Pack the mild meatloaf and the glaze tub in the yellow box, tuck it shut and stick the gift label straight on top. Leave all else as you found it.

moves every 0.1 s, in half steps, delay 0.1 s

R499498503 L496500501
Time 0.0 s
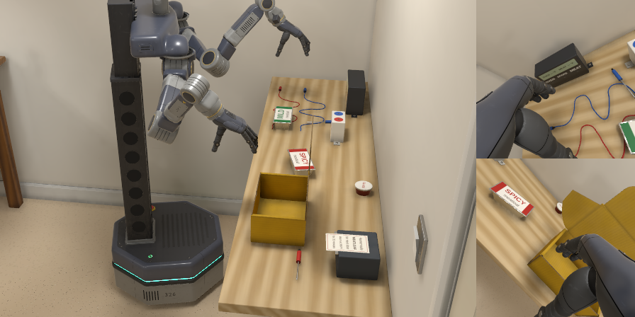C530 R498731663500600500599500512096t515488623i521606624m504606625r487607622l472604602e440733700 L556719835500600500401500488096t515512623i521394624m504394625r487393622l472396602e479722815

L486520486500494500500
R496498501 L470550462500484500500
L462568446500486500500
L466574440
L474576439500510500500
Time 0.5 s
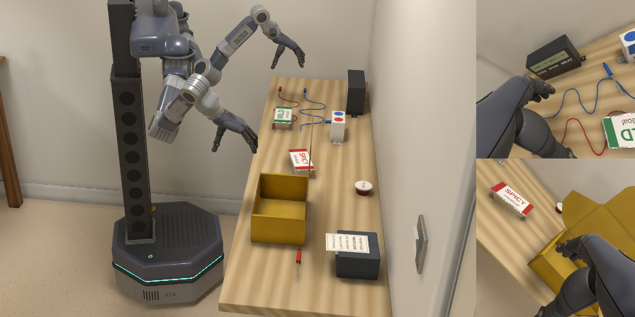C530 R498731663500600500599500512096t515488623i521606624m504606625r487607622l472604602e440733700 L549733823500600500402500480096t515512623i521394624m504394625r487393622l472396602e468734813

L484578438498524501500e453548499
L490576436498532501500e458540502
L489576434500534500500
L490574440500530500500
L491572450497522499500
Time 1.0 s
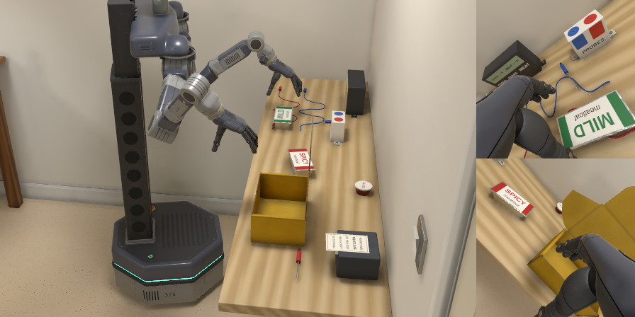C530 R498731663500600500599500512096t515488623i521606624m504606625r487607622l472604602e441733700 L547755805500600501400500507096t515512623i521394624m504394625r487393622l472396602e457747814

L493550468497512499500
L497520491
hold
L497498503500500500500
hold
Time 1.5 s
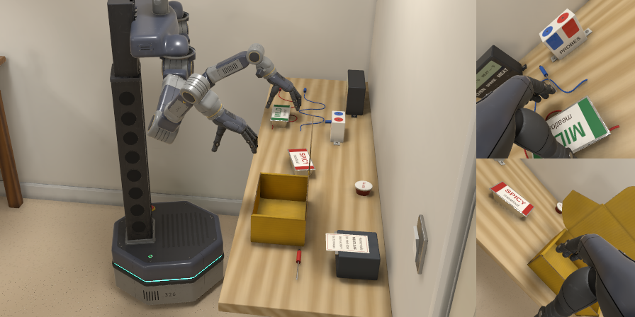C530 R498731663500600500599500512096t515488623i521606624m504606625r487607622l472604602e440733700 L546762801500600500401500513096t515512623i521394624m504394625r487393622l472396602e455750816

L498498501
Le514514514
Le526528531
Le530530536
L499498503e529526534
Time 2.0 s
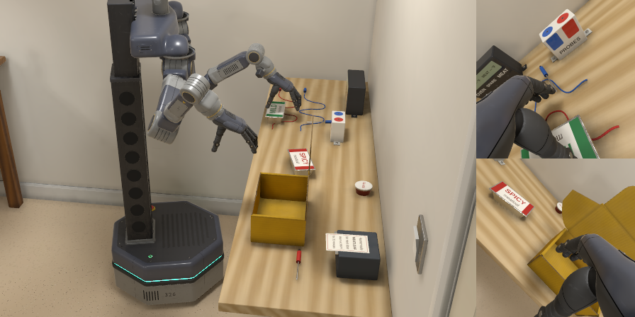C530 R498731663500600500599500512096t515488623i521606624m504606625r487607622l472604602e441733700 L546762801500600500401500513096t515512623i521394624m504394625r487393622l472396602e459755821

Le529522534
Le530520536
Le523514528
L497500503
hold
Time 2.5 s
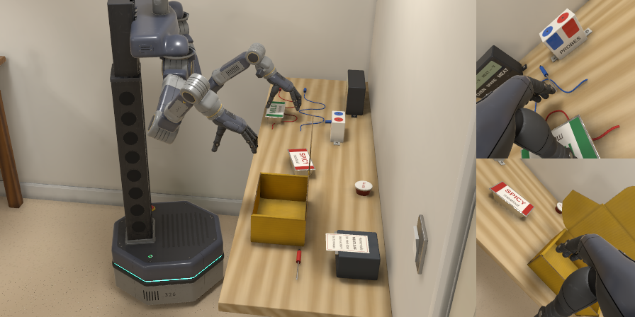C530 R498731663500600500599500512096t515488623i521606624m504606625r487607622l472604602e441733700 L546762801500600500401500513096t515512623i521394624m504394625r487393622l472396602e465760829

hold
L485498524
L474500545
L468500554500502500500
L471502550
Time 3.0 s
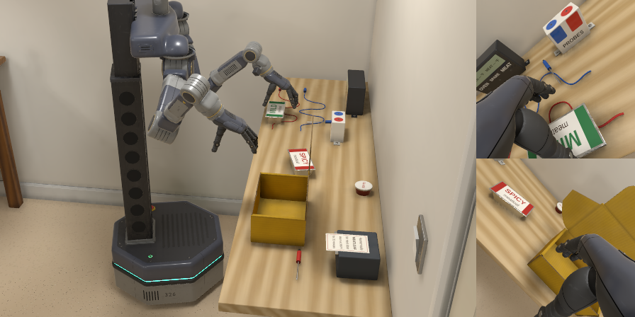C530 R498731663500600500599500512096t515488623i521606624m504606625r487607622l472604602e441733700 L541762809500600500401500513096t515512623i521394624m504394625r487393622l472396602e463764832

L482514532
L493526511
L498536501
L498542501
L498536501
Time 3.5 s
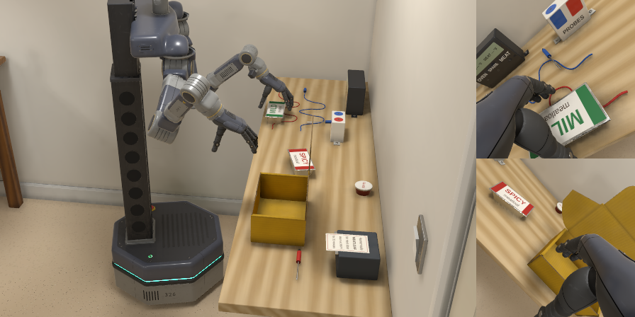C530 R498731663500600500599500512096t515488623i521606624m504606625r487607622l472604602e441733700 L539770813500600500401500514096t515512623i521394624m504394625r487393622l472396602e459769837

L498526501
L499514503
L499504503
hold
hold
hold
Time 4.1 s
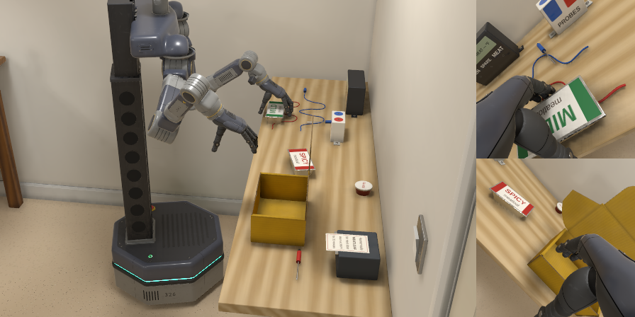C530 R498731663500600500599500512096t515488623i521606624m504606625r487607622l472604602e441733700 L539774813500600500401500514096t515512623i521394624m504394625r487393622l472396602e457771839

hold
L496498501
L496496501
hold
L497498503
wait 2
Lt500492501i500508501m500508500r500508500l500506503
Lt500489501i500512501m500512500r500512500l500509505
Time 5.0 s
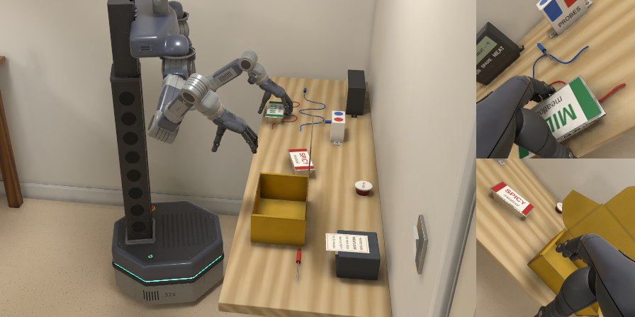C530 R498731663500600500599500512096t515488623i521606624m504606625r487607622l472604602e441733700 L539773813500600500401500514096t515512623i521395624m504394625r487393622l472396602e457771839

Lt500488501i500513501m500512500r500512500
Lt500488500i500511500m500512500r500512500l501506503
Lt500488500i500511500m500512500r500512500l501509503
Lt500488500i500505500m500512500r500512500l501510502
Lt500488500i500496500m500512500r500512500l500511501
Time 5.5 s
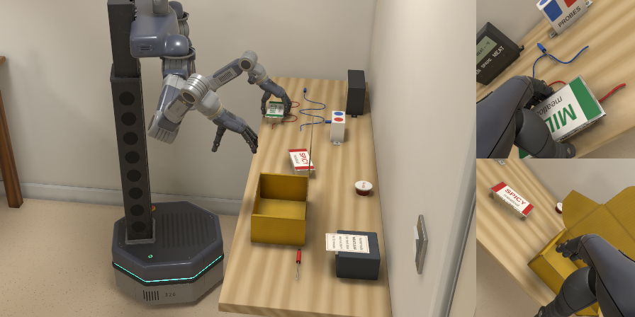C530 R498731663500600500599500512096t515488623i521606624m504606625r487607622l472604602e441733700 L539773813500600500401500514064t515493624i521414625m504414625r488413622l473409609e457771839

Lt500499500i500501500m500499500r500504500l500501500
Lt499493500i500505500m500499500r500501500l500501500
Lt499487499i500510500m500499499r500501500l500501500
L498484501t500485499i500507500m500502499
L498458501t500485498i500508499m500504499
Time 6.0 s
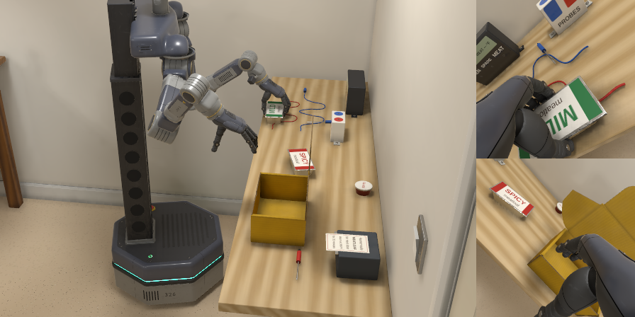C530 R498731663500600500599500512096t515488623i521606624m504606625r487607622l472604602e441733700 L539773813500600500401500514058t516489624i521416626m504417625r487418622l472414609e458770839

L499430498m500505500r501503499l500504501
L500410489500496500500t499487499
L501404472500488500500r500503500e534440446
L502410451500480500500i500507500r500503500l501502500e526432440
L502418438500474500500
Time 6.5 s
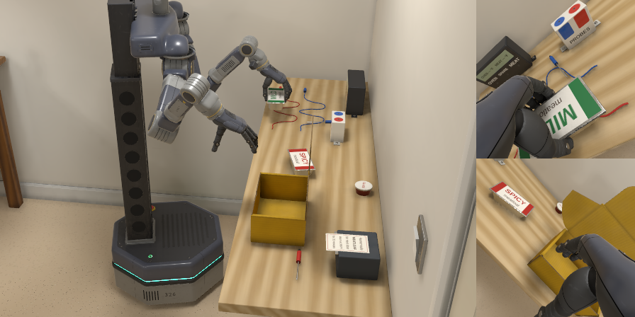C530 R498731663500600500599500512096t515488623i521606624m504606625r487607622l472604602e440733700 L540753808500600500400500507055t516488624i521418625m504418625r487419622l472415609e466757826

L502420434500472500500
L501436449499480498500
L499468479
L497492499500498500500
hold
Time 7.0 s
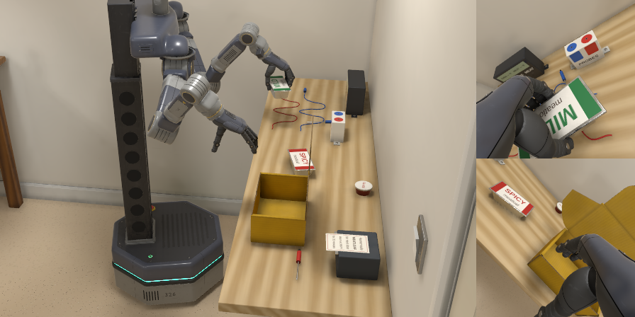C530 R498731663500600500599500512096t515488623i521606624m504606625r487607622l472604602e440733700 L541738795500600500401500490055t516488624i521418625m504418625r487419622l472415609e469744819

hold
B500499499
B500494497
B500487495
B500481492
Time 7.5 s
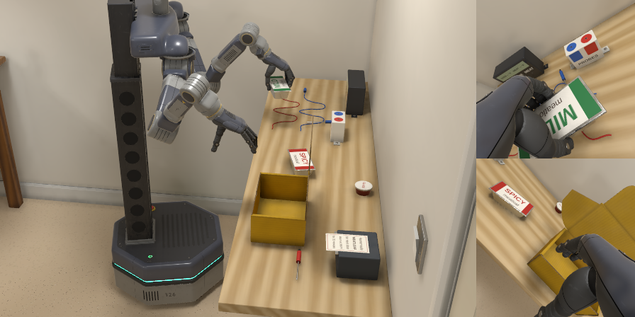C530 R497731661500600500599500511096t515488623i521606624m504606625r487607622l472604602e440733697 L541738794500600500400500490055t516488624i521418625m504418625r487419622l472415609e470744816

L499498496 B501475489
B501469487
B501464485
B500459482
B500455480
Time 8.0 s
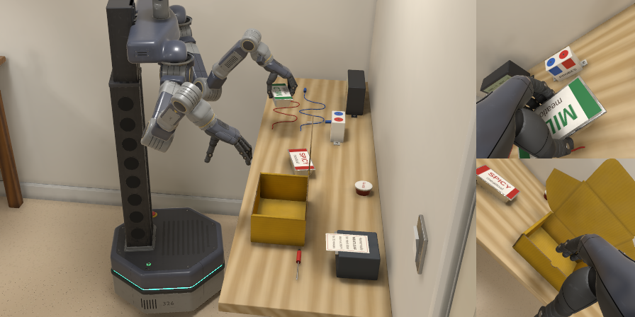C530 R492731641500600500600500506096t515488623i521606624m504606625r487607622l472604602e435733678 L541738771500600500400500495055t516488624i521418625m504418625r487419622l472415609e472744795

B500451479
B500448478
B500445476
B500444475
B501442475
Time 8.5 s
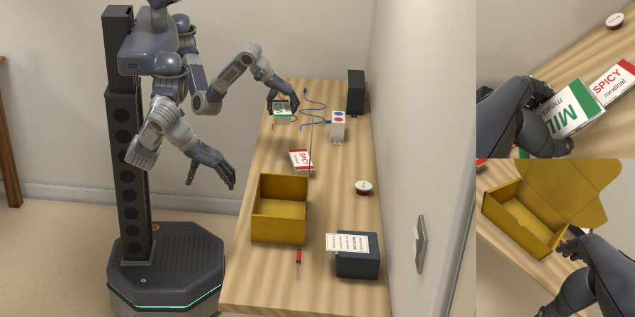C530 R478731606500600500600500498096t515488623i521606624m504606625r487607622l472604602e425733648 L539738732500600500400500504055t516488624i521418625m504418625r487419622l472415609e472744761

Lt498486499m500503499l501503500 B501442475
B500442475
B500443475
B500444476
B500446477
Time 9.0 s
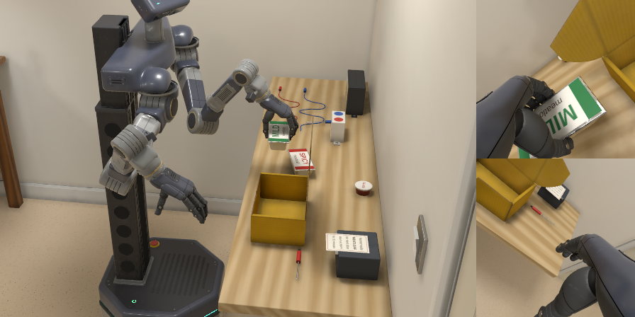C530 R460731569500600500599500488096t515488623i521606624m504606625r487607622l472604602e412733616 L533738688500600500401500514055t516488624i521418625m504419625r487419622l473415608e469745724

B500450478
B501454480
B501458482
B500462484
B500467485
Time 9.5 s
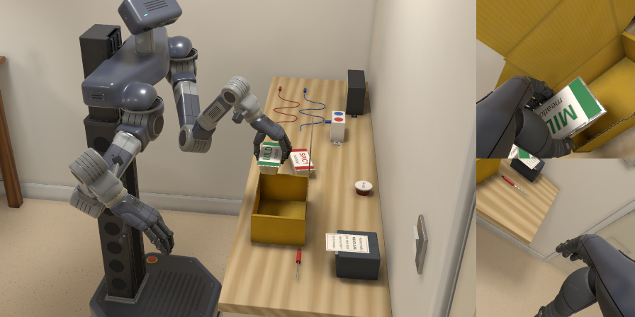C530 R443731541500600500598500480096t515488623i521606624m504606625r487607622l472604602e399733592 L525738653500600500402500522055t516488624i521418625m504419625r487419622l473415608e464745696

B500473488
B500479491
B500485494
B501491496
hold
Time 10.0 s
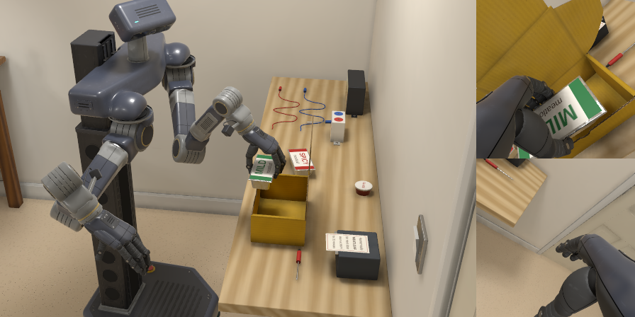C530 R434731528500600501597500476096t515488623i521606624m504606625r487607622l472604602e393733583 L520738637500600500403500525055t516488624i521418625m504419625r487419622l473415608e462745684

hold
hold
hold
hold
hold
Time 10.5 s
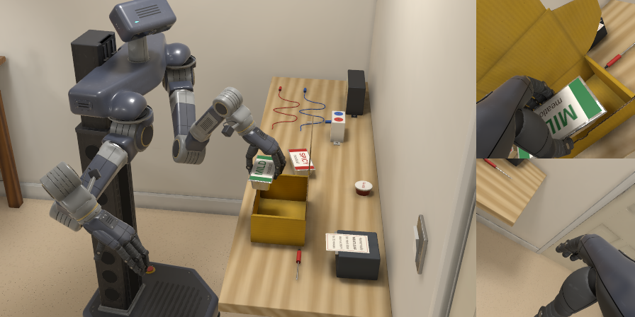C530 R434731528500600500597500476096t515488623i521606624m504606625r487607622l472604602e393733583 L520738637500600500403500525055t516488624i521418625m504419625r487419622l473415608e462745684

Lt497486499l500503501
hold
hold
hold
L535514492500486500500
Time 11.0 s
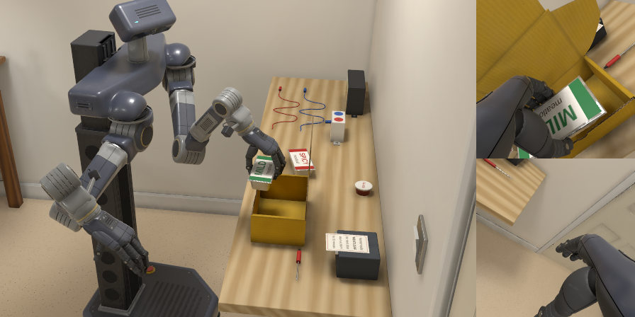C530 R434731528500600500597500476096t515488623i521606624m504606625r487607622l472604602e393733583 L520738637500600500403500525055t515488624i521418625m504419625r487419622l472415609e462745684

L569528484500476500500
L552520490499484498500
L516504498499494498500
Lt499486499i500506500m501502500l500502500
hold
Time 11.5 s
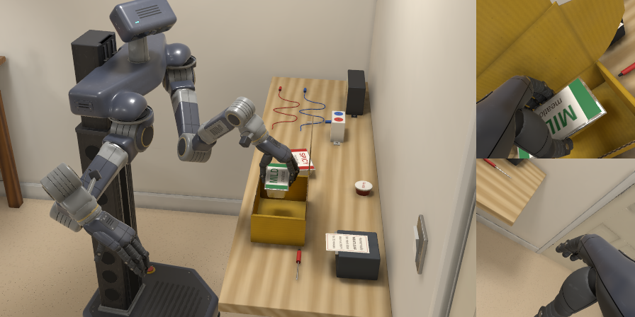C530 R434731528500600500597500476096t515488623i521606624m504606625r487607622l472604602e393733583 L530743634500600500401500514055t515488624i521418625m504419625r487419622l472415609e466742684

hold
hold
L510534503500506500500
L516570503500510500500
L512582504
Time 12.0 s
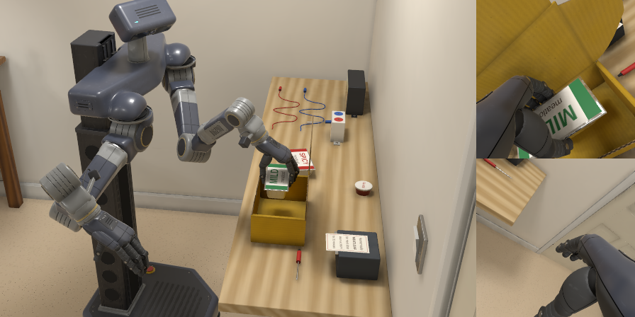C530 R434731528500600500597500476096t515488623i521606624m504606625r487607622l472604602e393733583 L531748634500600500401500517055t515488624i521418625m505418625r487419622l472415609e466747686

L506578504
L499576503
L497570503t500486499l501503501
L499552503
L499532503
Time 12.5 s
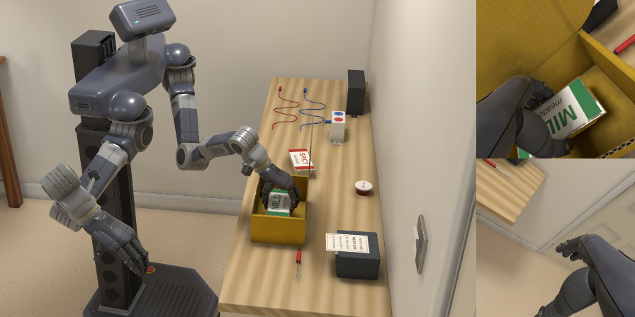C530 R434731528500600500597500476096t515488623i521606624m504606625r487607622l472604602e393733583 L533770635500600500402500518055t516488624i521418625m505418625r487419622l472415609e464758693

L499512503l501502500
hold
hold
L499500503t500490499i500505500m500502500r500502500l500501500
Lt500497500i500502500m500501500r500501500
Lt500501500i500499500m500499500r500499500l500499500
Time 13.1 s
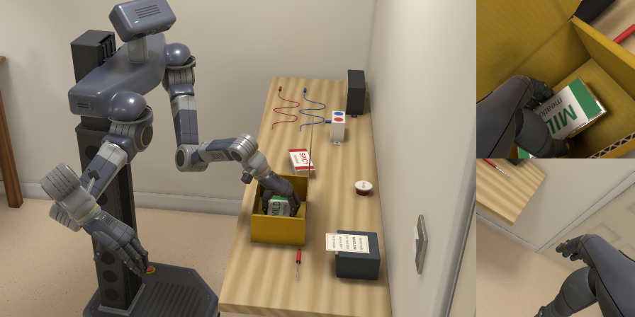C530 R434731528500600500597500476096t515488623i521606624m504606625r487607622l472604602e393733583 L533773635500600500402500518056t516488624i521417625m505418625r487419622l473415609e463758694

Lt500502500i500498500m500498500r500498500l500498500
Lt500502500i500496500m500496500r500496500l500497500
Lt500503500i500496500m500495500r500495500l500496500
Lt499512500i500488500m500489500r500487500l500493499
Li500491500
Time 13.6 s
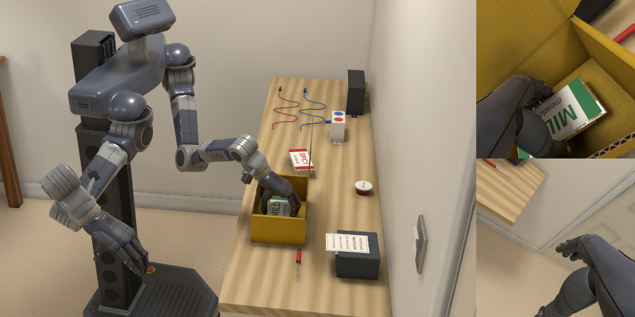C530 R434731528500600500597500476096t515488623i521606624m504606625r487607622l472604602e393733583 L533773635500600500402500518069t516495624i521410626m504412625r487412622l472409608e463758694

Lt499507500l500495498
Ll500497499
L499494503
L499466503
L499436503e502470476
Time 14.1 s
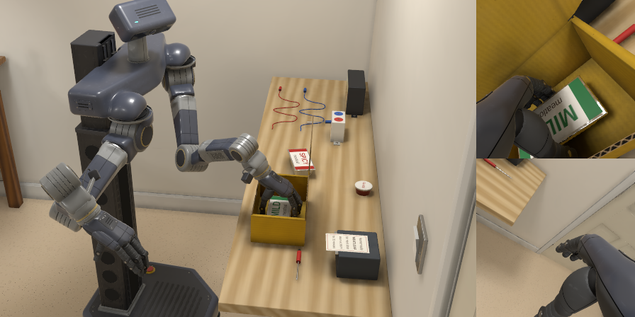C530 R434731528500600500597500476096t515488623i521606624m504606625r487607622l472604602e393733583 L533770635500600500402500518082t515502624i521404625m504405625r487404622l472404606e464757693

L496422501
L492418503
L491410505
L489406510500502500500
L491424529501508497500
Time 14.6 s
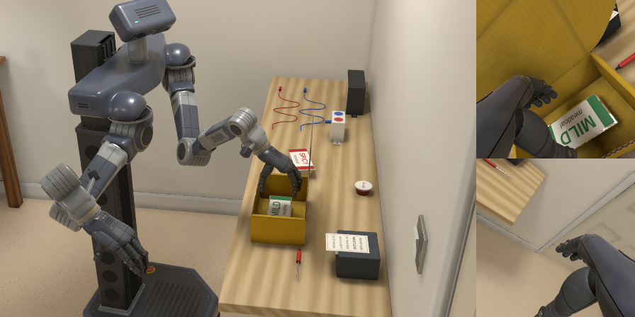C530 R434731528500600500597500476096t515488623i521606624m504606625r487607622l472604602e393733583 L531746635500600500402500519082t515502624i521404625m504405625r487404622l472404606e466746685

L497452552502514495500
L506486576504520492500
L512510593505526490500
L514520601506528487500e502556542
L515520603506530487500
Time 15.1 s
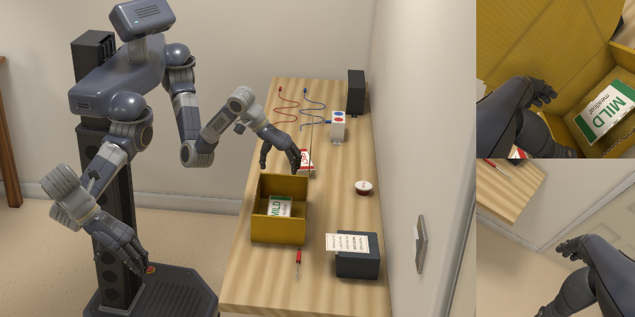C530 R434731528500600500597500476096t515488623i521606624m504606625r487607622l472604602e393733583 L533743656509600503408508539082t515502624i521404625m504405625r487404622l472404606e468755692

L515520603507530489500
L515522603505528490500
L517522602505528490500
L518520600507528489500
L525518591507528489500
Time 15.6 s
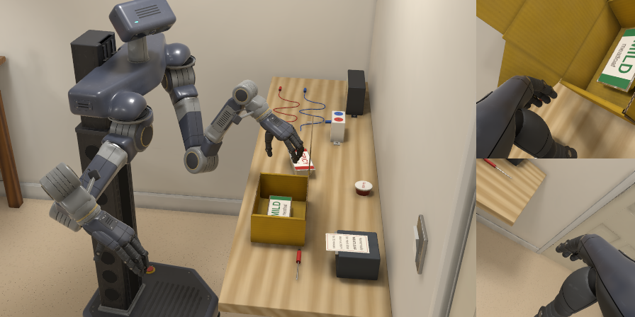C530 R434731528500600500597500476096t515488623i521606624m504606625r487607622l472604602e393733583 L539749685521598504424514563082t515502624i521404625m504405625r487404622l472404606e471767707

L533518577507528489500
L548516559505530490500e529502522
L561514542503534490500
L576512522504536492500
L587508507504536492500
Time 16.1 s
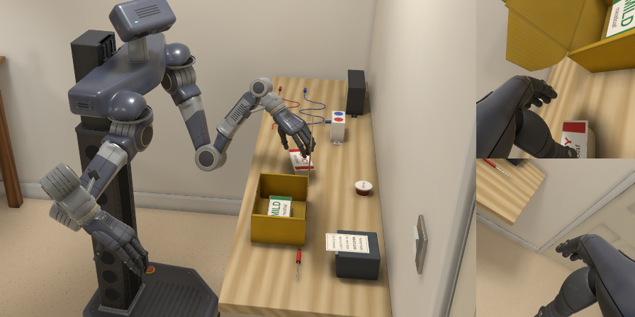C530 R434731528500600500597500476096t515488623i521606624m504606625r487607622l472604602e393733583 L554753699531595500448517584082t515502624i521404625m504405625r487404622l472404606e482767713

L595508499502534493500
L597508493502534493500
L595506486503536490500e567448508
L591506476503534490500
L581504459502528493500
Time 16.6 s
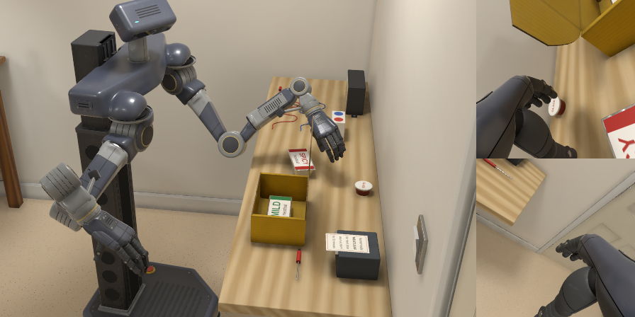C530 R434731528500600500597500476096t515488623i521606624m504606625r487607622l472604602e393733583 L581756695535593492480516597082t515502624i521404625m504405625r487404622l472404606e500754717

L571504441502522493500
L560508428502518493500
L552514425502514493500
L541530443501508496500
L532542465
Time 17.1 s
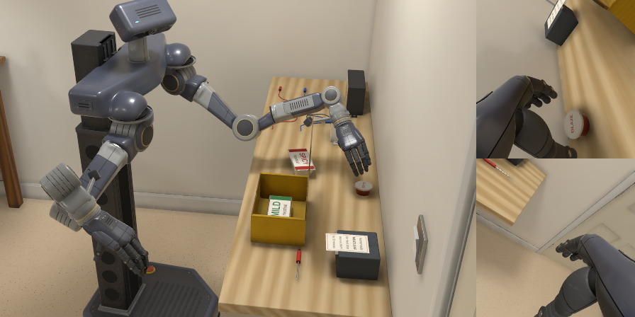C530 R434731528500600500597500476096t515488623i521606624m504606625r487607622l472604602e393733583 L598760678537592487496515599082t515502624i521404625m504405625r487404622l472404606e510740718

L518530485
hold
hold
L496500499
hold
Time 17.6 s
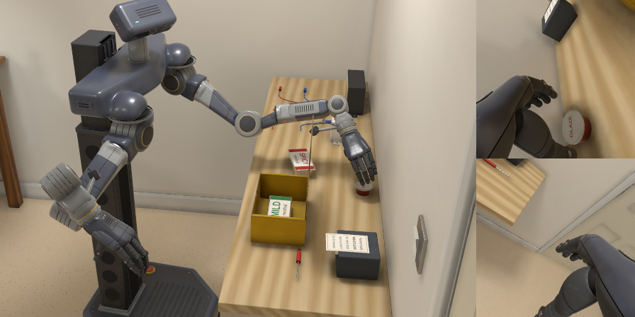C530 R434731528500600500597500476096t515488623i521606624m504606625r487607622l472604602e393733583 L601764676538592487496515599082t515502624i521404625m504405625r487404622l472404606e511739718

hold
L506510506
L514520510
L512524509
L504526505
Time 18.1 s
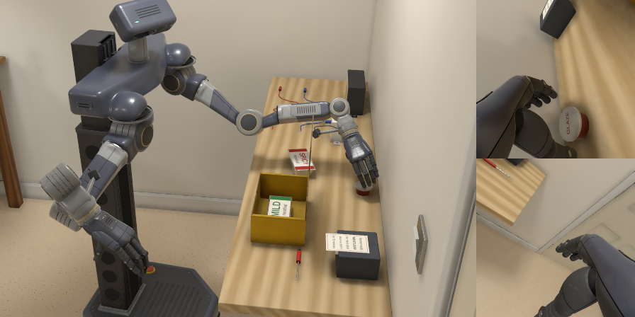C530 R434731528500600500597500476096t515488623i521606624m504606625r487607622l472604602e393733583 L603768677538592487496515599082t515502624i521404625m504405625r487404622l472404606e512738720

L498528501
L496526501
L497514503
L499502503
hold
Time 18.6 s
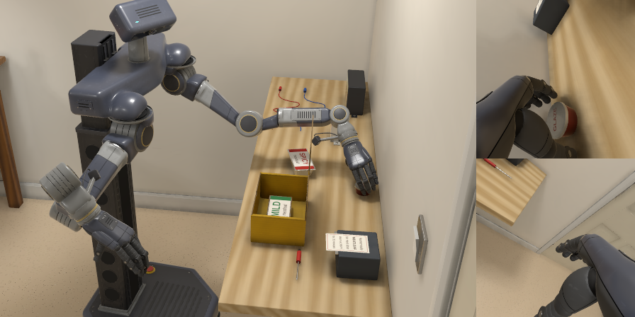C530 R434731528500600500597500476096t515488623i521606624m504606625r487607622l472604602e393733583 L603773677538592487496515599082t515502624i521404625m504405625r487404622l472404606e512740721

hold
Lt500492500i500508500m500508500r500508500l500507503
Lt500488500i500512500m500512500r500512500l500511503
Lt500489500i500511500m500512500r500512500l500511502
Lt500489500i500511500m499512500r500512500l500512500
Lt500490500i500512500m499512500r500512500l500511500
Lt500490500i500512500m500512500r500512500l500511500
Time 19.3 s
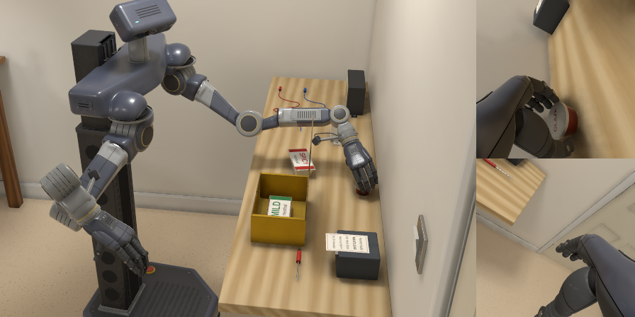C530 R434731528500600500597500476096t515488623i521606624m504606625r487607622l472604602e393733583 L603773676538592487496515599053t515488625i521419626m504420625r487420622l473419609e512740721

Lt499500500i500499500m500499500r500504500l500503500
Lt500494499i500499499m501498499l500499500
Lt500489499i500501499m500499499
Lt501491499i500504499m500502499
L492486503t501491499i500508499m500506499r500502500l500502500
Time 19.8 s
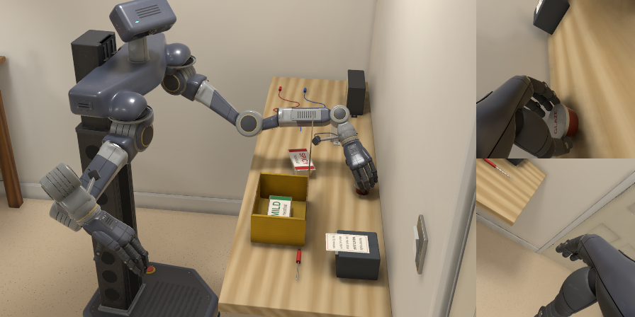C530 R434731528500600500597500476096t515488623i521606624m504606625r487607622l472604602e393733583 L603773677538592487496515599050t515485624i521420625m504421625r487426622l472424609e512740721

L484464503m500507499r500503500l500503500
L471442508t500491499
L458424515t500490499i499509499m500502500l500502500e484508478
L454418527500494500500
L455424546500484500500
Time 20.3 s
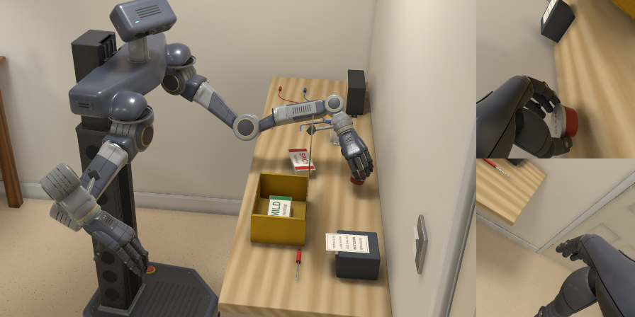C530 R434731528500600500597500476096t515488623i521606624m504606625r487607622l472604602e393732583 L596759679538591487496515599047t515485624i521421625m504425625r487429622l472427609e508743716

L455432558500476500500
L455434565501474502500
L452438563501474502500
L448444556501474502500
L439456545501474502500e481512483
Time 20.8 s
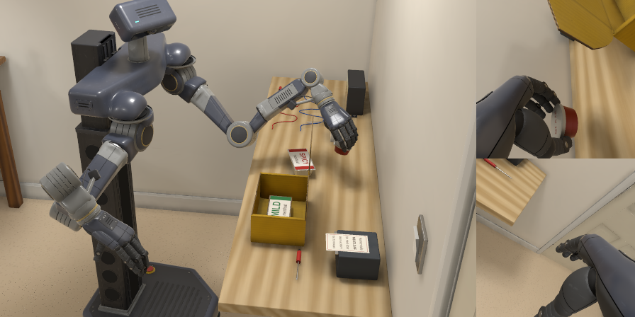C530 R434731528500600500597500476096t515488623i521606624m504606625r487607622l472604602e393733583 L583741694540591496474516595047t515486624i521422625m504425625r487429622l472427609e504748715

L430468531500470500500
L422480519501466502500
L414490509503464501500
L411500495503464501500t502489499i499508500
L413506482501464502500
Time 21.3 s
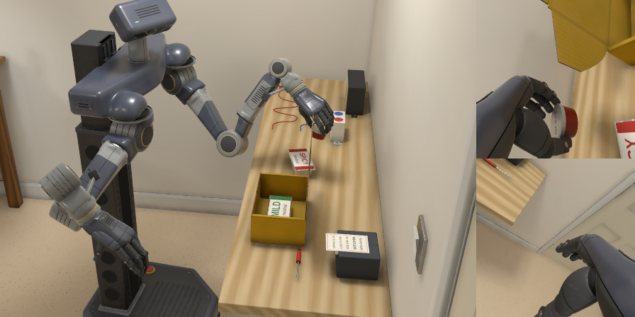C530 R434731528500600500597500476096t515488623i521606624m504606625r487607622l472604602e393733583 L562735700540591509446515583047t515486624i521422625m504425625r487429622l472427609e492757709

L421508468500466500500
L431508454500472500500e441524478
L443508440501476502500
L455508427501480502500
L466510416500484500500
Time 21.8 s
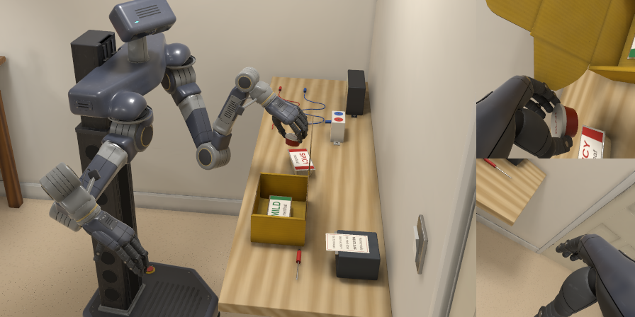C530 R434731528500600500597500476096t515488623i521606624m504606625r487607622l472604602e393733583 L543737687535592519425515565047t516485624i521421626m504425625r487429622l472427609e477762704

L472510408500486500500
L474508403500484500500
L476506402500484500500
L476508402500484500500
L476508402500484500500
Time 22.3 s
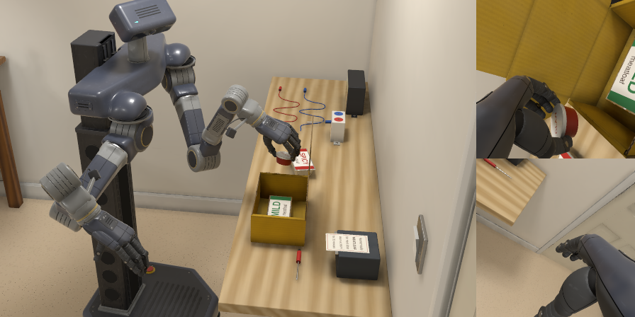C530 R434731528500600500597500476096t515488623i521606624m504606625r487607622l472604602e393733583 L536740660532591525416514552047t516485624i521421626m504425625r487429622l472427609e471758696

L474508403497486499500
L475508405497486499500
L481506428500488500500
L491500467t500490499m501502500
Le492496496
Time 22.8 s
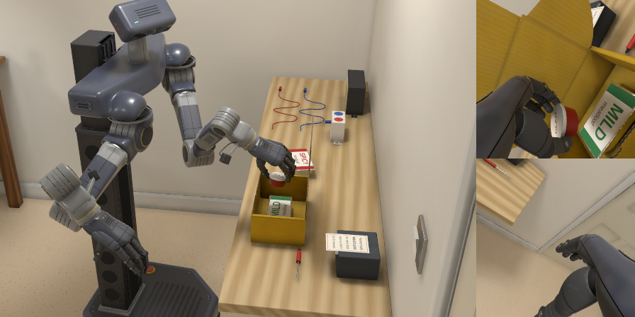C530 R434731528500600500597500476096t515488623i521606624m504606625r487607622l472604602e393733583 L531742636528591530410515541047t516485624i521421626m504425625r487429622l472427609e469748688

hold
hold
hold
L503534497508498493500
L506570494516496486500
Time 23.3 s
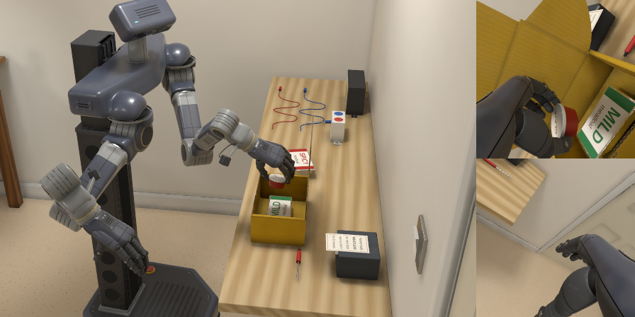C530 R434731528500600500597500476096t515488623i521606624m504606625r487607622l472604602e393733583 L531743636529591530410515541047t515485624i521421626m504425625r487429622l472427609e468749688

L505580496513498489500
L501570502
L499552503
L499534503
L499516503
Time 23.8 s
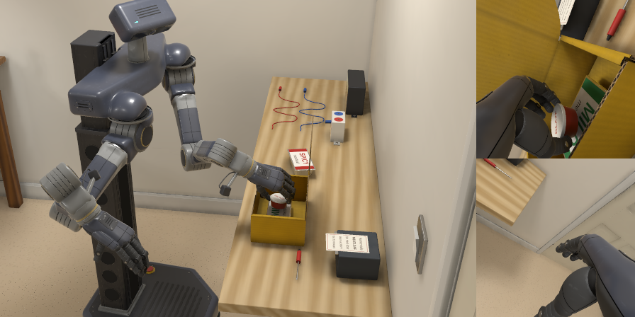C530 R434731528500600500597500476096t515488623i521606624m504606625r487607622l472604602e393733583 L532761636534586537411518541047t515485624i521421626m504425625r487429622l472427609e467757693

hold
hold
Lt501495500i500504500m500501500
Lt501500500i500501500m500501500
Lt500502500i500499500m500498500r500498500l500498500
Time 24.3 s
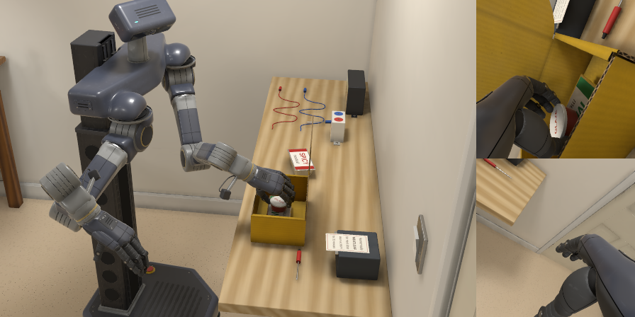C530 R434731528500600500597500476096t515488623i521606624m504606625r487607622l472604602e393733583 L532763636534586537411518541048t515486625i521421626m504425625r487429622l472427609e466757694

Lt500503500i500497500m500497500r500497500l500497500
Lt500504500i500496500m500495500r500495500l500495500
Lt500507500i500493500m500490500r500488500l500488500
Lt500507500i500493499m500489500r500486500l500487500
Lt500505500m500492500r500488500
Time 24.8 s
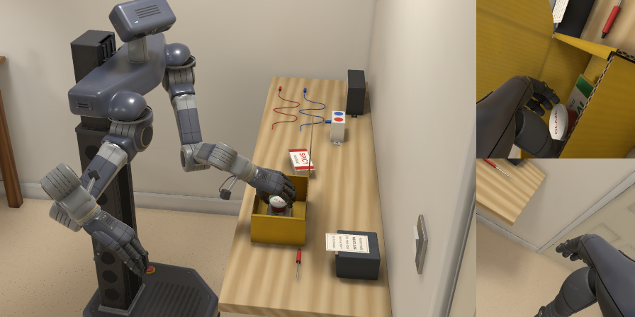C530 R434731528500600500597500476096t515488623i521606624m504606625r487607622l472604602e393733583 L532763636534587537411517541064t515493625i521413626m504415625r487417622l472415610e466757694

Lt500502500
Ll500498499
L499482503
L499454503
L494430502
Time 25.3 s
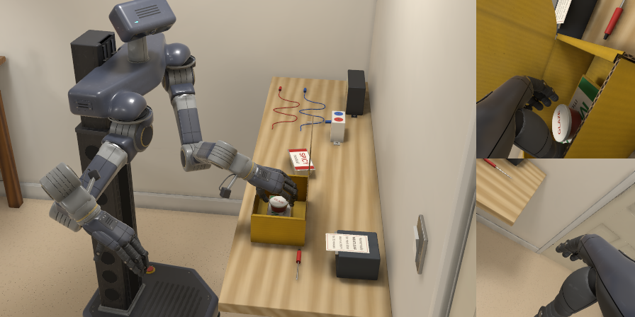C530 R434731528500600500597500476096t515488623i521606624m504606625r487607622l472604602e393733583 L532758636534587537411518541069t515495625i521411625m504411625r487411622l472410609e467755692

L487414505
L482416515
L478430529
L483454529
L491480518
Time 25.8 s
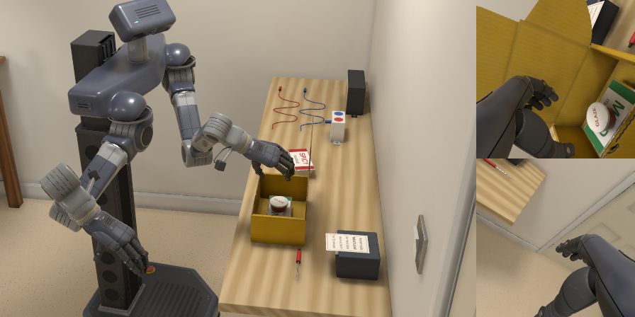C530 R434731528500600500597500476096t515488623i521606624m504606625r487607622l472604602e393733583 L528739640534587537411518541069t515495625i521411625m504411625r487411622l472410608e468749688

hold
hold
hold
B499498501
B495491506
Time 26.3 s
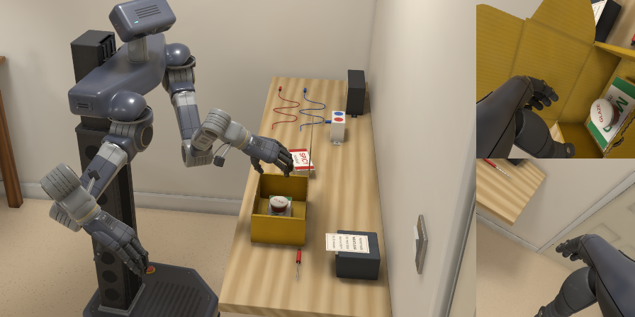C530 R434731528500600500597500476096t515488623i521606624m504606625r487607622l472604602e393733582 L528739640534587537411518541069t515495625i521411625m504411625r487411622l472410608e468749688

B489481513
B484471519
B479463524
B476456528
B473451532
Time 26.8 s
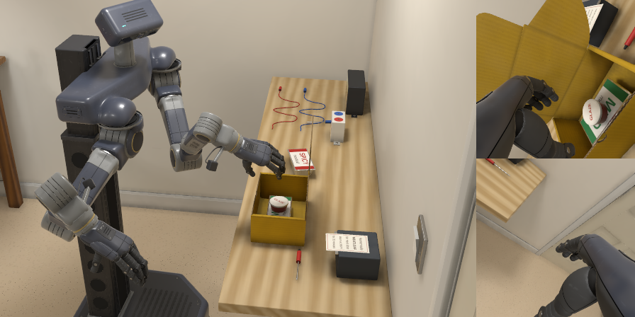C530 R434731515500600500599500484096t515488623i521606624m504606625r487607622l472604602e389733566 L519739634531586539408518534069t515495625i521411625m504411625r487411622l472410608e456749677

B472447534
B471446536
B471446535
B472448534
B475452531
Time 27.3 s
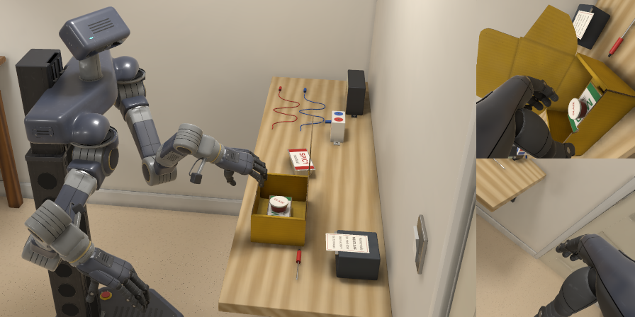C530 R438731493500600500600500498096t515488623i521606624m504606625r487607622l472604602e386733538 L505739623525586543404518521069t515495625i521411625m504411625r487411622l472410608e437749657

B478459527
B481466522
B486474517
B491484511
B496493505
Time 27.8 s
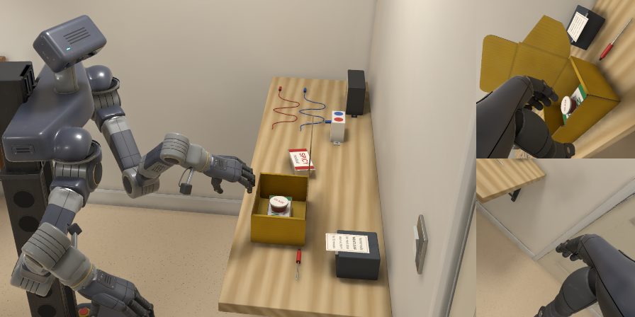C530 R441731480500600501600500505096t515488623i521606624m504606625r487607622l472604602e386733521 L498739615522586545403518513069t515495625i521411625m504411625r487411622l472410608e428749644

hold
hold
hold
hold
hold
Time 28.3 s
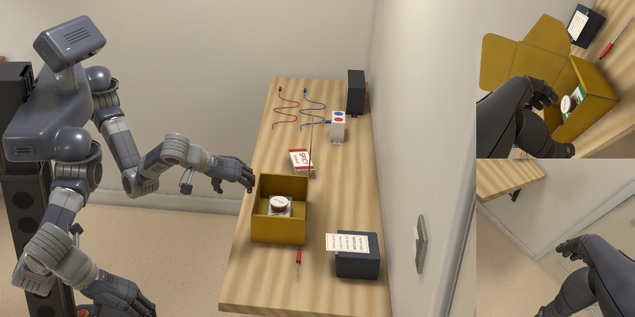C530 R442731480500600500600500506096t515488623i521606624m504606625r487607622l472604602e386733521 L499739616522587545402517513069t515495625i521411625m504411625r487411622l472410608e427749643

hold
hold
hold
R537486521499508492500t500507501i500493501m500492500r500493500l500495503 L507502485484498497500t500493500i500508500m500508500r500507500l500510501
R575476539501514485500t500512501i500488501m500488500r500488500l500491505 L516504467469496496500t500489500i500513500m500512500r500511500l500515501
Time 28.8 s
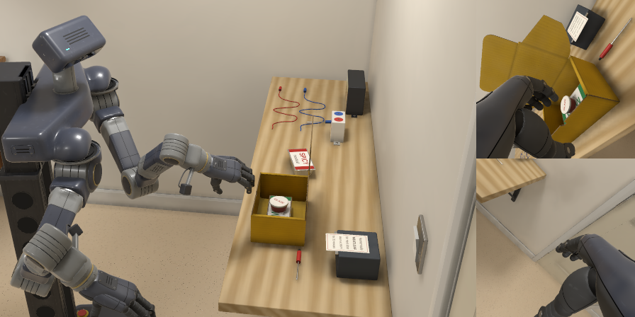C530 R445730482502600500600498503096t515489623i521604625m504605625r487605622l472603603e388734521 L499739614522588541403519512066t515494625i521413625m504413625r487412622l472412609e427749643

R589472547500516483500t500512501i500487501m500488500r500488500l500491504 L520504461465496495500t500489500i500513500m500512500r500512500
R587472550500518483500t500512500i500489500m500488500r500488500l501490504 L521504463463496496500t500490500i500511500m500511500r500511500l500504500
R587472548500518483500t500512500i500489500m500488500r500488500l501492503e535514505 L518504462463498496500t500492500i500505500m500505500r500505500l500503500
R586472546500516483500t500513500i500489500m500488500r500488500l500487502e535512505 L518506462464498494500t500497500i500503500m500504500r500504500
R584472547500516483500t500513500i500489500m500488500r500488500l500485501e540510505 L519508464464496494500t500497500
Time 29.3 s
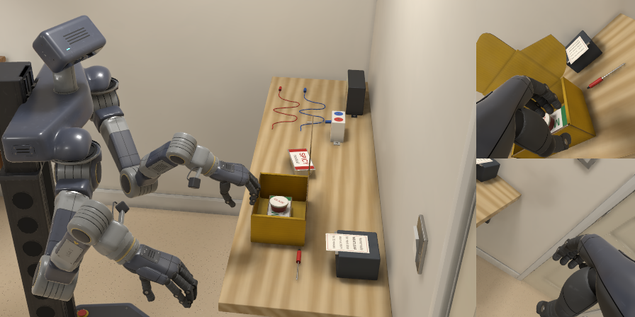C530 R471723494518598499598482487060t515509624i521584626m504584625r488585622l473587609e399738522 L506741601525596509403525501037t515480625i521428625m504427625r487426622l472425609e427748642

R587472548500516483500t500511500i500489500m500488500r500488500e544508506 L519506464465496495500t500497499i500503500m500502500
R587472548500518481500t500505500i500497500m500497500r500494500l500497499e547506507 L519506464463496496500t500498500i500501500
R587474548500518481500t500507499i500495499m500498499r500494500l500497500e547504507 L519508464462496494500
R585472549500516483500t500501500i500496500m500496500r500497500l500497500 L518508462464496494500i500499500
R585472549500516483500t500503500m500495500 L518508462465496495500m500499500
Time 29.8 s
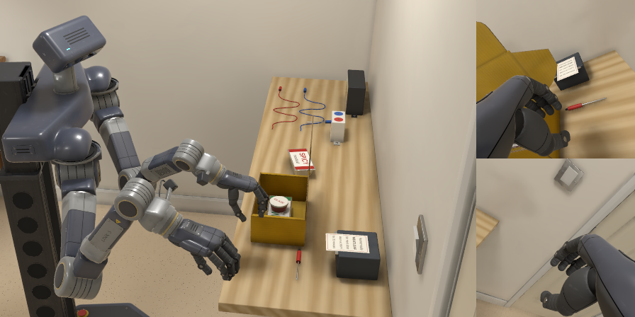C530 R496715507533594495590467471038t515521624i521573625m504575625r488573622l472575609e412739523 L512744589530593477405527488033t515478625i521429625m504429625r487428622l472426609e425750642

R584474551500516481500t501511498i500494499m500497499 L519508464465496495500
R579474555500518481500t500501500i500499500m500499500 L518508466465496495500
R570476560500518483500 L517506471462496494500
R564478567500514483500e549496519 L517506475462496494500
R559480572500504487500i500501500e546488516 L516506480465496495500
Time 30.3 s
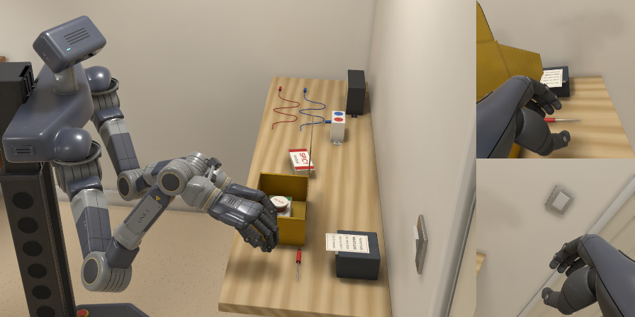C530 R519709523547588490578453458034t515523624i521571625m504572625r488572622l472574609e427738528 L518746578535578448406525475034t515478625i521429625m504428625r487428622l472426609e424753644

R552480577499494492500e544484516 L515504482465496495500
R544482582501488496500e542484517 L514504486465496495500
R539484586501484497500 L512502492464496494500
R532484592499480498500 L512504498464496494500
R526486599499480498500 L511502502465498495500
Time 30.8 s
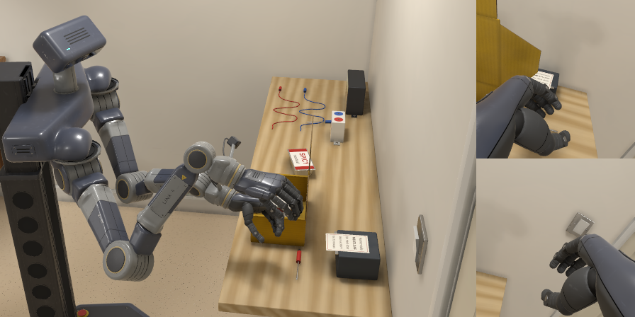C530 R532704546551586496580450467034t515522624i521571625m504571625r488572622l472574609e439733533 L523746573540554426409518464034t515478625i521429625m504428625r487428622l472426609e422757647

R523488602499482498500 L515498512474502499500
R523488602499482498500e536486523 L519490525485508499500
R523488602501482497500e536482525 L518486545490512497500
R522488600501482497500 L516482562490512497500
R521486603499480498500 L511478581491512499500
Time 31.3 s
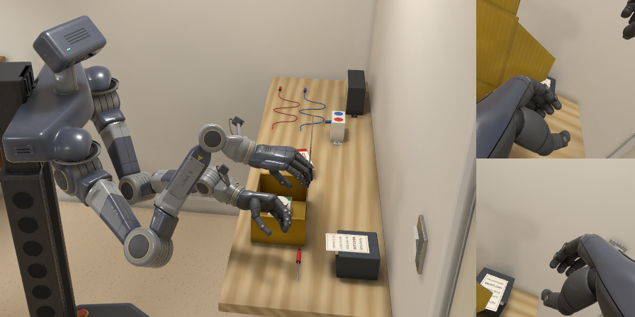C530 R539702575553585505584449481034t515522624i521571625m504571625r488572622l472574609e450729541 L528743582535540415406514468034t515478625i521429625m504428625r487428622l472426609e424762654

R523486602499480498500 L508474595491512499500
R523488602501482497500e537482540 L506474602491514499500
R522488600501482497500e536480542 L504474602491514499500
R522488600499482498500e535480545 L504472602491514499500
R522486600499482498500e534480549 L503472601491514499500
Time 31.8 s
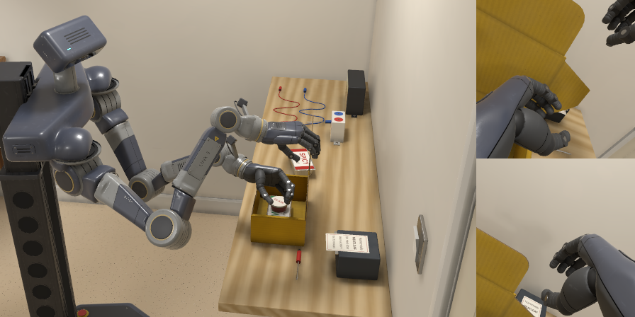C530 R546698603552584514585448497034t515522624i521571625m504571625r488572622l472574609e461724553 L530736609525533409403513478034t515478625i521429625m504428625r487428622l472426609e429768669

R522488600501482497500e531484551 L506472602491512499500
R523488602501482497500e529480553 L507472604491512499500
R523488602499482498500 L507472604491514499500
R520488595501482497500 L506474595491512499500
R512492557501490497500 L502484559493508498500
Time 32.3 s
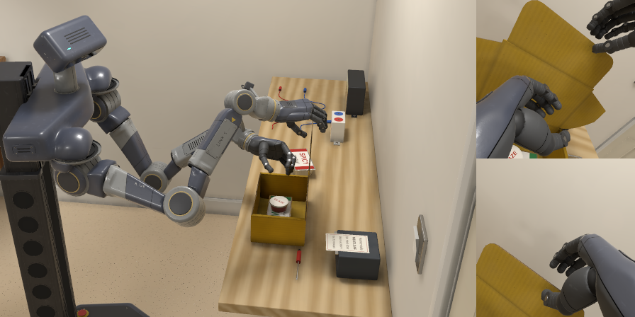C530 R553696631550583523584447512035t515522624i521571625m504571625r488572622l472574609e469718568 L531729637515525404401512488034t515478625i521429625m504428625r487428622l472426609e436768681

R502496516 L498494518
L497496497500500500500
hold
hold
L499500503
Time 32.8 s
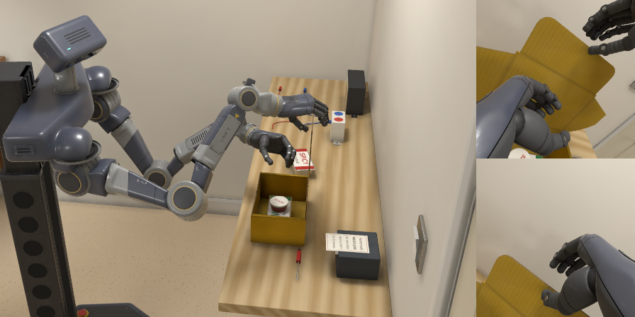C530 R553695633550583524583446512035t515522624i521571625m504571625r488572622l472574609e469718570 L531728639513524404401513490034t515478625i521429625m504428625r487428622l472426609e436768681

hold
R496498501 L498500501
R494496502 L498500501
L498500501
hold
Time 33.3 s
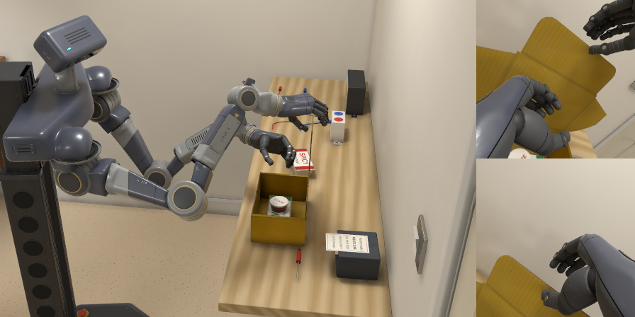C530 R553695634550583524583446512035t515522624i521571625m504571625r488572622l472574609e469717570 L532729639513524404401513489034t515478625i521429625m504428625r487428622l472426609e436768681

hold
R494520500 L505496473
R487538498 L511492447
R480542497 L511490441
R470534500e488530483 L511492452
R450522507e490520482 L506496475500500500500
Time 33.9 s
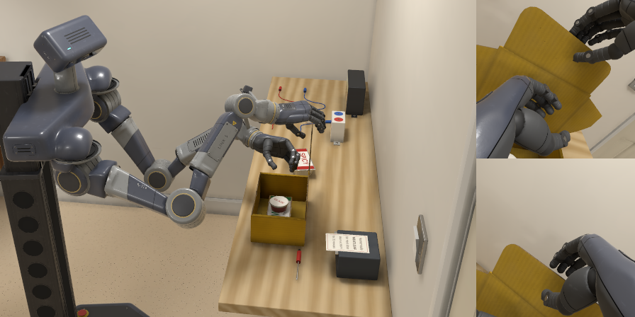C530 R550703633550583524583446512035t515522624i521571625m504571625r488572622l472574609e467725567 L534727629513524404401513490034t515478625i521429625m504428625r487428622l472426609e438765677

R433510513 L500502494
R427512515 L499504503
R430522512 L499508503
R438536511 L501514502
R449546512i500494499 L504520501
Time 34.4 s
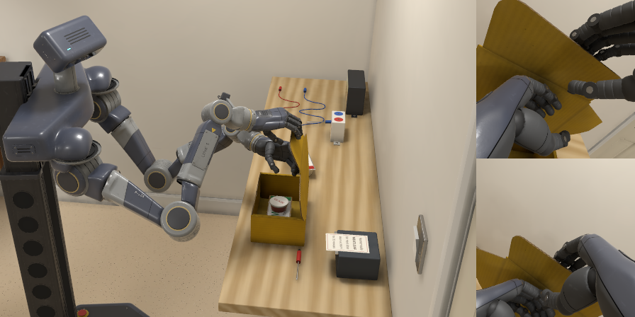C530 R533708636551583524583445512038t515522624i521576626m504573626r488572622l472574609e463732563 L535728627514524404401513489033t515478625i521429625m504431625r487428622l472426609e438766677

R467548509e484530491 L507530502
R487544505i500493499m500497499 L510536503m499496501
R501540502i500494499 L510540509m499495501
R511536500m500496499 L509542518
R513532500i501500500m500496500 L506538536m500497500
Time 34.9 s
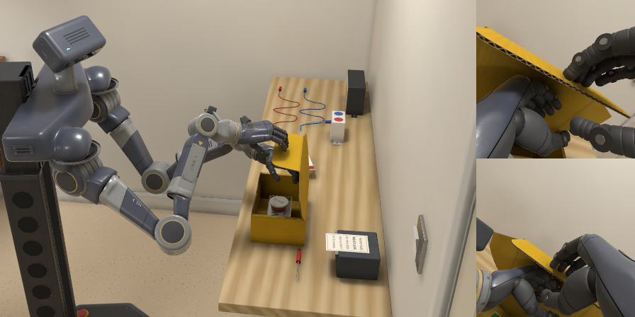C530 R527719637551582524583445512034t515522624i521569625m504573625r488572622l472574609e459740562 L536737628513524404401513489034t515478625i521429625m504428626r487428622l472426609e435768679

R513530500i500502501 L500528553500502500500
R510528499i500503501m500498501 L489518572m500501500
R507520495 L480506588m500502500
R500488475505504507500m500501500 L476490595509502501500
R495458449513506512500m500502500 L479474596520502503500
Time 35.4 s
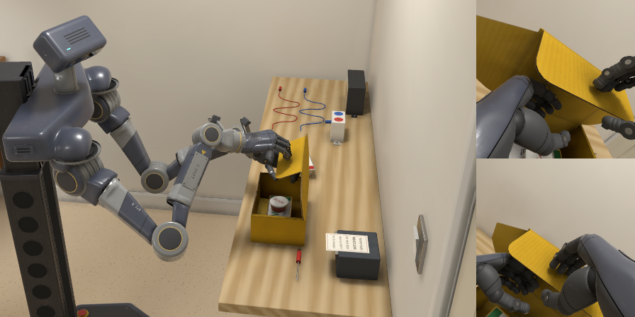C530 R529724636550583524583446512033t515522624i521571626m504569625r488573622l472574609e458742561 L534743647513525404401512490035t515478625i521429625m504428626r487428622l472426609e434771686

R499444426519508519500e500468468 L492462592525502504500
R507446413524510521500m500501500e497466467 L506454585525504506500
R514452406525512523500 L529444577525504506500
R517464409525512523500 L546438571525502504500
R523486416526512520500 L551436567524502502500
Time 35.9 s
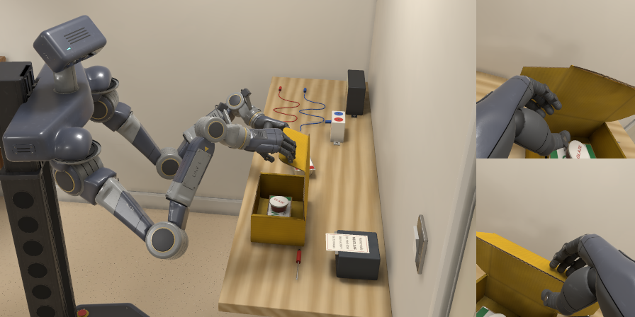C530 R531711614537585538592462494035t515522624i521571626m504571625r488572622l472574609e456735553 L537731671509547412401509495034t515478625i521429625m504428626r487428622l472426609e450756698

R528508422526512520500 L552436564522502503500
R531522426525512523500e489504487 L554444551525500504500
R536528426525512523500e492500488 L554456532527502505500
R536528426525512523500 L554474502531502504500
R531528430524512519500 L548492479533500503500
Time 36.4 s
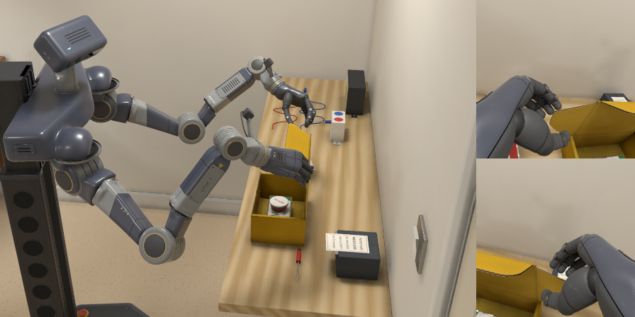C530 R540715593524580555596487477035t515522624i521571626m504571625r488572622l472574609e454736549 L553718685504567426400505500034t515478625i521429625m504428626r487428622l472426609e464728707

R517516458515508512500 L527500480520500503500
R504504488 L507500491
hold
hold
hold
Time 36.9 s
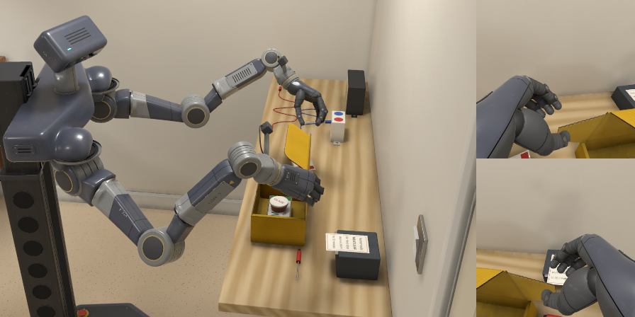C530 R543718585521576561596497471035t515522624i521571626m504571625r488572622l472574609e454736549 L558718682502576435400503501034t515478625i521429625m504428626r487428622l472426609e465721706

hold
L497498497
L494498496
L495498498502500499500
hold
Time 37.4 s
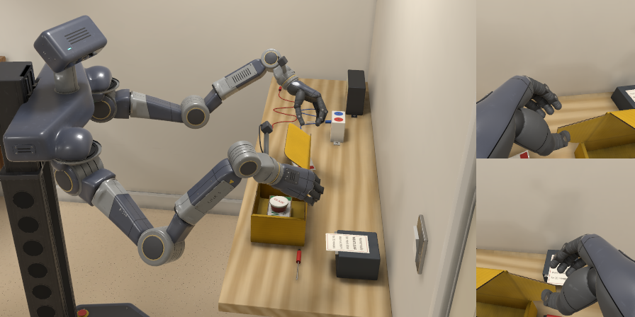C530 R543718585521576561596497471035t515522624i521571626m504571625r488572622l472574609e454736549 L558718681502576435400503501034t515478625i521429625m504428626r487428622l472426609e465722706

hold
hold
R502512512t500505500i500494500m500495500r500495500l500495500 L497512491498496501500t500494500i500505500m500506500r500506500l500505500
R505526521502502499500 L495526479498494501500
R507532527502504499500i500494500r500495500l500495500 L495534472498494501500t500494500i500505500m500506500r500506500l500505500
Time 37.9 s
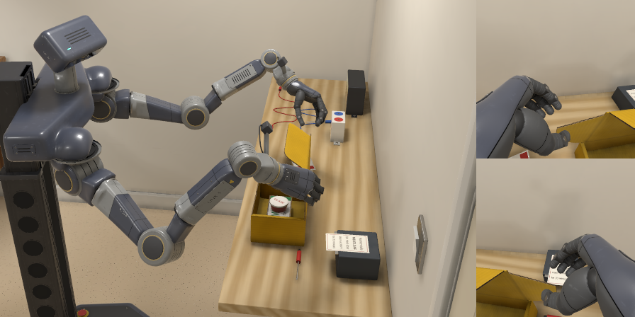C530 R544720587521576561596497471030t515524624i521569626m504569625r488570622l472571609e454738550 L558720680503576435400503499029t515475625i521431625m504431626r487431622l472428610e465726704

R507532525501504502500t500504500i500494500m500495500r500495500l500495500 L496532472498492501500t500495500i500505500m500506500r500506500l500505500
R505530526501504502500t500504500i500494500m500495500r500495500l500495500 L497530473498492501500t500495500i500505500m500506500r500506500l500506500
R504528524502506499500i500494500m500495500r500495500l500495500 L495528474498494501500t500495500i500505500m500506500r500506500l500506500
R500518517502508499500t500504500i500494500m500495500r500495500l500495500 L493518486498492501500t500495500i500505500m500506500r500506500l500506500
R493506509502510499500t500504500i500494500m500495500r500495500l500495500 L488506496498488501500t500495500i500505500m500506500r500506500l500506500
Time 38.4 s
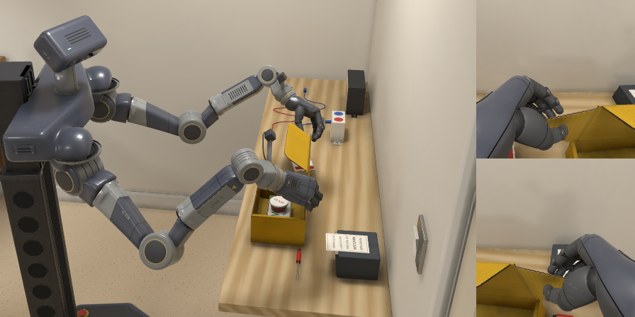C530 R546728593523575561594498467016t515530624i521559626m504562625r488562622l472564609e453744554 L557729672507575434400502492013t515467625i521439625m504440626r487440622l472437610e462735700

R487500505502510499500t500504500i500493499m500495500r500494500l500495500 L485500499497488499500t500495500i500505500m500506500r500506499l500506500
R486498503502512499500t500504500i500494499m500495500r500494500l500494500e492508496 L485500501497488499500t500494500i500505500m500506500r500500499l500506500
R485498505504518499500t500504500m500495500r500500499l500494500 L485500501496484501500t500499499i500505500m500505499l500505500
R484498508504524499500t500504500i500498500m500495500r500501499l501495500 L482502498496478501500i500506500m500502499
R479500512504530499500t500505500m500496500 L478502497496470501500t500492498i500502499m501504498r501502499l501505500
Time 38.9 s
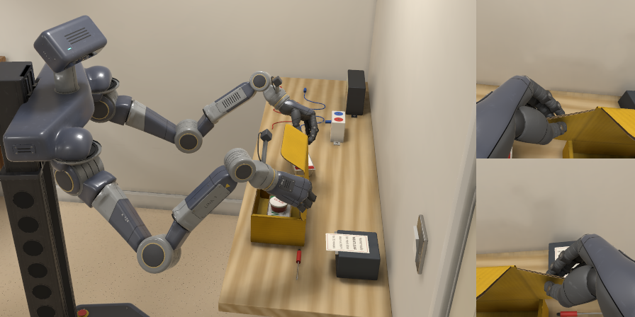C530 R544729594533574559588498453003t515535624i521551625m504554625r487558622l472555610e451747554 L555729672517573434403502477003t515464625i521446626m503446627r487442622l472445610e459743698

R477500512504534499500t501505498i500498499m500499499r500499500l501495500 L475500494496466501500t501485496i499504498m501505498r501501500
R476500517504534499500t502512496i499495498m500497498 L474500492494466500500t502479493i499505496m501507497r501502499l501503499
R478500521506534498500t502516493i499492496m500495496r500498499 L475500490494466500500t503480493i499506497m500508496r500502499l502503499
R480500522506536498500t502515494r500498499l503497499 L476500487494466500500
R479500524506536498500t502515494i499490496m501494497e516500526 L476500485493464498500
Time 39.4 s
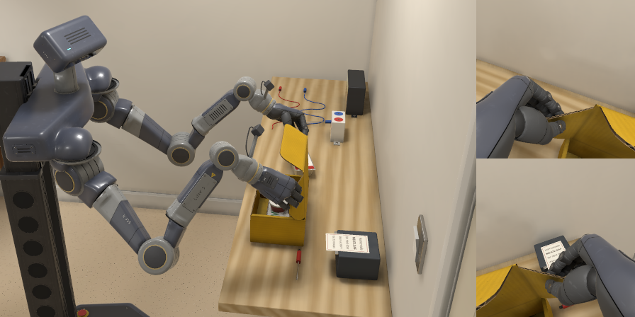C530 R539729597552571548569499427000t515539624i521551625m504554625r487557621l470551610e451751560 L549729671537571440415500448000t515461624i521448624m504446626r488443621l471449610e453752693

R480498528508536497500t502514495e518496528 L476500481491464499500i500508497m501509496
R483498531509536495500i500489496 L477500476491466499500l503501499
R485500535509534495500t501514495i500488495 L477502472490466497500
R484502539508534493500 L476502468490466495500
R483504542507534489500 L473506465489468493500t501483494i499510496l501497501
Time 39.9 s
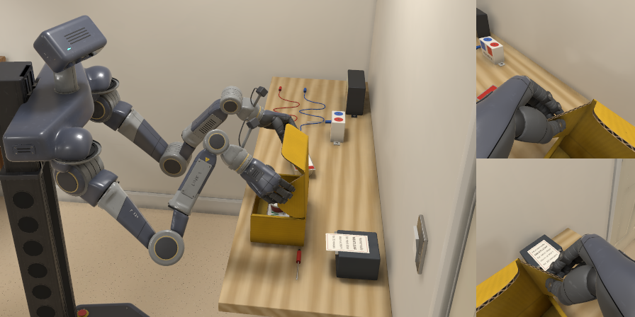C530 R535729603568566532540503408000t516539624i521553626m505553625r487556621l472549609e456750569 L544730666558565451437497422000t516460624i521447625m503447626r488444621l473451609e449757684

R481508543508530487500t500513495i499488496m500497499l500500499 L472510468490470489500t500484494m501506497l500499500
R473518537504520482500 L464520477490480482500
R464528530500512477500e475536507 L457532485492492477500i499509496
R459538523498502477500e458546489 L456540494495500479500
R460542514495492479500l500501501e444552479 L460544499497508480500
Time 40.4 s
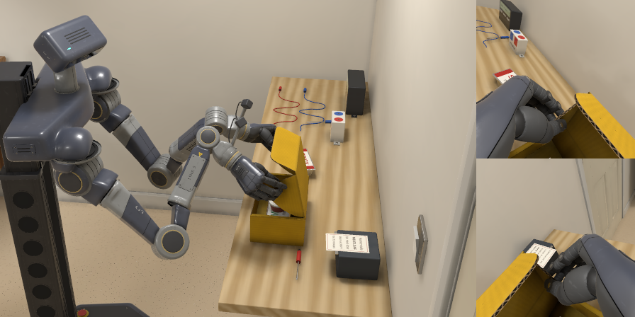C530 R528734610584551517519503402000t517538624i522554627m505551625r487556621l473549608e452758574 L536734662576550459454498411000t517460625i522444626m504447626r488444621l473450609e436769683

R464548506491488482500e433554473 L464548506502512480500
R468548505493488486500 L471548508503512484500
R481532507495490491500t499514495m500499500 L482532502501508491500t499485494i499512495l500499500
L493512498501504497500
Li499511496
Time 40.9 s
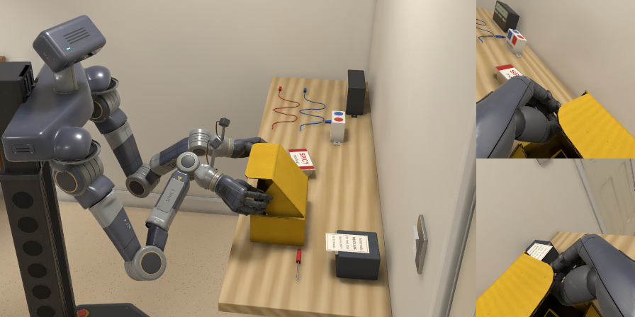C530 R521743610590539521525495403000t516538624i522554627m505551625r487556621l473550609e438768569 L529743664580539455449506414000t516460624i522444625m504447626r488444621l473449609e421778689

hold
Lt499488496i499507498m500505498
L497502497t500496499i499503499m500502499
Ri497485494 Lt500501500i500499500m500499500r500499500l500499500
L497502497t500502500i500498500m500498500r500497500l500498500
L496500499t500503500i501497500m500497500r500496500l500496500
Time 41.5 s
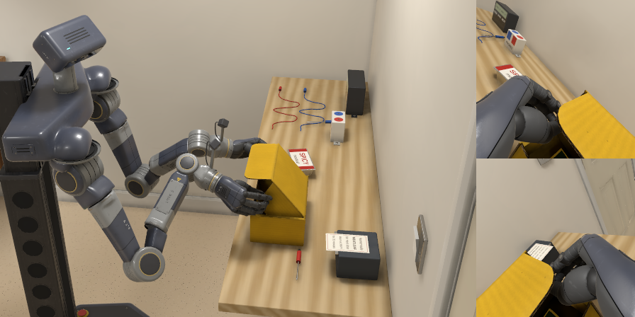C530 R521743610590539521525495403000t516538624i520554627m505551625r487556621l473550609e438768569 L528743663580539454448506415003t516461625i522442626m504445627r488443621l473448609e421778689

L489494506503506503500t500504500i500497500m500496500r500495500l500495500
L482488515508508504500t499512500i500488499m501488499r500490501l499488500
L480478533515514505500t499519500i500484499m501474500r500484501l499480501
Ri500484493 L481468549520520510500t499523500i499476499m500477499r500479501l500474501
L490462563523522511500i499486500l501483501
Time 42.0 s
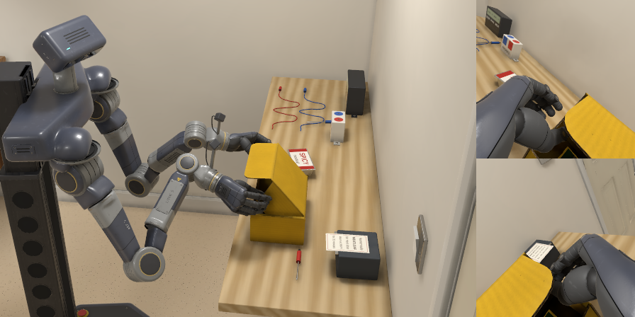C530 R521743610590539521525495403000t515538624i520553626m505551625r487556621l473550609e439768569 L524739670572548451439511422042t515480625i522424625m505422627r488425622l472426610e422778692

L501460563523524511500i499494500r500492500l501489499
L506458547525524510500
L508458523525524510500
L508458506525524512500
L509456495525524512500
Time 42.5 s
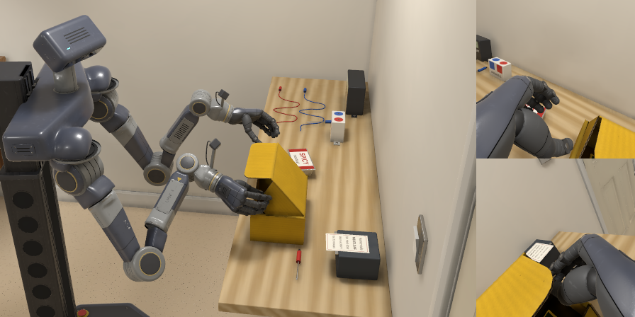C530 R521743611590539521525495403000t516538624i521553626m505551625r487556621l473550609e439768569 L525729679554567450421520441056t515489625i521418625m504417625r488417622l473415609e438768698

Ri499485494m499500500 L508458487525524510500
L509462482525524510500
L507466472525524510500
L504470458523524511500
L500480439523524511500
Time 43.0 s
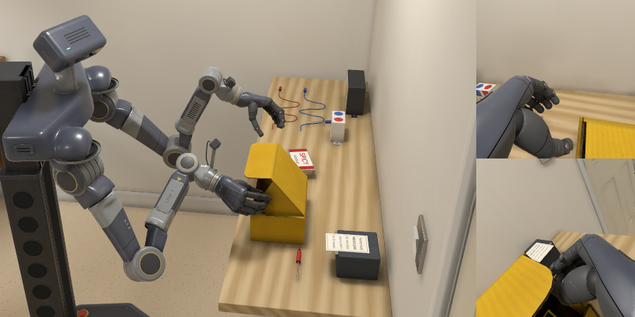C530 R521743611590539521525495403000t516538624i520553626m504552625r487556621l473550609e439768569 L527719672535583457408521467056t515489625i521418625m504417625r488417622l473415609e453752700

L499488424525524510500
L497492414525524510500
L497494414523522511500
L496496415522522509500
Rt499514495i499484493 L496498417522524509500
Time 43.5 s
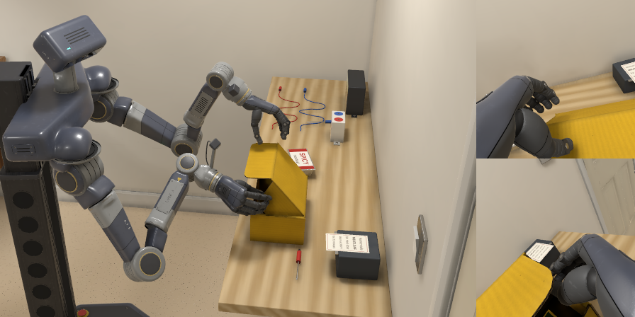C530 R521743611589539521525495403000t516538624i520553626m504552625r487556621l473550609e439768569 L526718650517595472401516493056t515489625i521418625m504417625r488417622l473415609e460739691

L496508427522522509500
L494522441520518508500
L494538453515516507500
L494546466512512504500
L497530484505506502500
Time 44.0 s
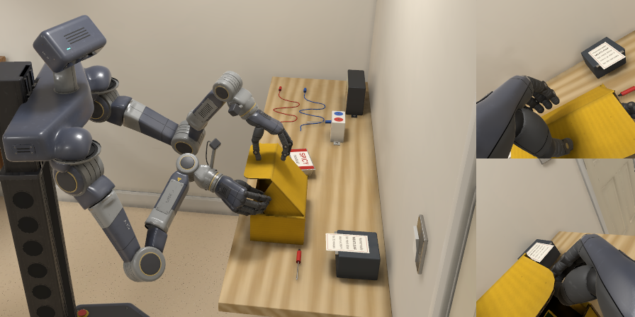C530 R521743611589539522526495403000t514538624i517552626m504552625r487556621l473550609e439768569 L525726634506599488401507512056t515489625i521418625m504417625r488417622l473415609e461735683

hold
L498500501
L498500501500500500500t501500499
hold
Rt500510496i503488495
R498500505t500504499i501496499
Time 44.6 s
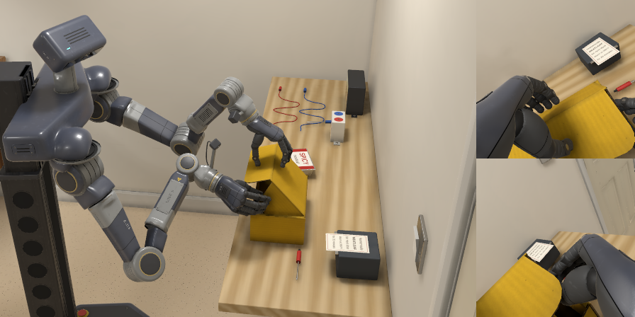C530 R521743611589539522526495404000t514538624i517552626m504552625r487556621l473550609e439768569 L525727634505599489401506513057t515489624i521418625m504417625r488417622l473415609e461735682

R496498508t500499500i499501500m500501500r500501500l500501500 Lt500499500
R495496510500498500500t499498500i497502500m500503500r500503500l500503500
R491496512498496501500t499497500i498503500m500504500r500504500l500504500
R482492504498492501500t500496500i499503500m500504500r500505500l500505500
R473486495497486503500t501488500i500512498m500509500r500510500l500513500 Lt501498501
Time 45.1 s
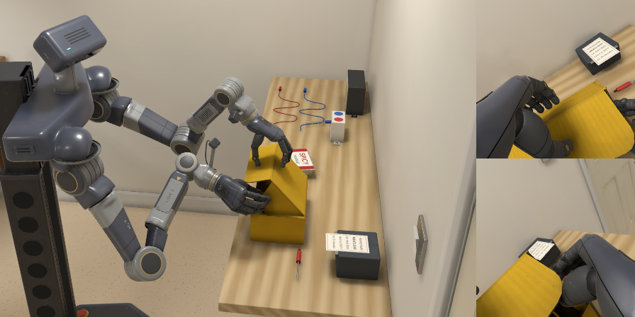C530 R520743612588540523528494404007t514535624i516558627m503556625r487559621l473553609e438768569 L525727634505599489401506513057t515489624i521418625m504417625r488417622l473415609e461735682

R469476473494478506500t501487500i502517498m500512500r500510501l499516500 Lt500498501
R470468451492470507500t501491500i503513499r500509501l500512500e456502446
R479464435492466507500i503506500m501508500l500510500e452496434
R495466432492466507500t500499500i503499500e455486433
R519474445490466508500i502498500r500501500
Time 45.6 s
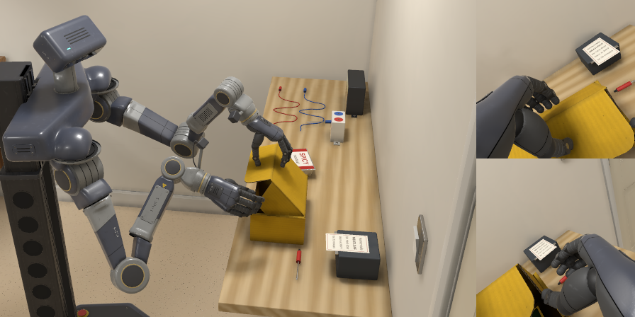C530 R513736601577548542552491415034t515523624i519573625m504569625r487571622l472571609e426768555 L525727634505599489401506513056t515488625i521418625m504417625r488417622l473415609e461735682

R539482461490464508500l500502500
R554488473492464507500m500501500
R564492477492464507500
R569494480491464510500e526440455
R569494480491466510500e535434460
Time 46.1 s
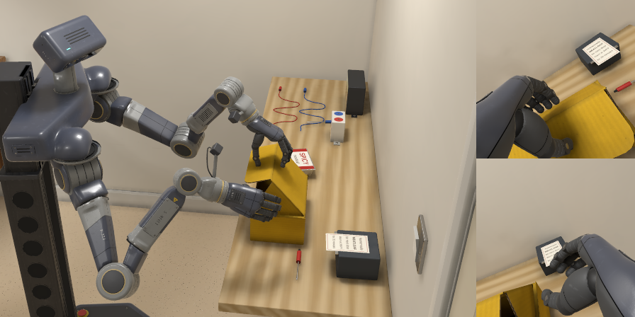C530 R526732592555557561578489439034t515522624i521571625m504571625r487571622l472574609e429755541 L525727634505599489401506513056t515488625i521418625m504417625r488417622l473415609e461735682

R569496484492466507500e540438475
R570502494492466507500 L497500503t500500499
R570522524490466508500 L496504506499500498500
R570544554490466508500 L495508510
R571554568490466508500 L494508513499498498500
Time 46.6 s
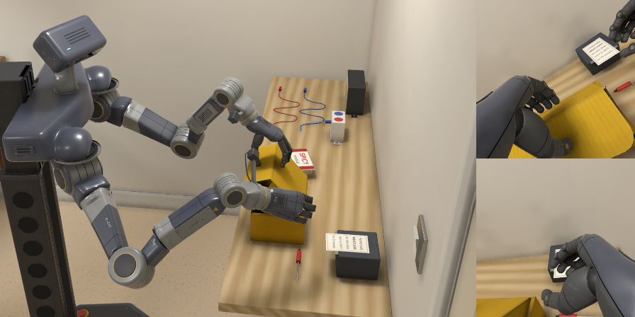C530 R545735592529566570595492469034t515522624i521571625m504572625r487572622l472574609e442742541 L525728634506599489401507513055t515488624i521418625m504417625r488417622l473415609e460737683

R570556573491466510500 L493508511
R564558575491466510500 L494510508499500498500
R554560576490466508500 L496510506499500496500
R532562584492468507500 L498512505t500500501
R508560590492474507500 L497512503501498496500
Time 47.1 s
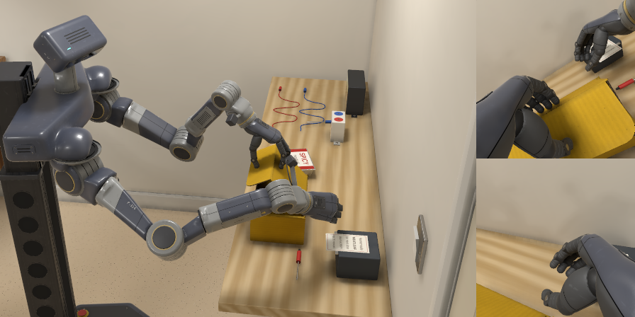C530 R562750610501572569600498501034t515522624i521571625m504572625r487572622l472574609e462734560 L524730636508599488401509512056t515488624i521418625m504417625r488417622l473415609e459740685

R490546580495484504500e520500544 L497512503t499500501m500501500e496512512
R481528562 L499516503500500494500
R487514534 L504532501498500484500
R491506516498500501500 L507548502496498476500
Rt501496501 L503556503496496470500t500497500i500502500m500501500r500506500l500506500
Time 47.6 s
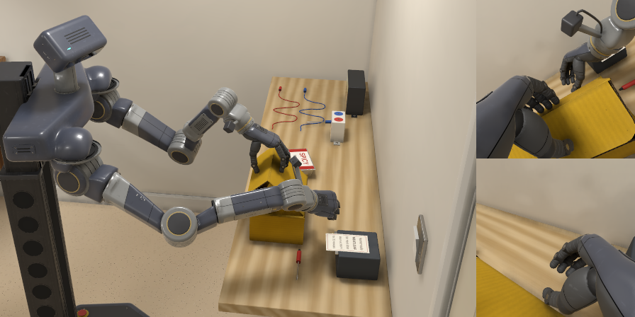C530 R560759625493574567599500511031t514525624i521571625m504572625r487572622l472574609e464735566 L525736636517598488402518511058t515490625i521418625m504418625r488417622l473415609e455749689

L495556504496496470500t500493499i500504500m500502499
Rt502494501 L484544503498498488500
R496502506t502494501 L476530504501502508500t500492499m500501500r500501500
R498498501t502493501 L478524504502504525500t501492500i500503500m500503500r500501500l500501500
R503490490t502494500 L484518502504504535500i500502500r500501500
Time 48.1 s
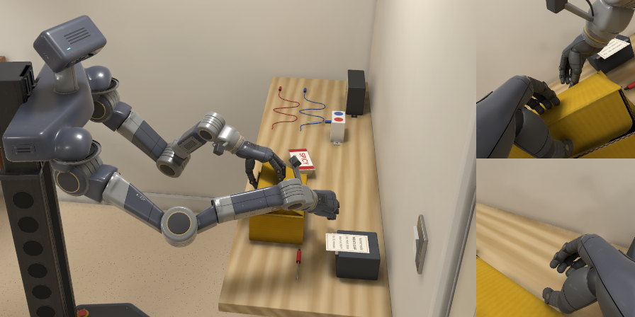C530 R560759626492574566599500512033t515523625i521571625m504572625r487572622l472574609e464735566 L522747637527595486405528510056t515490624i521420625m504416625r487419622l473421609e448758691

R508476474 L487516500505502539500t500495500m500505500r500501500l500501500
R509464459t500500499 L489516500505502539500m500506500l500502500
R498450441t499503500 L491516499504504535500t500499500r500501500
R486438424 L494514500503504527500t500504500i500496500m500501500r500497500l500493500
R474434420496500499500 L496504499501502515500t500504500
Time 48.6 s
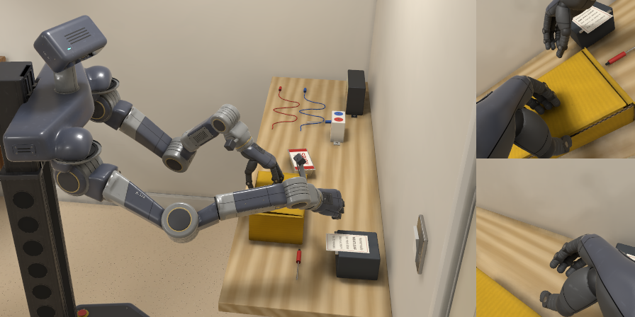C530 R561750614492574566599500511036t516521624i521571625m504572625r487572622l472574609e464729561 L519752637494599490401495514049t515485624i521422625m504419625r488420622l473423609e454750687

R465436423491500499500e482472449 L497490503m500498500
R451442428480500498500e471474442 L493464511499500496500
R440448432471500497500e469472441 L493438522499498490500
R434450434470500498500e467468444 L490420537498498484500
R438454439471500497500 L487420549496498478500
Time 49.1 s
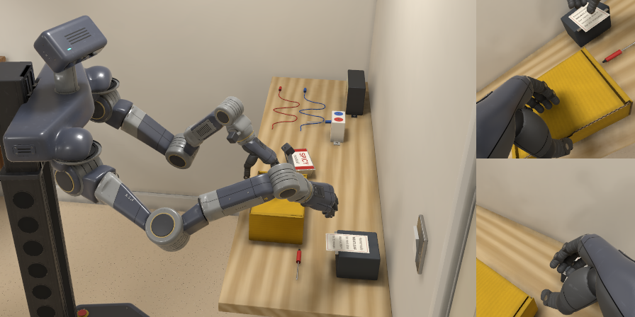C530 R550734592494585553599500511035t515522625i521571625m504572625r487572622l472574609e455722544 L518743639495599490401496513056t515489624i521418625m504417625r487417622l472416609e457746689

R462472465482498498500 L491452535497498486500
R486490490494498500500
L501500502500500500500
hold
L496498501
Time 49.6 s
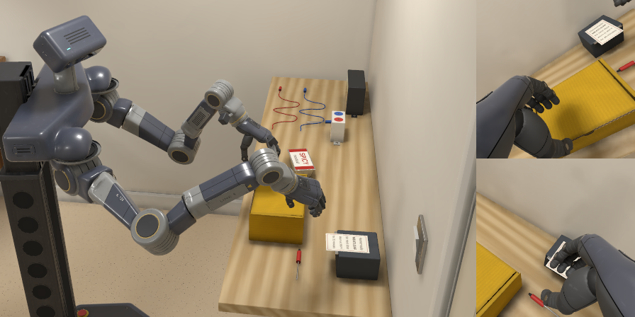C530 R543730585495590543599500511035t515522625i521571625m504572625r487572622l472574609e452720541 L517734645503599489401505512056t515489624i521418625m504417625r487417622l472416609e457746691

R497496503t500497501i500505502m500496498r500499500
Rt499486501i498516502m500483487r501487493l501494499
Rt500475500i496527500m501474469r502473477l504479490
Rt500472498i495527497m502477460r502471457l507465469
Rt500478497i496519496m502489468r503482455l505473458
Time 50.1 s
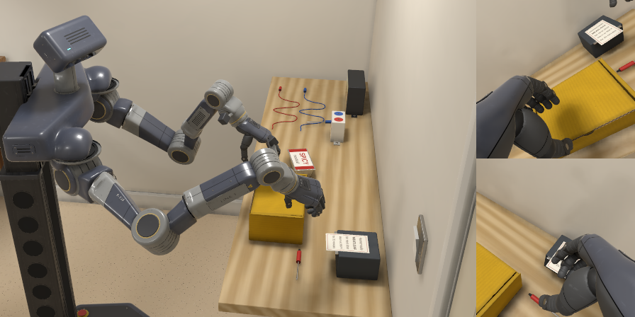C530 R543730585495590543599500511052t515504626i518593627m505549603r488550607l475559604e452719541 L517734645503599489401505512056t515489624i521418625m504417625r487417622l472416609e457746691

Rt500488498m501498480r502495469l502487463
Rm500500491r500500487l500498482
Rm500500495r500501496
Rt500502501i500498501r499501498l501501497 Lt500498500i500501500m500501500r500501500l500502500
R493512498498506494500t500514502i500485502 Lt500494500i500509500m500509500r500509500l500506500
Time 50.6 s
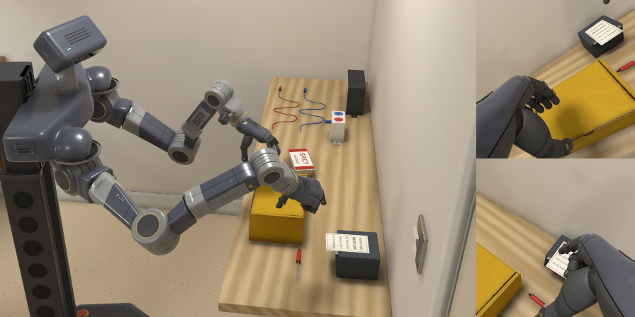C530 R543730585495590543599500511072t515488623i515606623m506543575r490540567l478538562e452719541 L517734645503599489401505512056t515489624i521418625m504417625r487417622l472416609e457746691

R482530491497516484500t500516501i500482502r500500499 Li500510500m500511500r500511500
R479540488497522480500t500513501 Lt500495500i500505500m500505500r500505500l500506500
R485538488496524478500i500490500 Lt500496500i500504500m500504500r500504500l500506500
R500532487495524479500i500490500 Lt500496500i500502500
R514526486495524479500t500500498i500496500e477532495 Lt500496500
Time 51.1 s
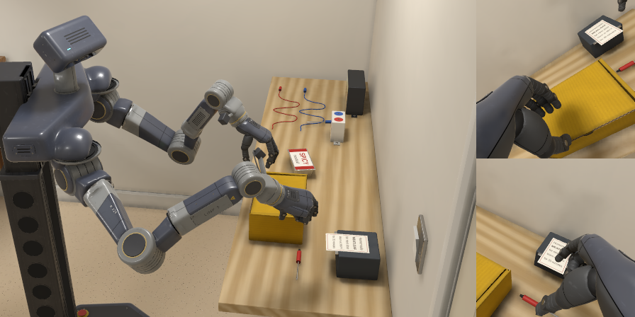C530 R541739581517590539599484494045t515505626i515585626m506543575r490540566l479539560e441733535 L517734645503599489401505513039t515482624i521427625m504427625r487426622l472425609e457746691

R526520484495524479500t500506499i500496500e485526501 Lt500498500i500501500
R532516482496522478500t500509500e494524508 Lt500493499i500504500m500502500
R525510487497516484500t500499500i500498500 Lt500498500i500501500m500501500
R509502497t500503500i500493499m500500499r500500499l500500499 Li500499500
R501498502499502498500i500499500r500500501 Lt500502500m500499500
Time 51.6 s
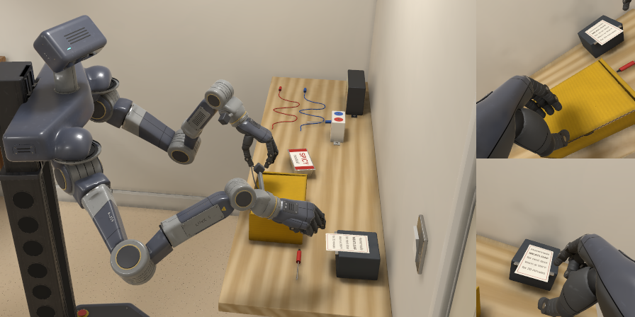C530 R549743577539587531592467477038t515509625i515579626m506543575r490540566l479539560e439738536 L517734645503599489401505512031t515476624i521431625m504429625r488428622l472426609e457745691

Rt500503500i500501500
Rt500503499r500500501 Lt500501500
Rt500503500m500500501
L499498503
L499498504
hold
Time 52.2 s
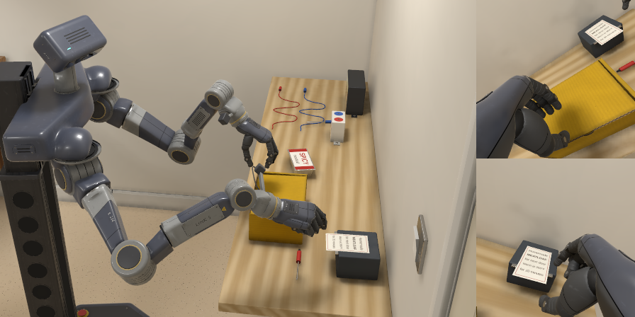C530 R549743577539587531591467476033t515514625i515579626m506543575r490540566l479539559e439738536 L517734645503599489401505512034t515478624i521429625m504428625r488428622l472426609e457745691

hold
R497500503499500498500t500501500i500499500 L497498503
R498518507498500484500t500505500i500495500
R500536513496500470500
R501542515496500465500t500505500i500495500
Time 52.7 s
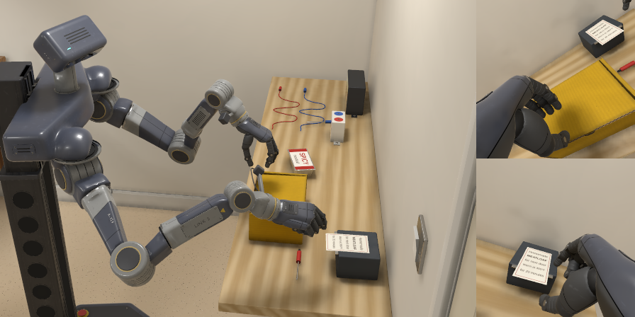C530 R550746578546583530588459477029t515517625i515577626m506543575r490540566l479539559e435746537 L517734645503599489401505512034t515478624i521429625m504428625r488428622l472426609e457745691

R500542517496500463500t500504500i500494500
R500542517496500463500t500505500i500494500
R502542518496500463500t500505500i500494500
R510538516496500463500t500505500i500494500
R518530515496500463500t500505500i500494500
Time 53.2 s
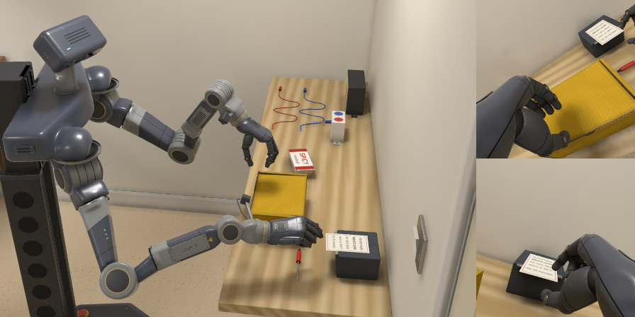C530 R552757582572564527569431479018t515524625i515568626m506543575r490540566l479539559e424767552 L517734645503599489401505512034t515478624i521429625m504428625r488428622l472426609e457745691

R529520515496500465500t500505500i500494500
R537514515497500467500t500506500i500494500
R537508515497500480500t500506500i501494500
R529502511t500506500i501494500
R515494505t500506500i500499500
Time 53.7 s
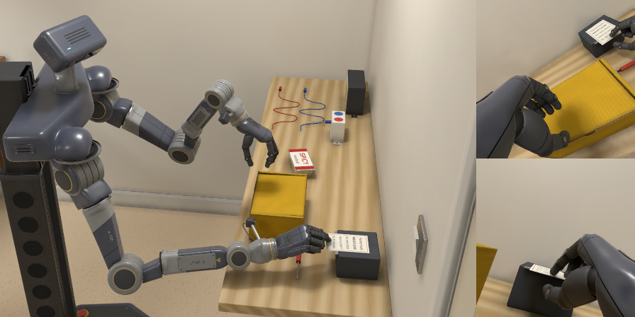C530 R562762585586544526549415482005t515532625i516560626m506543575r490540566l479539559e429773568 L517734645503599489401505512034t515478624i521429625m504428625r488428622l472426609e457745691

Rt500506500
R498498501t500506499
Rt500506500
Rt500504500i500498500
Rt500505498i501493498m500500499r500500499
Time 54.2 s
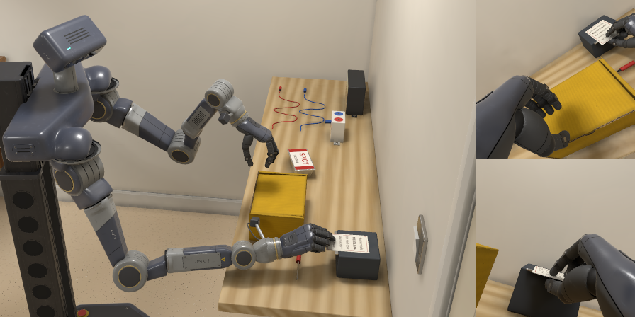C530 R563762586586544526549415482000t515540625i516559626m506543575r490540566l479539559e430773569 L517734645503599489401505512034t515478624i521429625m504428625r488428622l472426609e457745691

Rt501511495i502485495m500500497r500500497l500501498
Rt501516492i503481492l501500497
Ri504481492m500500497r500500497l501500497
Rt502515493i504480491m500500497r500500497l501500498
Rm500500497r500500497l500500498
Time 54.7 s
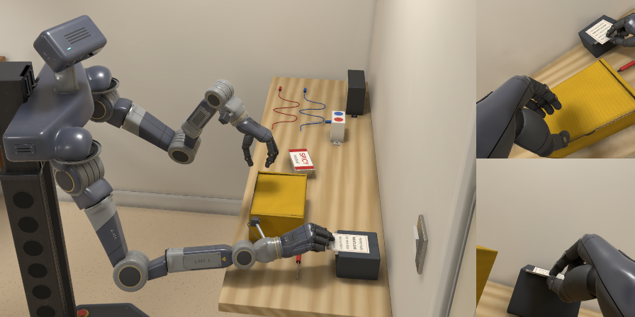C530 R563761586586544526549415482000t516544623i518556625m506544571r490540563l479539556e430773569 L517734646503599489401505512034t515478624i521429625m504428625r488428622l472426609e457745691

Rm500500497r500500497l500500498
Rm500500497r500500497l500500498
hold
Rm500500497r500501497l500501498
hold
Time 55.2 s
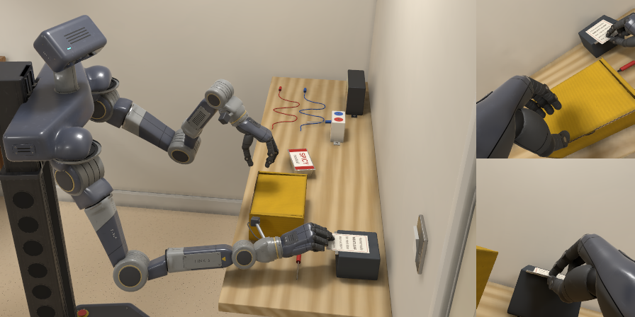C530 R563761586586544526549415482000t515544623i516555625m506544567r491540559l479540553e430773569 L517734646503599489401505512034t515478624i521429625m504428625r488428622l472426609e457745691

Rt503515494m500500497
Rr499501499l500501499
hold
Rm500501498r499501499l500501499
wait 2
Rt504515493r500502499
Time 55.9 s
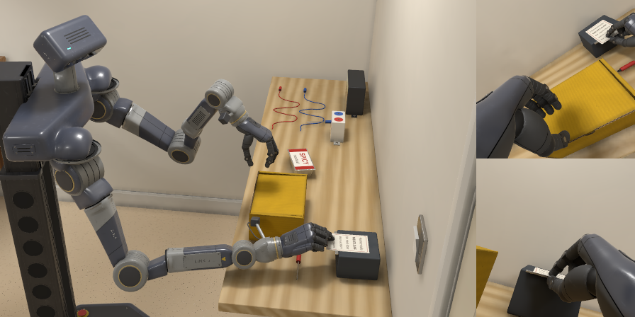C530 R563761586586544526549415482000t515544623i517555625m507545562r490543556l478542551e430773569 L517734646503599489401505512034t515478624i521429625m504428625r488428622l472426609e457745691

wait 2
R494492500 L508510510502512499500
R491480499 L517522519502526499500
R485460501 L519528523502530499500
R475438502 L516526522502530499500
R468418507t503508497i502489495 L516526522502530499500
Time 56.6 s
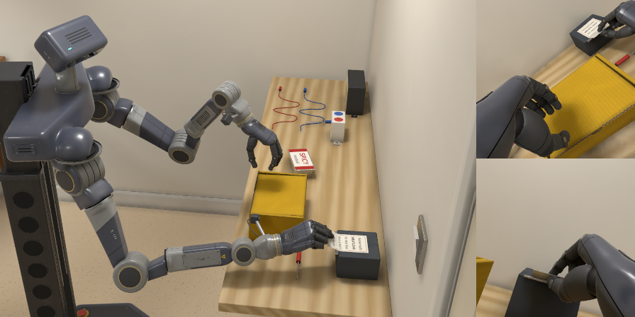C530 R561755586586544525549415482000t516545622i517554625m507545562r490543556l478542551e429772565 L521739649501599490405504531034t515478624i521429625m504428625r488428622l472426609e456748696

R466414518t502505499i501492497 L521526522502528499500
R461436546502500499500 L521522522502528499500
R454462573502502499500 L521516522502530499500
R449478590502502499500t502507497i501491496e483532574 L521510524502530499500
R448484594502502499500e481528572 L521502524503528501500
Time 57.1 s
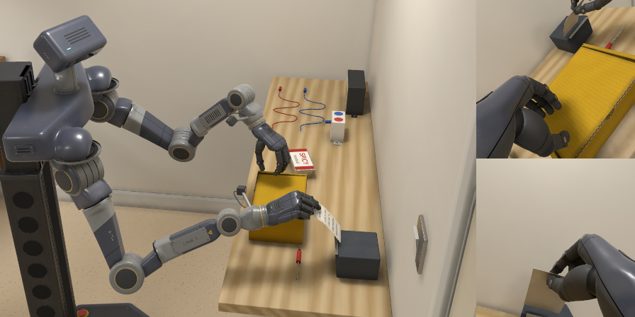C530 R551739598586544525549415480000t516544623i516555625m507545562r490543556l478542551e426776573 L527746655499600492418503557034t515478624i521429625m504428625r488428622l472426609e457747700

R448486594504504499500t502508497i502490496e481522568 L524494526507528502500
R448486593504504499500 L527484529511528500500
R448486593504504499500 L528472531513526500500
R448486594504504499500 L530464530513526500500
R449484596502504499500 L530460532513526500500
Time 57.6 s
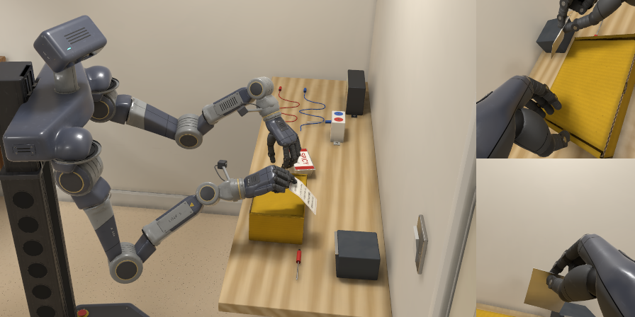C530 R536735624587543524548416475000t516544623i517555624m507545562r490543556l478542551e421780589 L535742663496600502435496576034t515478624i521429625m504428625r488428622l472426609e463731702

R455486588502502499500 L527460529513524500500
R472492554502502499500t502508497i501488496 L516474516506516500500
R489496517t502509496
Rt502511496i502487495
hold
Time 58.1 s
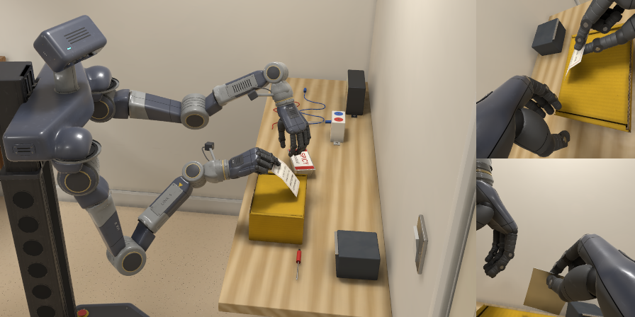C530 R529733639588542522547416473000t516544623i516554625m507545562r490543556l478542551e422780593 L540735668497600509448491585034t515478624i521429625m504428625r488428622l472426609e466719701

hold
Ri502487495
R496512501496494499500 L497502499
R492534503486486503500 L499508492
R487546500486486503500 L499512485
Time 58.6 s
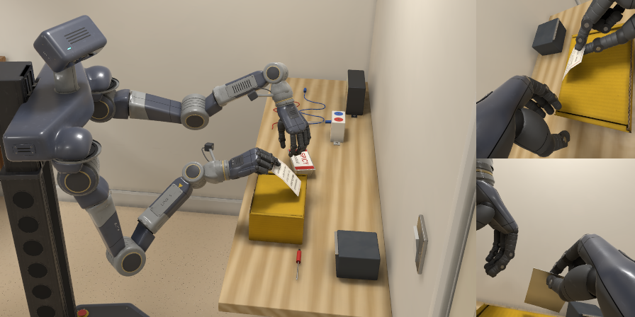C530 R528735639587543524548415477000t516544623i516554625m507545562r490543556l478542551e419781592 L540736668497600509447491585034t515478624i521429625m504428625r488428622l472426609e466720701

R479544501494492500500 L498512484
R474540505 L499512485
R476536504 L499514485
R480534503 L499514485
R484532502 L501512485
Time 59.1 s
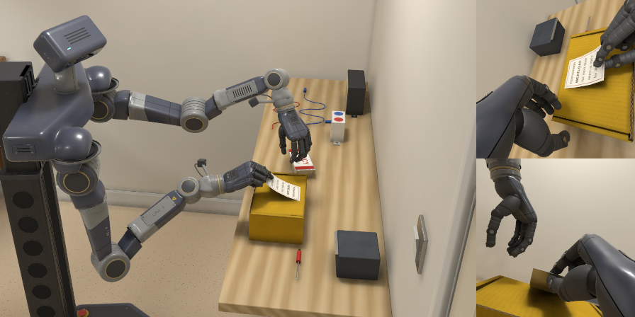C530 R523747640585545527550415484000t516544623i516554625m507545562r490543556l478542551e408783590 L541740664497600509447491585034t515478624i521429625m504428625r488428622l472426609e466722699

R490522501 L500508489
R496510499
L497500499
hold
hold
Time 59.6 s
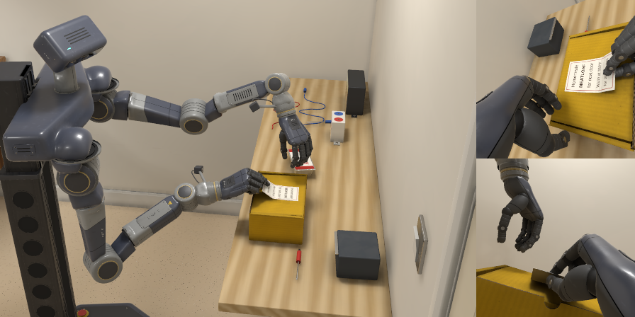C530 R521751640585545527550415484000t516544623i516554625m507545562r490543556l478542551e405784590 L542742662497600509447491585034t515478624i521429625m504428625r488428622l472426609e466722698

hold
hold
R499498498 L497498499
hold
hold
R497496499t502508497i502490496 L491510467
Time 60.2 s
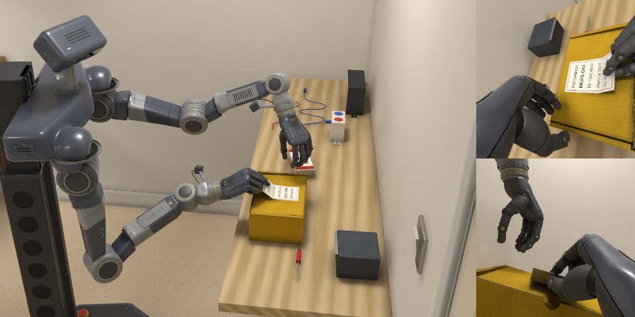C530 R522751640585545527550415484000t516544623i516554625m507545562r490543556l478542551e406784590 L542742662497600509447491585034t515478624i521429625m504428625r488428622l472426609e466722698

R499494498t501503499i501497499 L486524437
R499492498t500499500i500501500 L486530431
R499492498t500498500i500502500 L488528441502498499500
R499492498t499496500i499503500 L491528461
R498494501t499496500i499504500 L493528481
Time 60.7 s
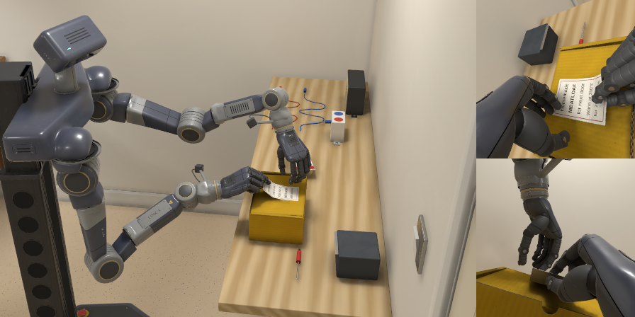C530 R522750640585545527550415484000t517542623i516556625m507545562r490543556l478542551e407784590 L539749647497599510447490584034t515478624i521429625m504428625r488428622l472426609e464727691

R498494501t498491500i499505500m500499505r500498504l500498504 L495526493
R498492501t498489500i499504500m500499504r500499503l500499503 L497520499
Rt498489501m500499507r500498507l501498506 L496512501
Rt499493501m500500504r500499504
Ri500501500r500500504l500500503
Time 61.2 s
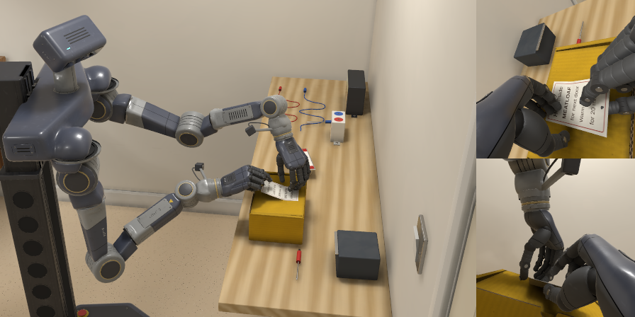C530 R522748640585545527550415484010t515528624i515562625m507543569r490541562l479539557e407783590 L539752645498600509447492584033t515478624i521430625m504429625r488428622l472426609e464730691

Rm500500502r500500502l500500502 Li500498501
Rm500500502r500500502l500500502 Li500497501
Rt500502500
R498500501t500503500m499500502r500500502
Rt500503500m499500502r500499501 Li501496501
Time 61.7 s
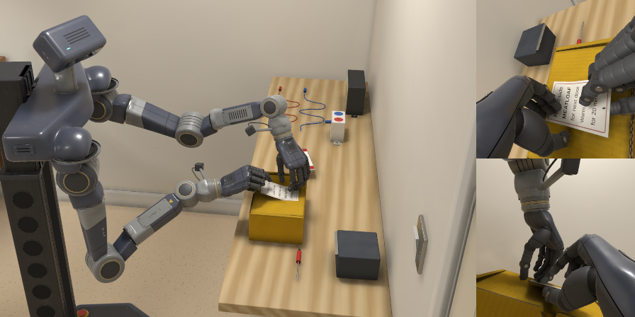C530 R522749640585545527550415484010t515528625i516562625m507543571r490541565l478539559e407784590 L539752645498600508447492584033t515478624i521430625m504429625r488428622l472426609e464730691

Rt500503500m500500502r500499501
Rm500500502
Rt500502499 Li501495501
hold
L496506501
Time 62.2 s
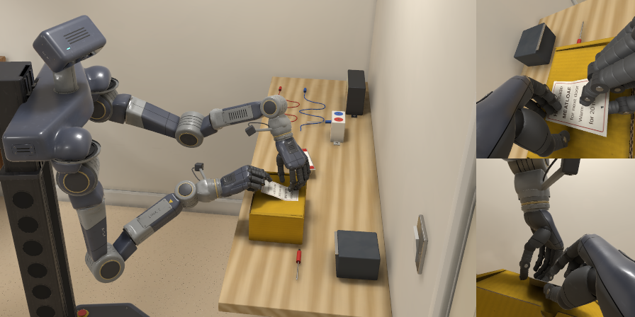C530 R522749640585545527550415484007t515531624i516562625m506543574r490540566l478539559e407784590 L539752645498600508447492584033t515478624i521430625m504429625r488428622l472426609e464730691

Rt500501500 L496492501500500500500
L496478495
R496498501 L494482477497500499500i500499500e506484494
L491500463i499502500
L493516475i499503499
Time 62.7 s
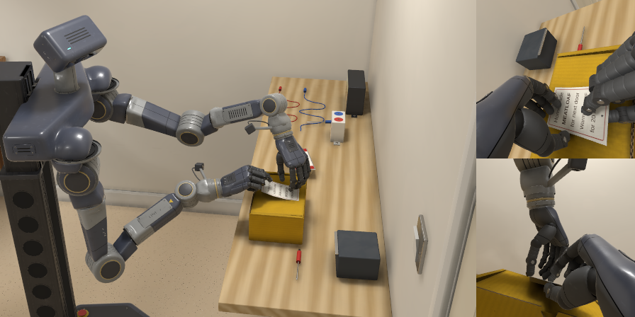C530 R522749640585545527550415484006t515532624i516562625m506543574r490540566l478539559e407783590 L538750641498600507447493584036t515478624i522426626m504429625r488428622l472426609e464729689

R496500499 L497522492499500498500
Rt501499500 L498516501
R494498502
R492498501t501500500 Li500500501
R492498501
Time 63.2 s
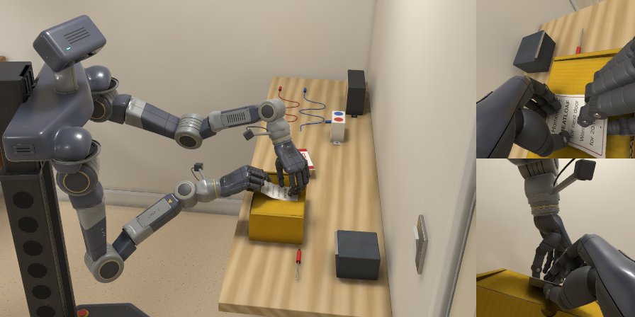C530 R521749640585545526550415484008t514530624i516562625m506543574r490540566l478539559e406784590 L538753639499600506447494584034t515478624i521429625m504429625r488428622l472426609e463731689

R492496503t501501500
R489496504
R479496505 Li500498500
R470494506t502502500
R466494506t502502500 Li500496501
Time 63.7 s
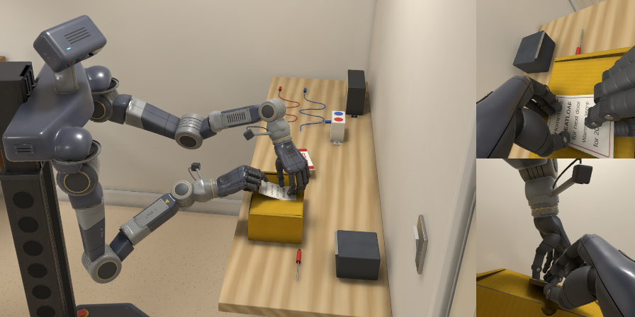C530 R517749640585545527550415484007t515531625i516562625m506543574r490540566l478539559e404784590 L538753639499600506447494584032t515478624i521432625m504430625r488428622l472426609e463731689

R466492501t501501500 L499508503497500499500i500495501
R465484491 L499510504487500492500i500495501
R462474484 L498508505481500488500i500494501m500498501
R462472477 L496490506492500494500i500493501
R464470470 L488480502503500503500i500500501m500500501
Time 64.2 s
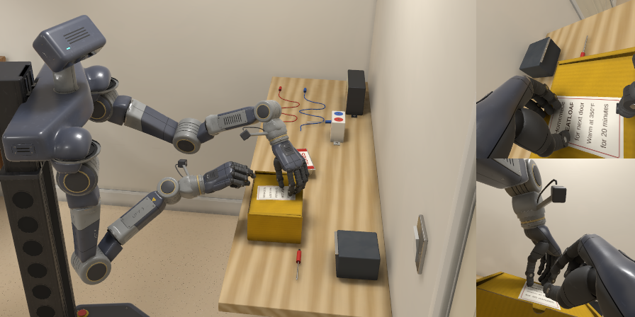C530 R507743637585545527550415484006t516532625i516562625m506543574r490540566l478539559e396784589 L538752640505600497447505585035t515478624i521426626m504428625r488428622l472426609e461737692

R468468456 L461484503511500507500i500502500m500501500
R469466447 L441500506511500507500
R470466445 L460516506i500502499
R475468441 L487522505
R477470440 L499516503
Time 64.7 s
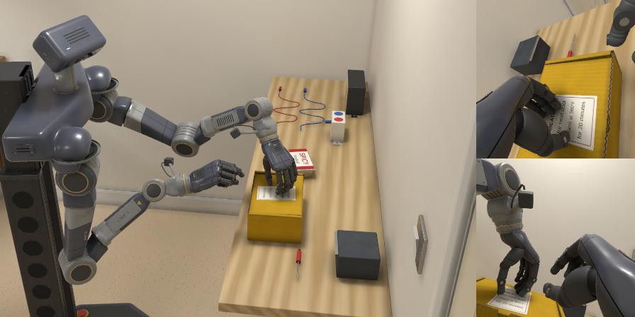C530 R500734623585545527550415484006t516532625i516562625m506543574r490540566l478539559e387783589 L529753641501600503447498585034t515478624i521429625m504429625r488428622l472426609e460741693

R479472446 L499510503497500499500
R488484470 L498508505490500495500m500499500
R495494493 L496504506487500492500
L495490504497500497500m500498500
L490478501508500506500m500499500
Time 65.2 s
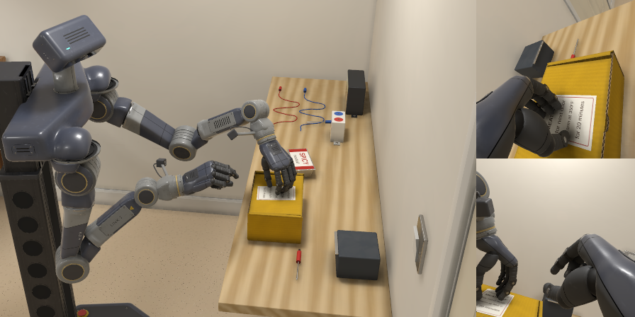C530 R497731615585545527550415484006t516532625i516562625m506543574r490540566l478539559e385783589 L529753641505600497447505584033t515477624i521429625m504429625r488428622l472426609e458745695

L466482499517500511500
L446498502521500512500m500501500
L461514503513500508500
L488522502
hold
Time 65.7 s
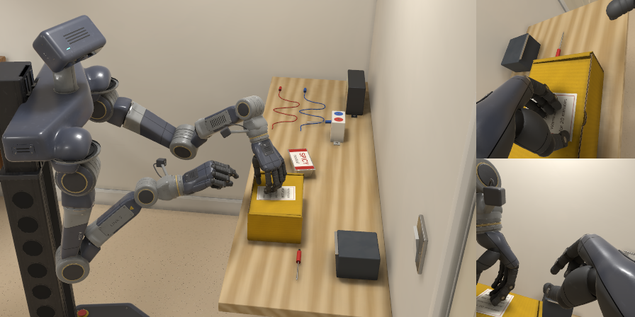C530 R497730615585545527550415484006t516532625i516562625m506543574r490540566l478539559e385783589 L521753642497600509447491584033t515478624i521430625m504429625r488428622l472426609e458744694

L499506503
Lm500499500
Li500498501
R498500501 Lm500499501
hold
Rt499494500i499505500 L499498503t500506500i500492500m500494500r500495500l500494500
Rt499491500i499509500 L499462504t500509500i500486500m500489500r500491500l501493500
L501426510i500486500l500493500
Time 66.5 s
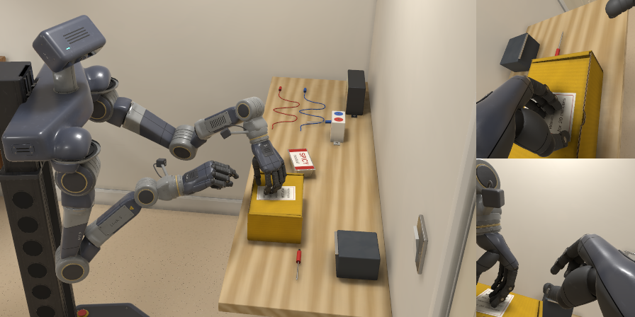C530 R497731615585545527550415484010t515529625i515565625m506543574r490540566l478539559e385783589 L521752642497600509447491584039t515480624i521426625m504426625r487426622l472423609e459742694

Ri500505500 L502418535i500495500m500496500l500495500
L505428564i500502500
L510438583
L511444592
L511444592
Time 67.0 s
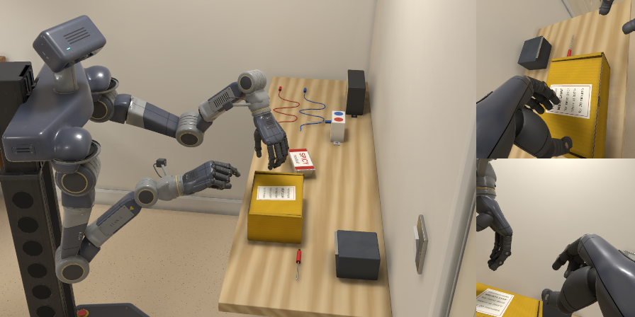C530 R497731615585545527550415484020t515523625i515571625m506543574r490540566l478539559e384783589 L523732657497600509447491584052t515487624i521419625m504419625r487419622l472417609e464730701

L509450581
L503470545
L498490513
hold
hold
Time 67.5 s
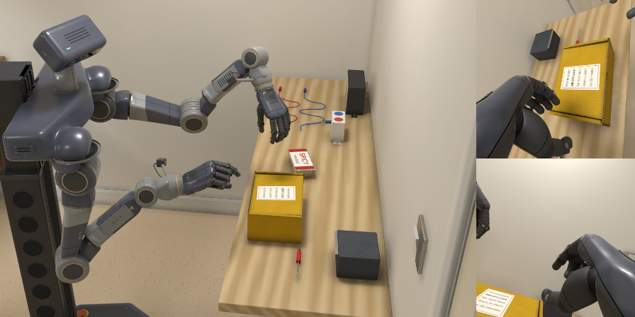C530 R497731615585545527550415484020t515523625i515571625m506543574r490540566l478539559e384783589 L525724671497600509447491584052t515487624i521419625m504419625r487419622l472417609e465725706

hold
hold
hold
hold
hold
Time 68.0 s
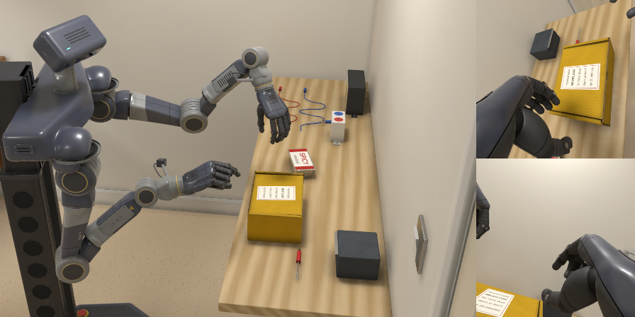C530 R497731615585545527550415484020t515523625i515571625m506543574r490540566l478539559e384783589 L525724671497600509447491584052t515487624i521419625m504419625r487419622l472417609e465725706

hold
hold
hold
hold
hold
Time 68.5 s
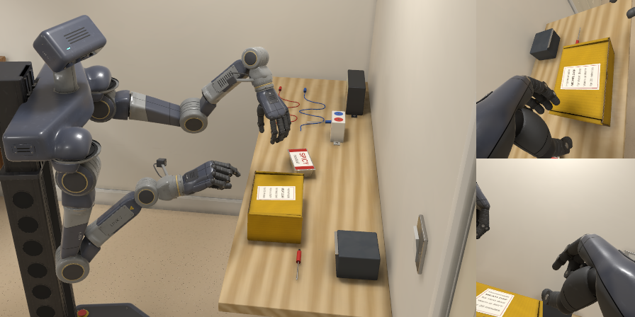C530 R497731615585545527550415484020t515523625i515571625m506543574r490540566l478539559e384783589 L525724671497600509447491584052t515487624i521419625m504419625r487419622l472417609e465725706

done
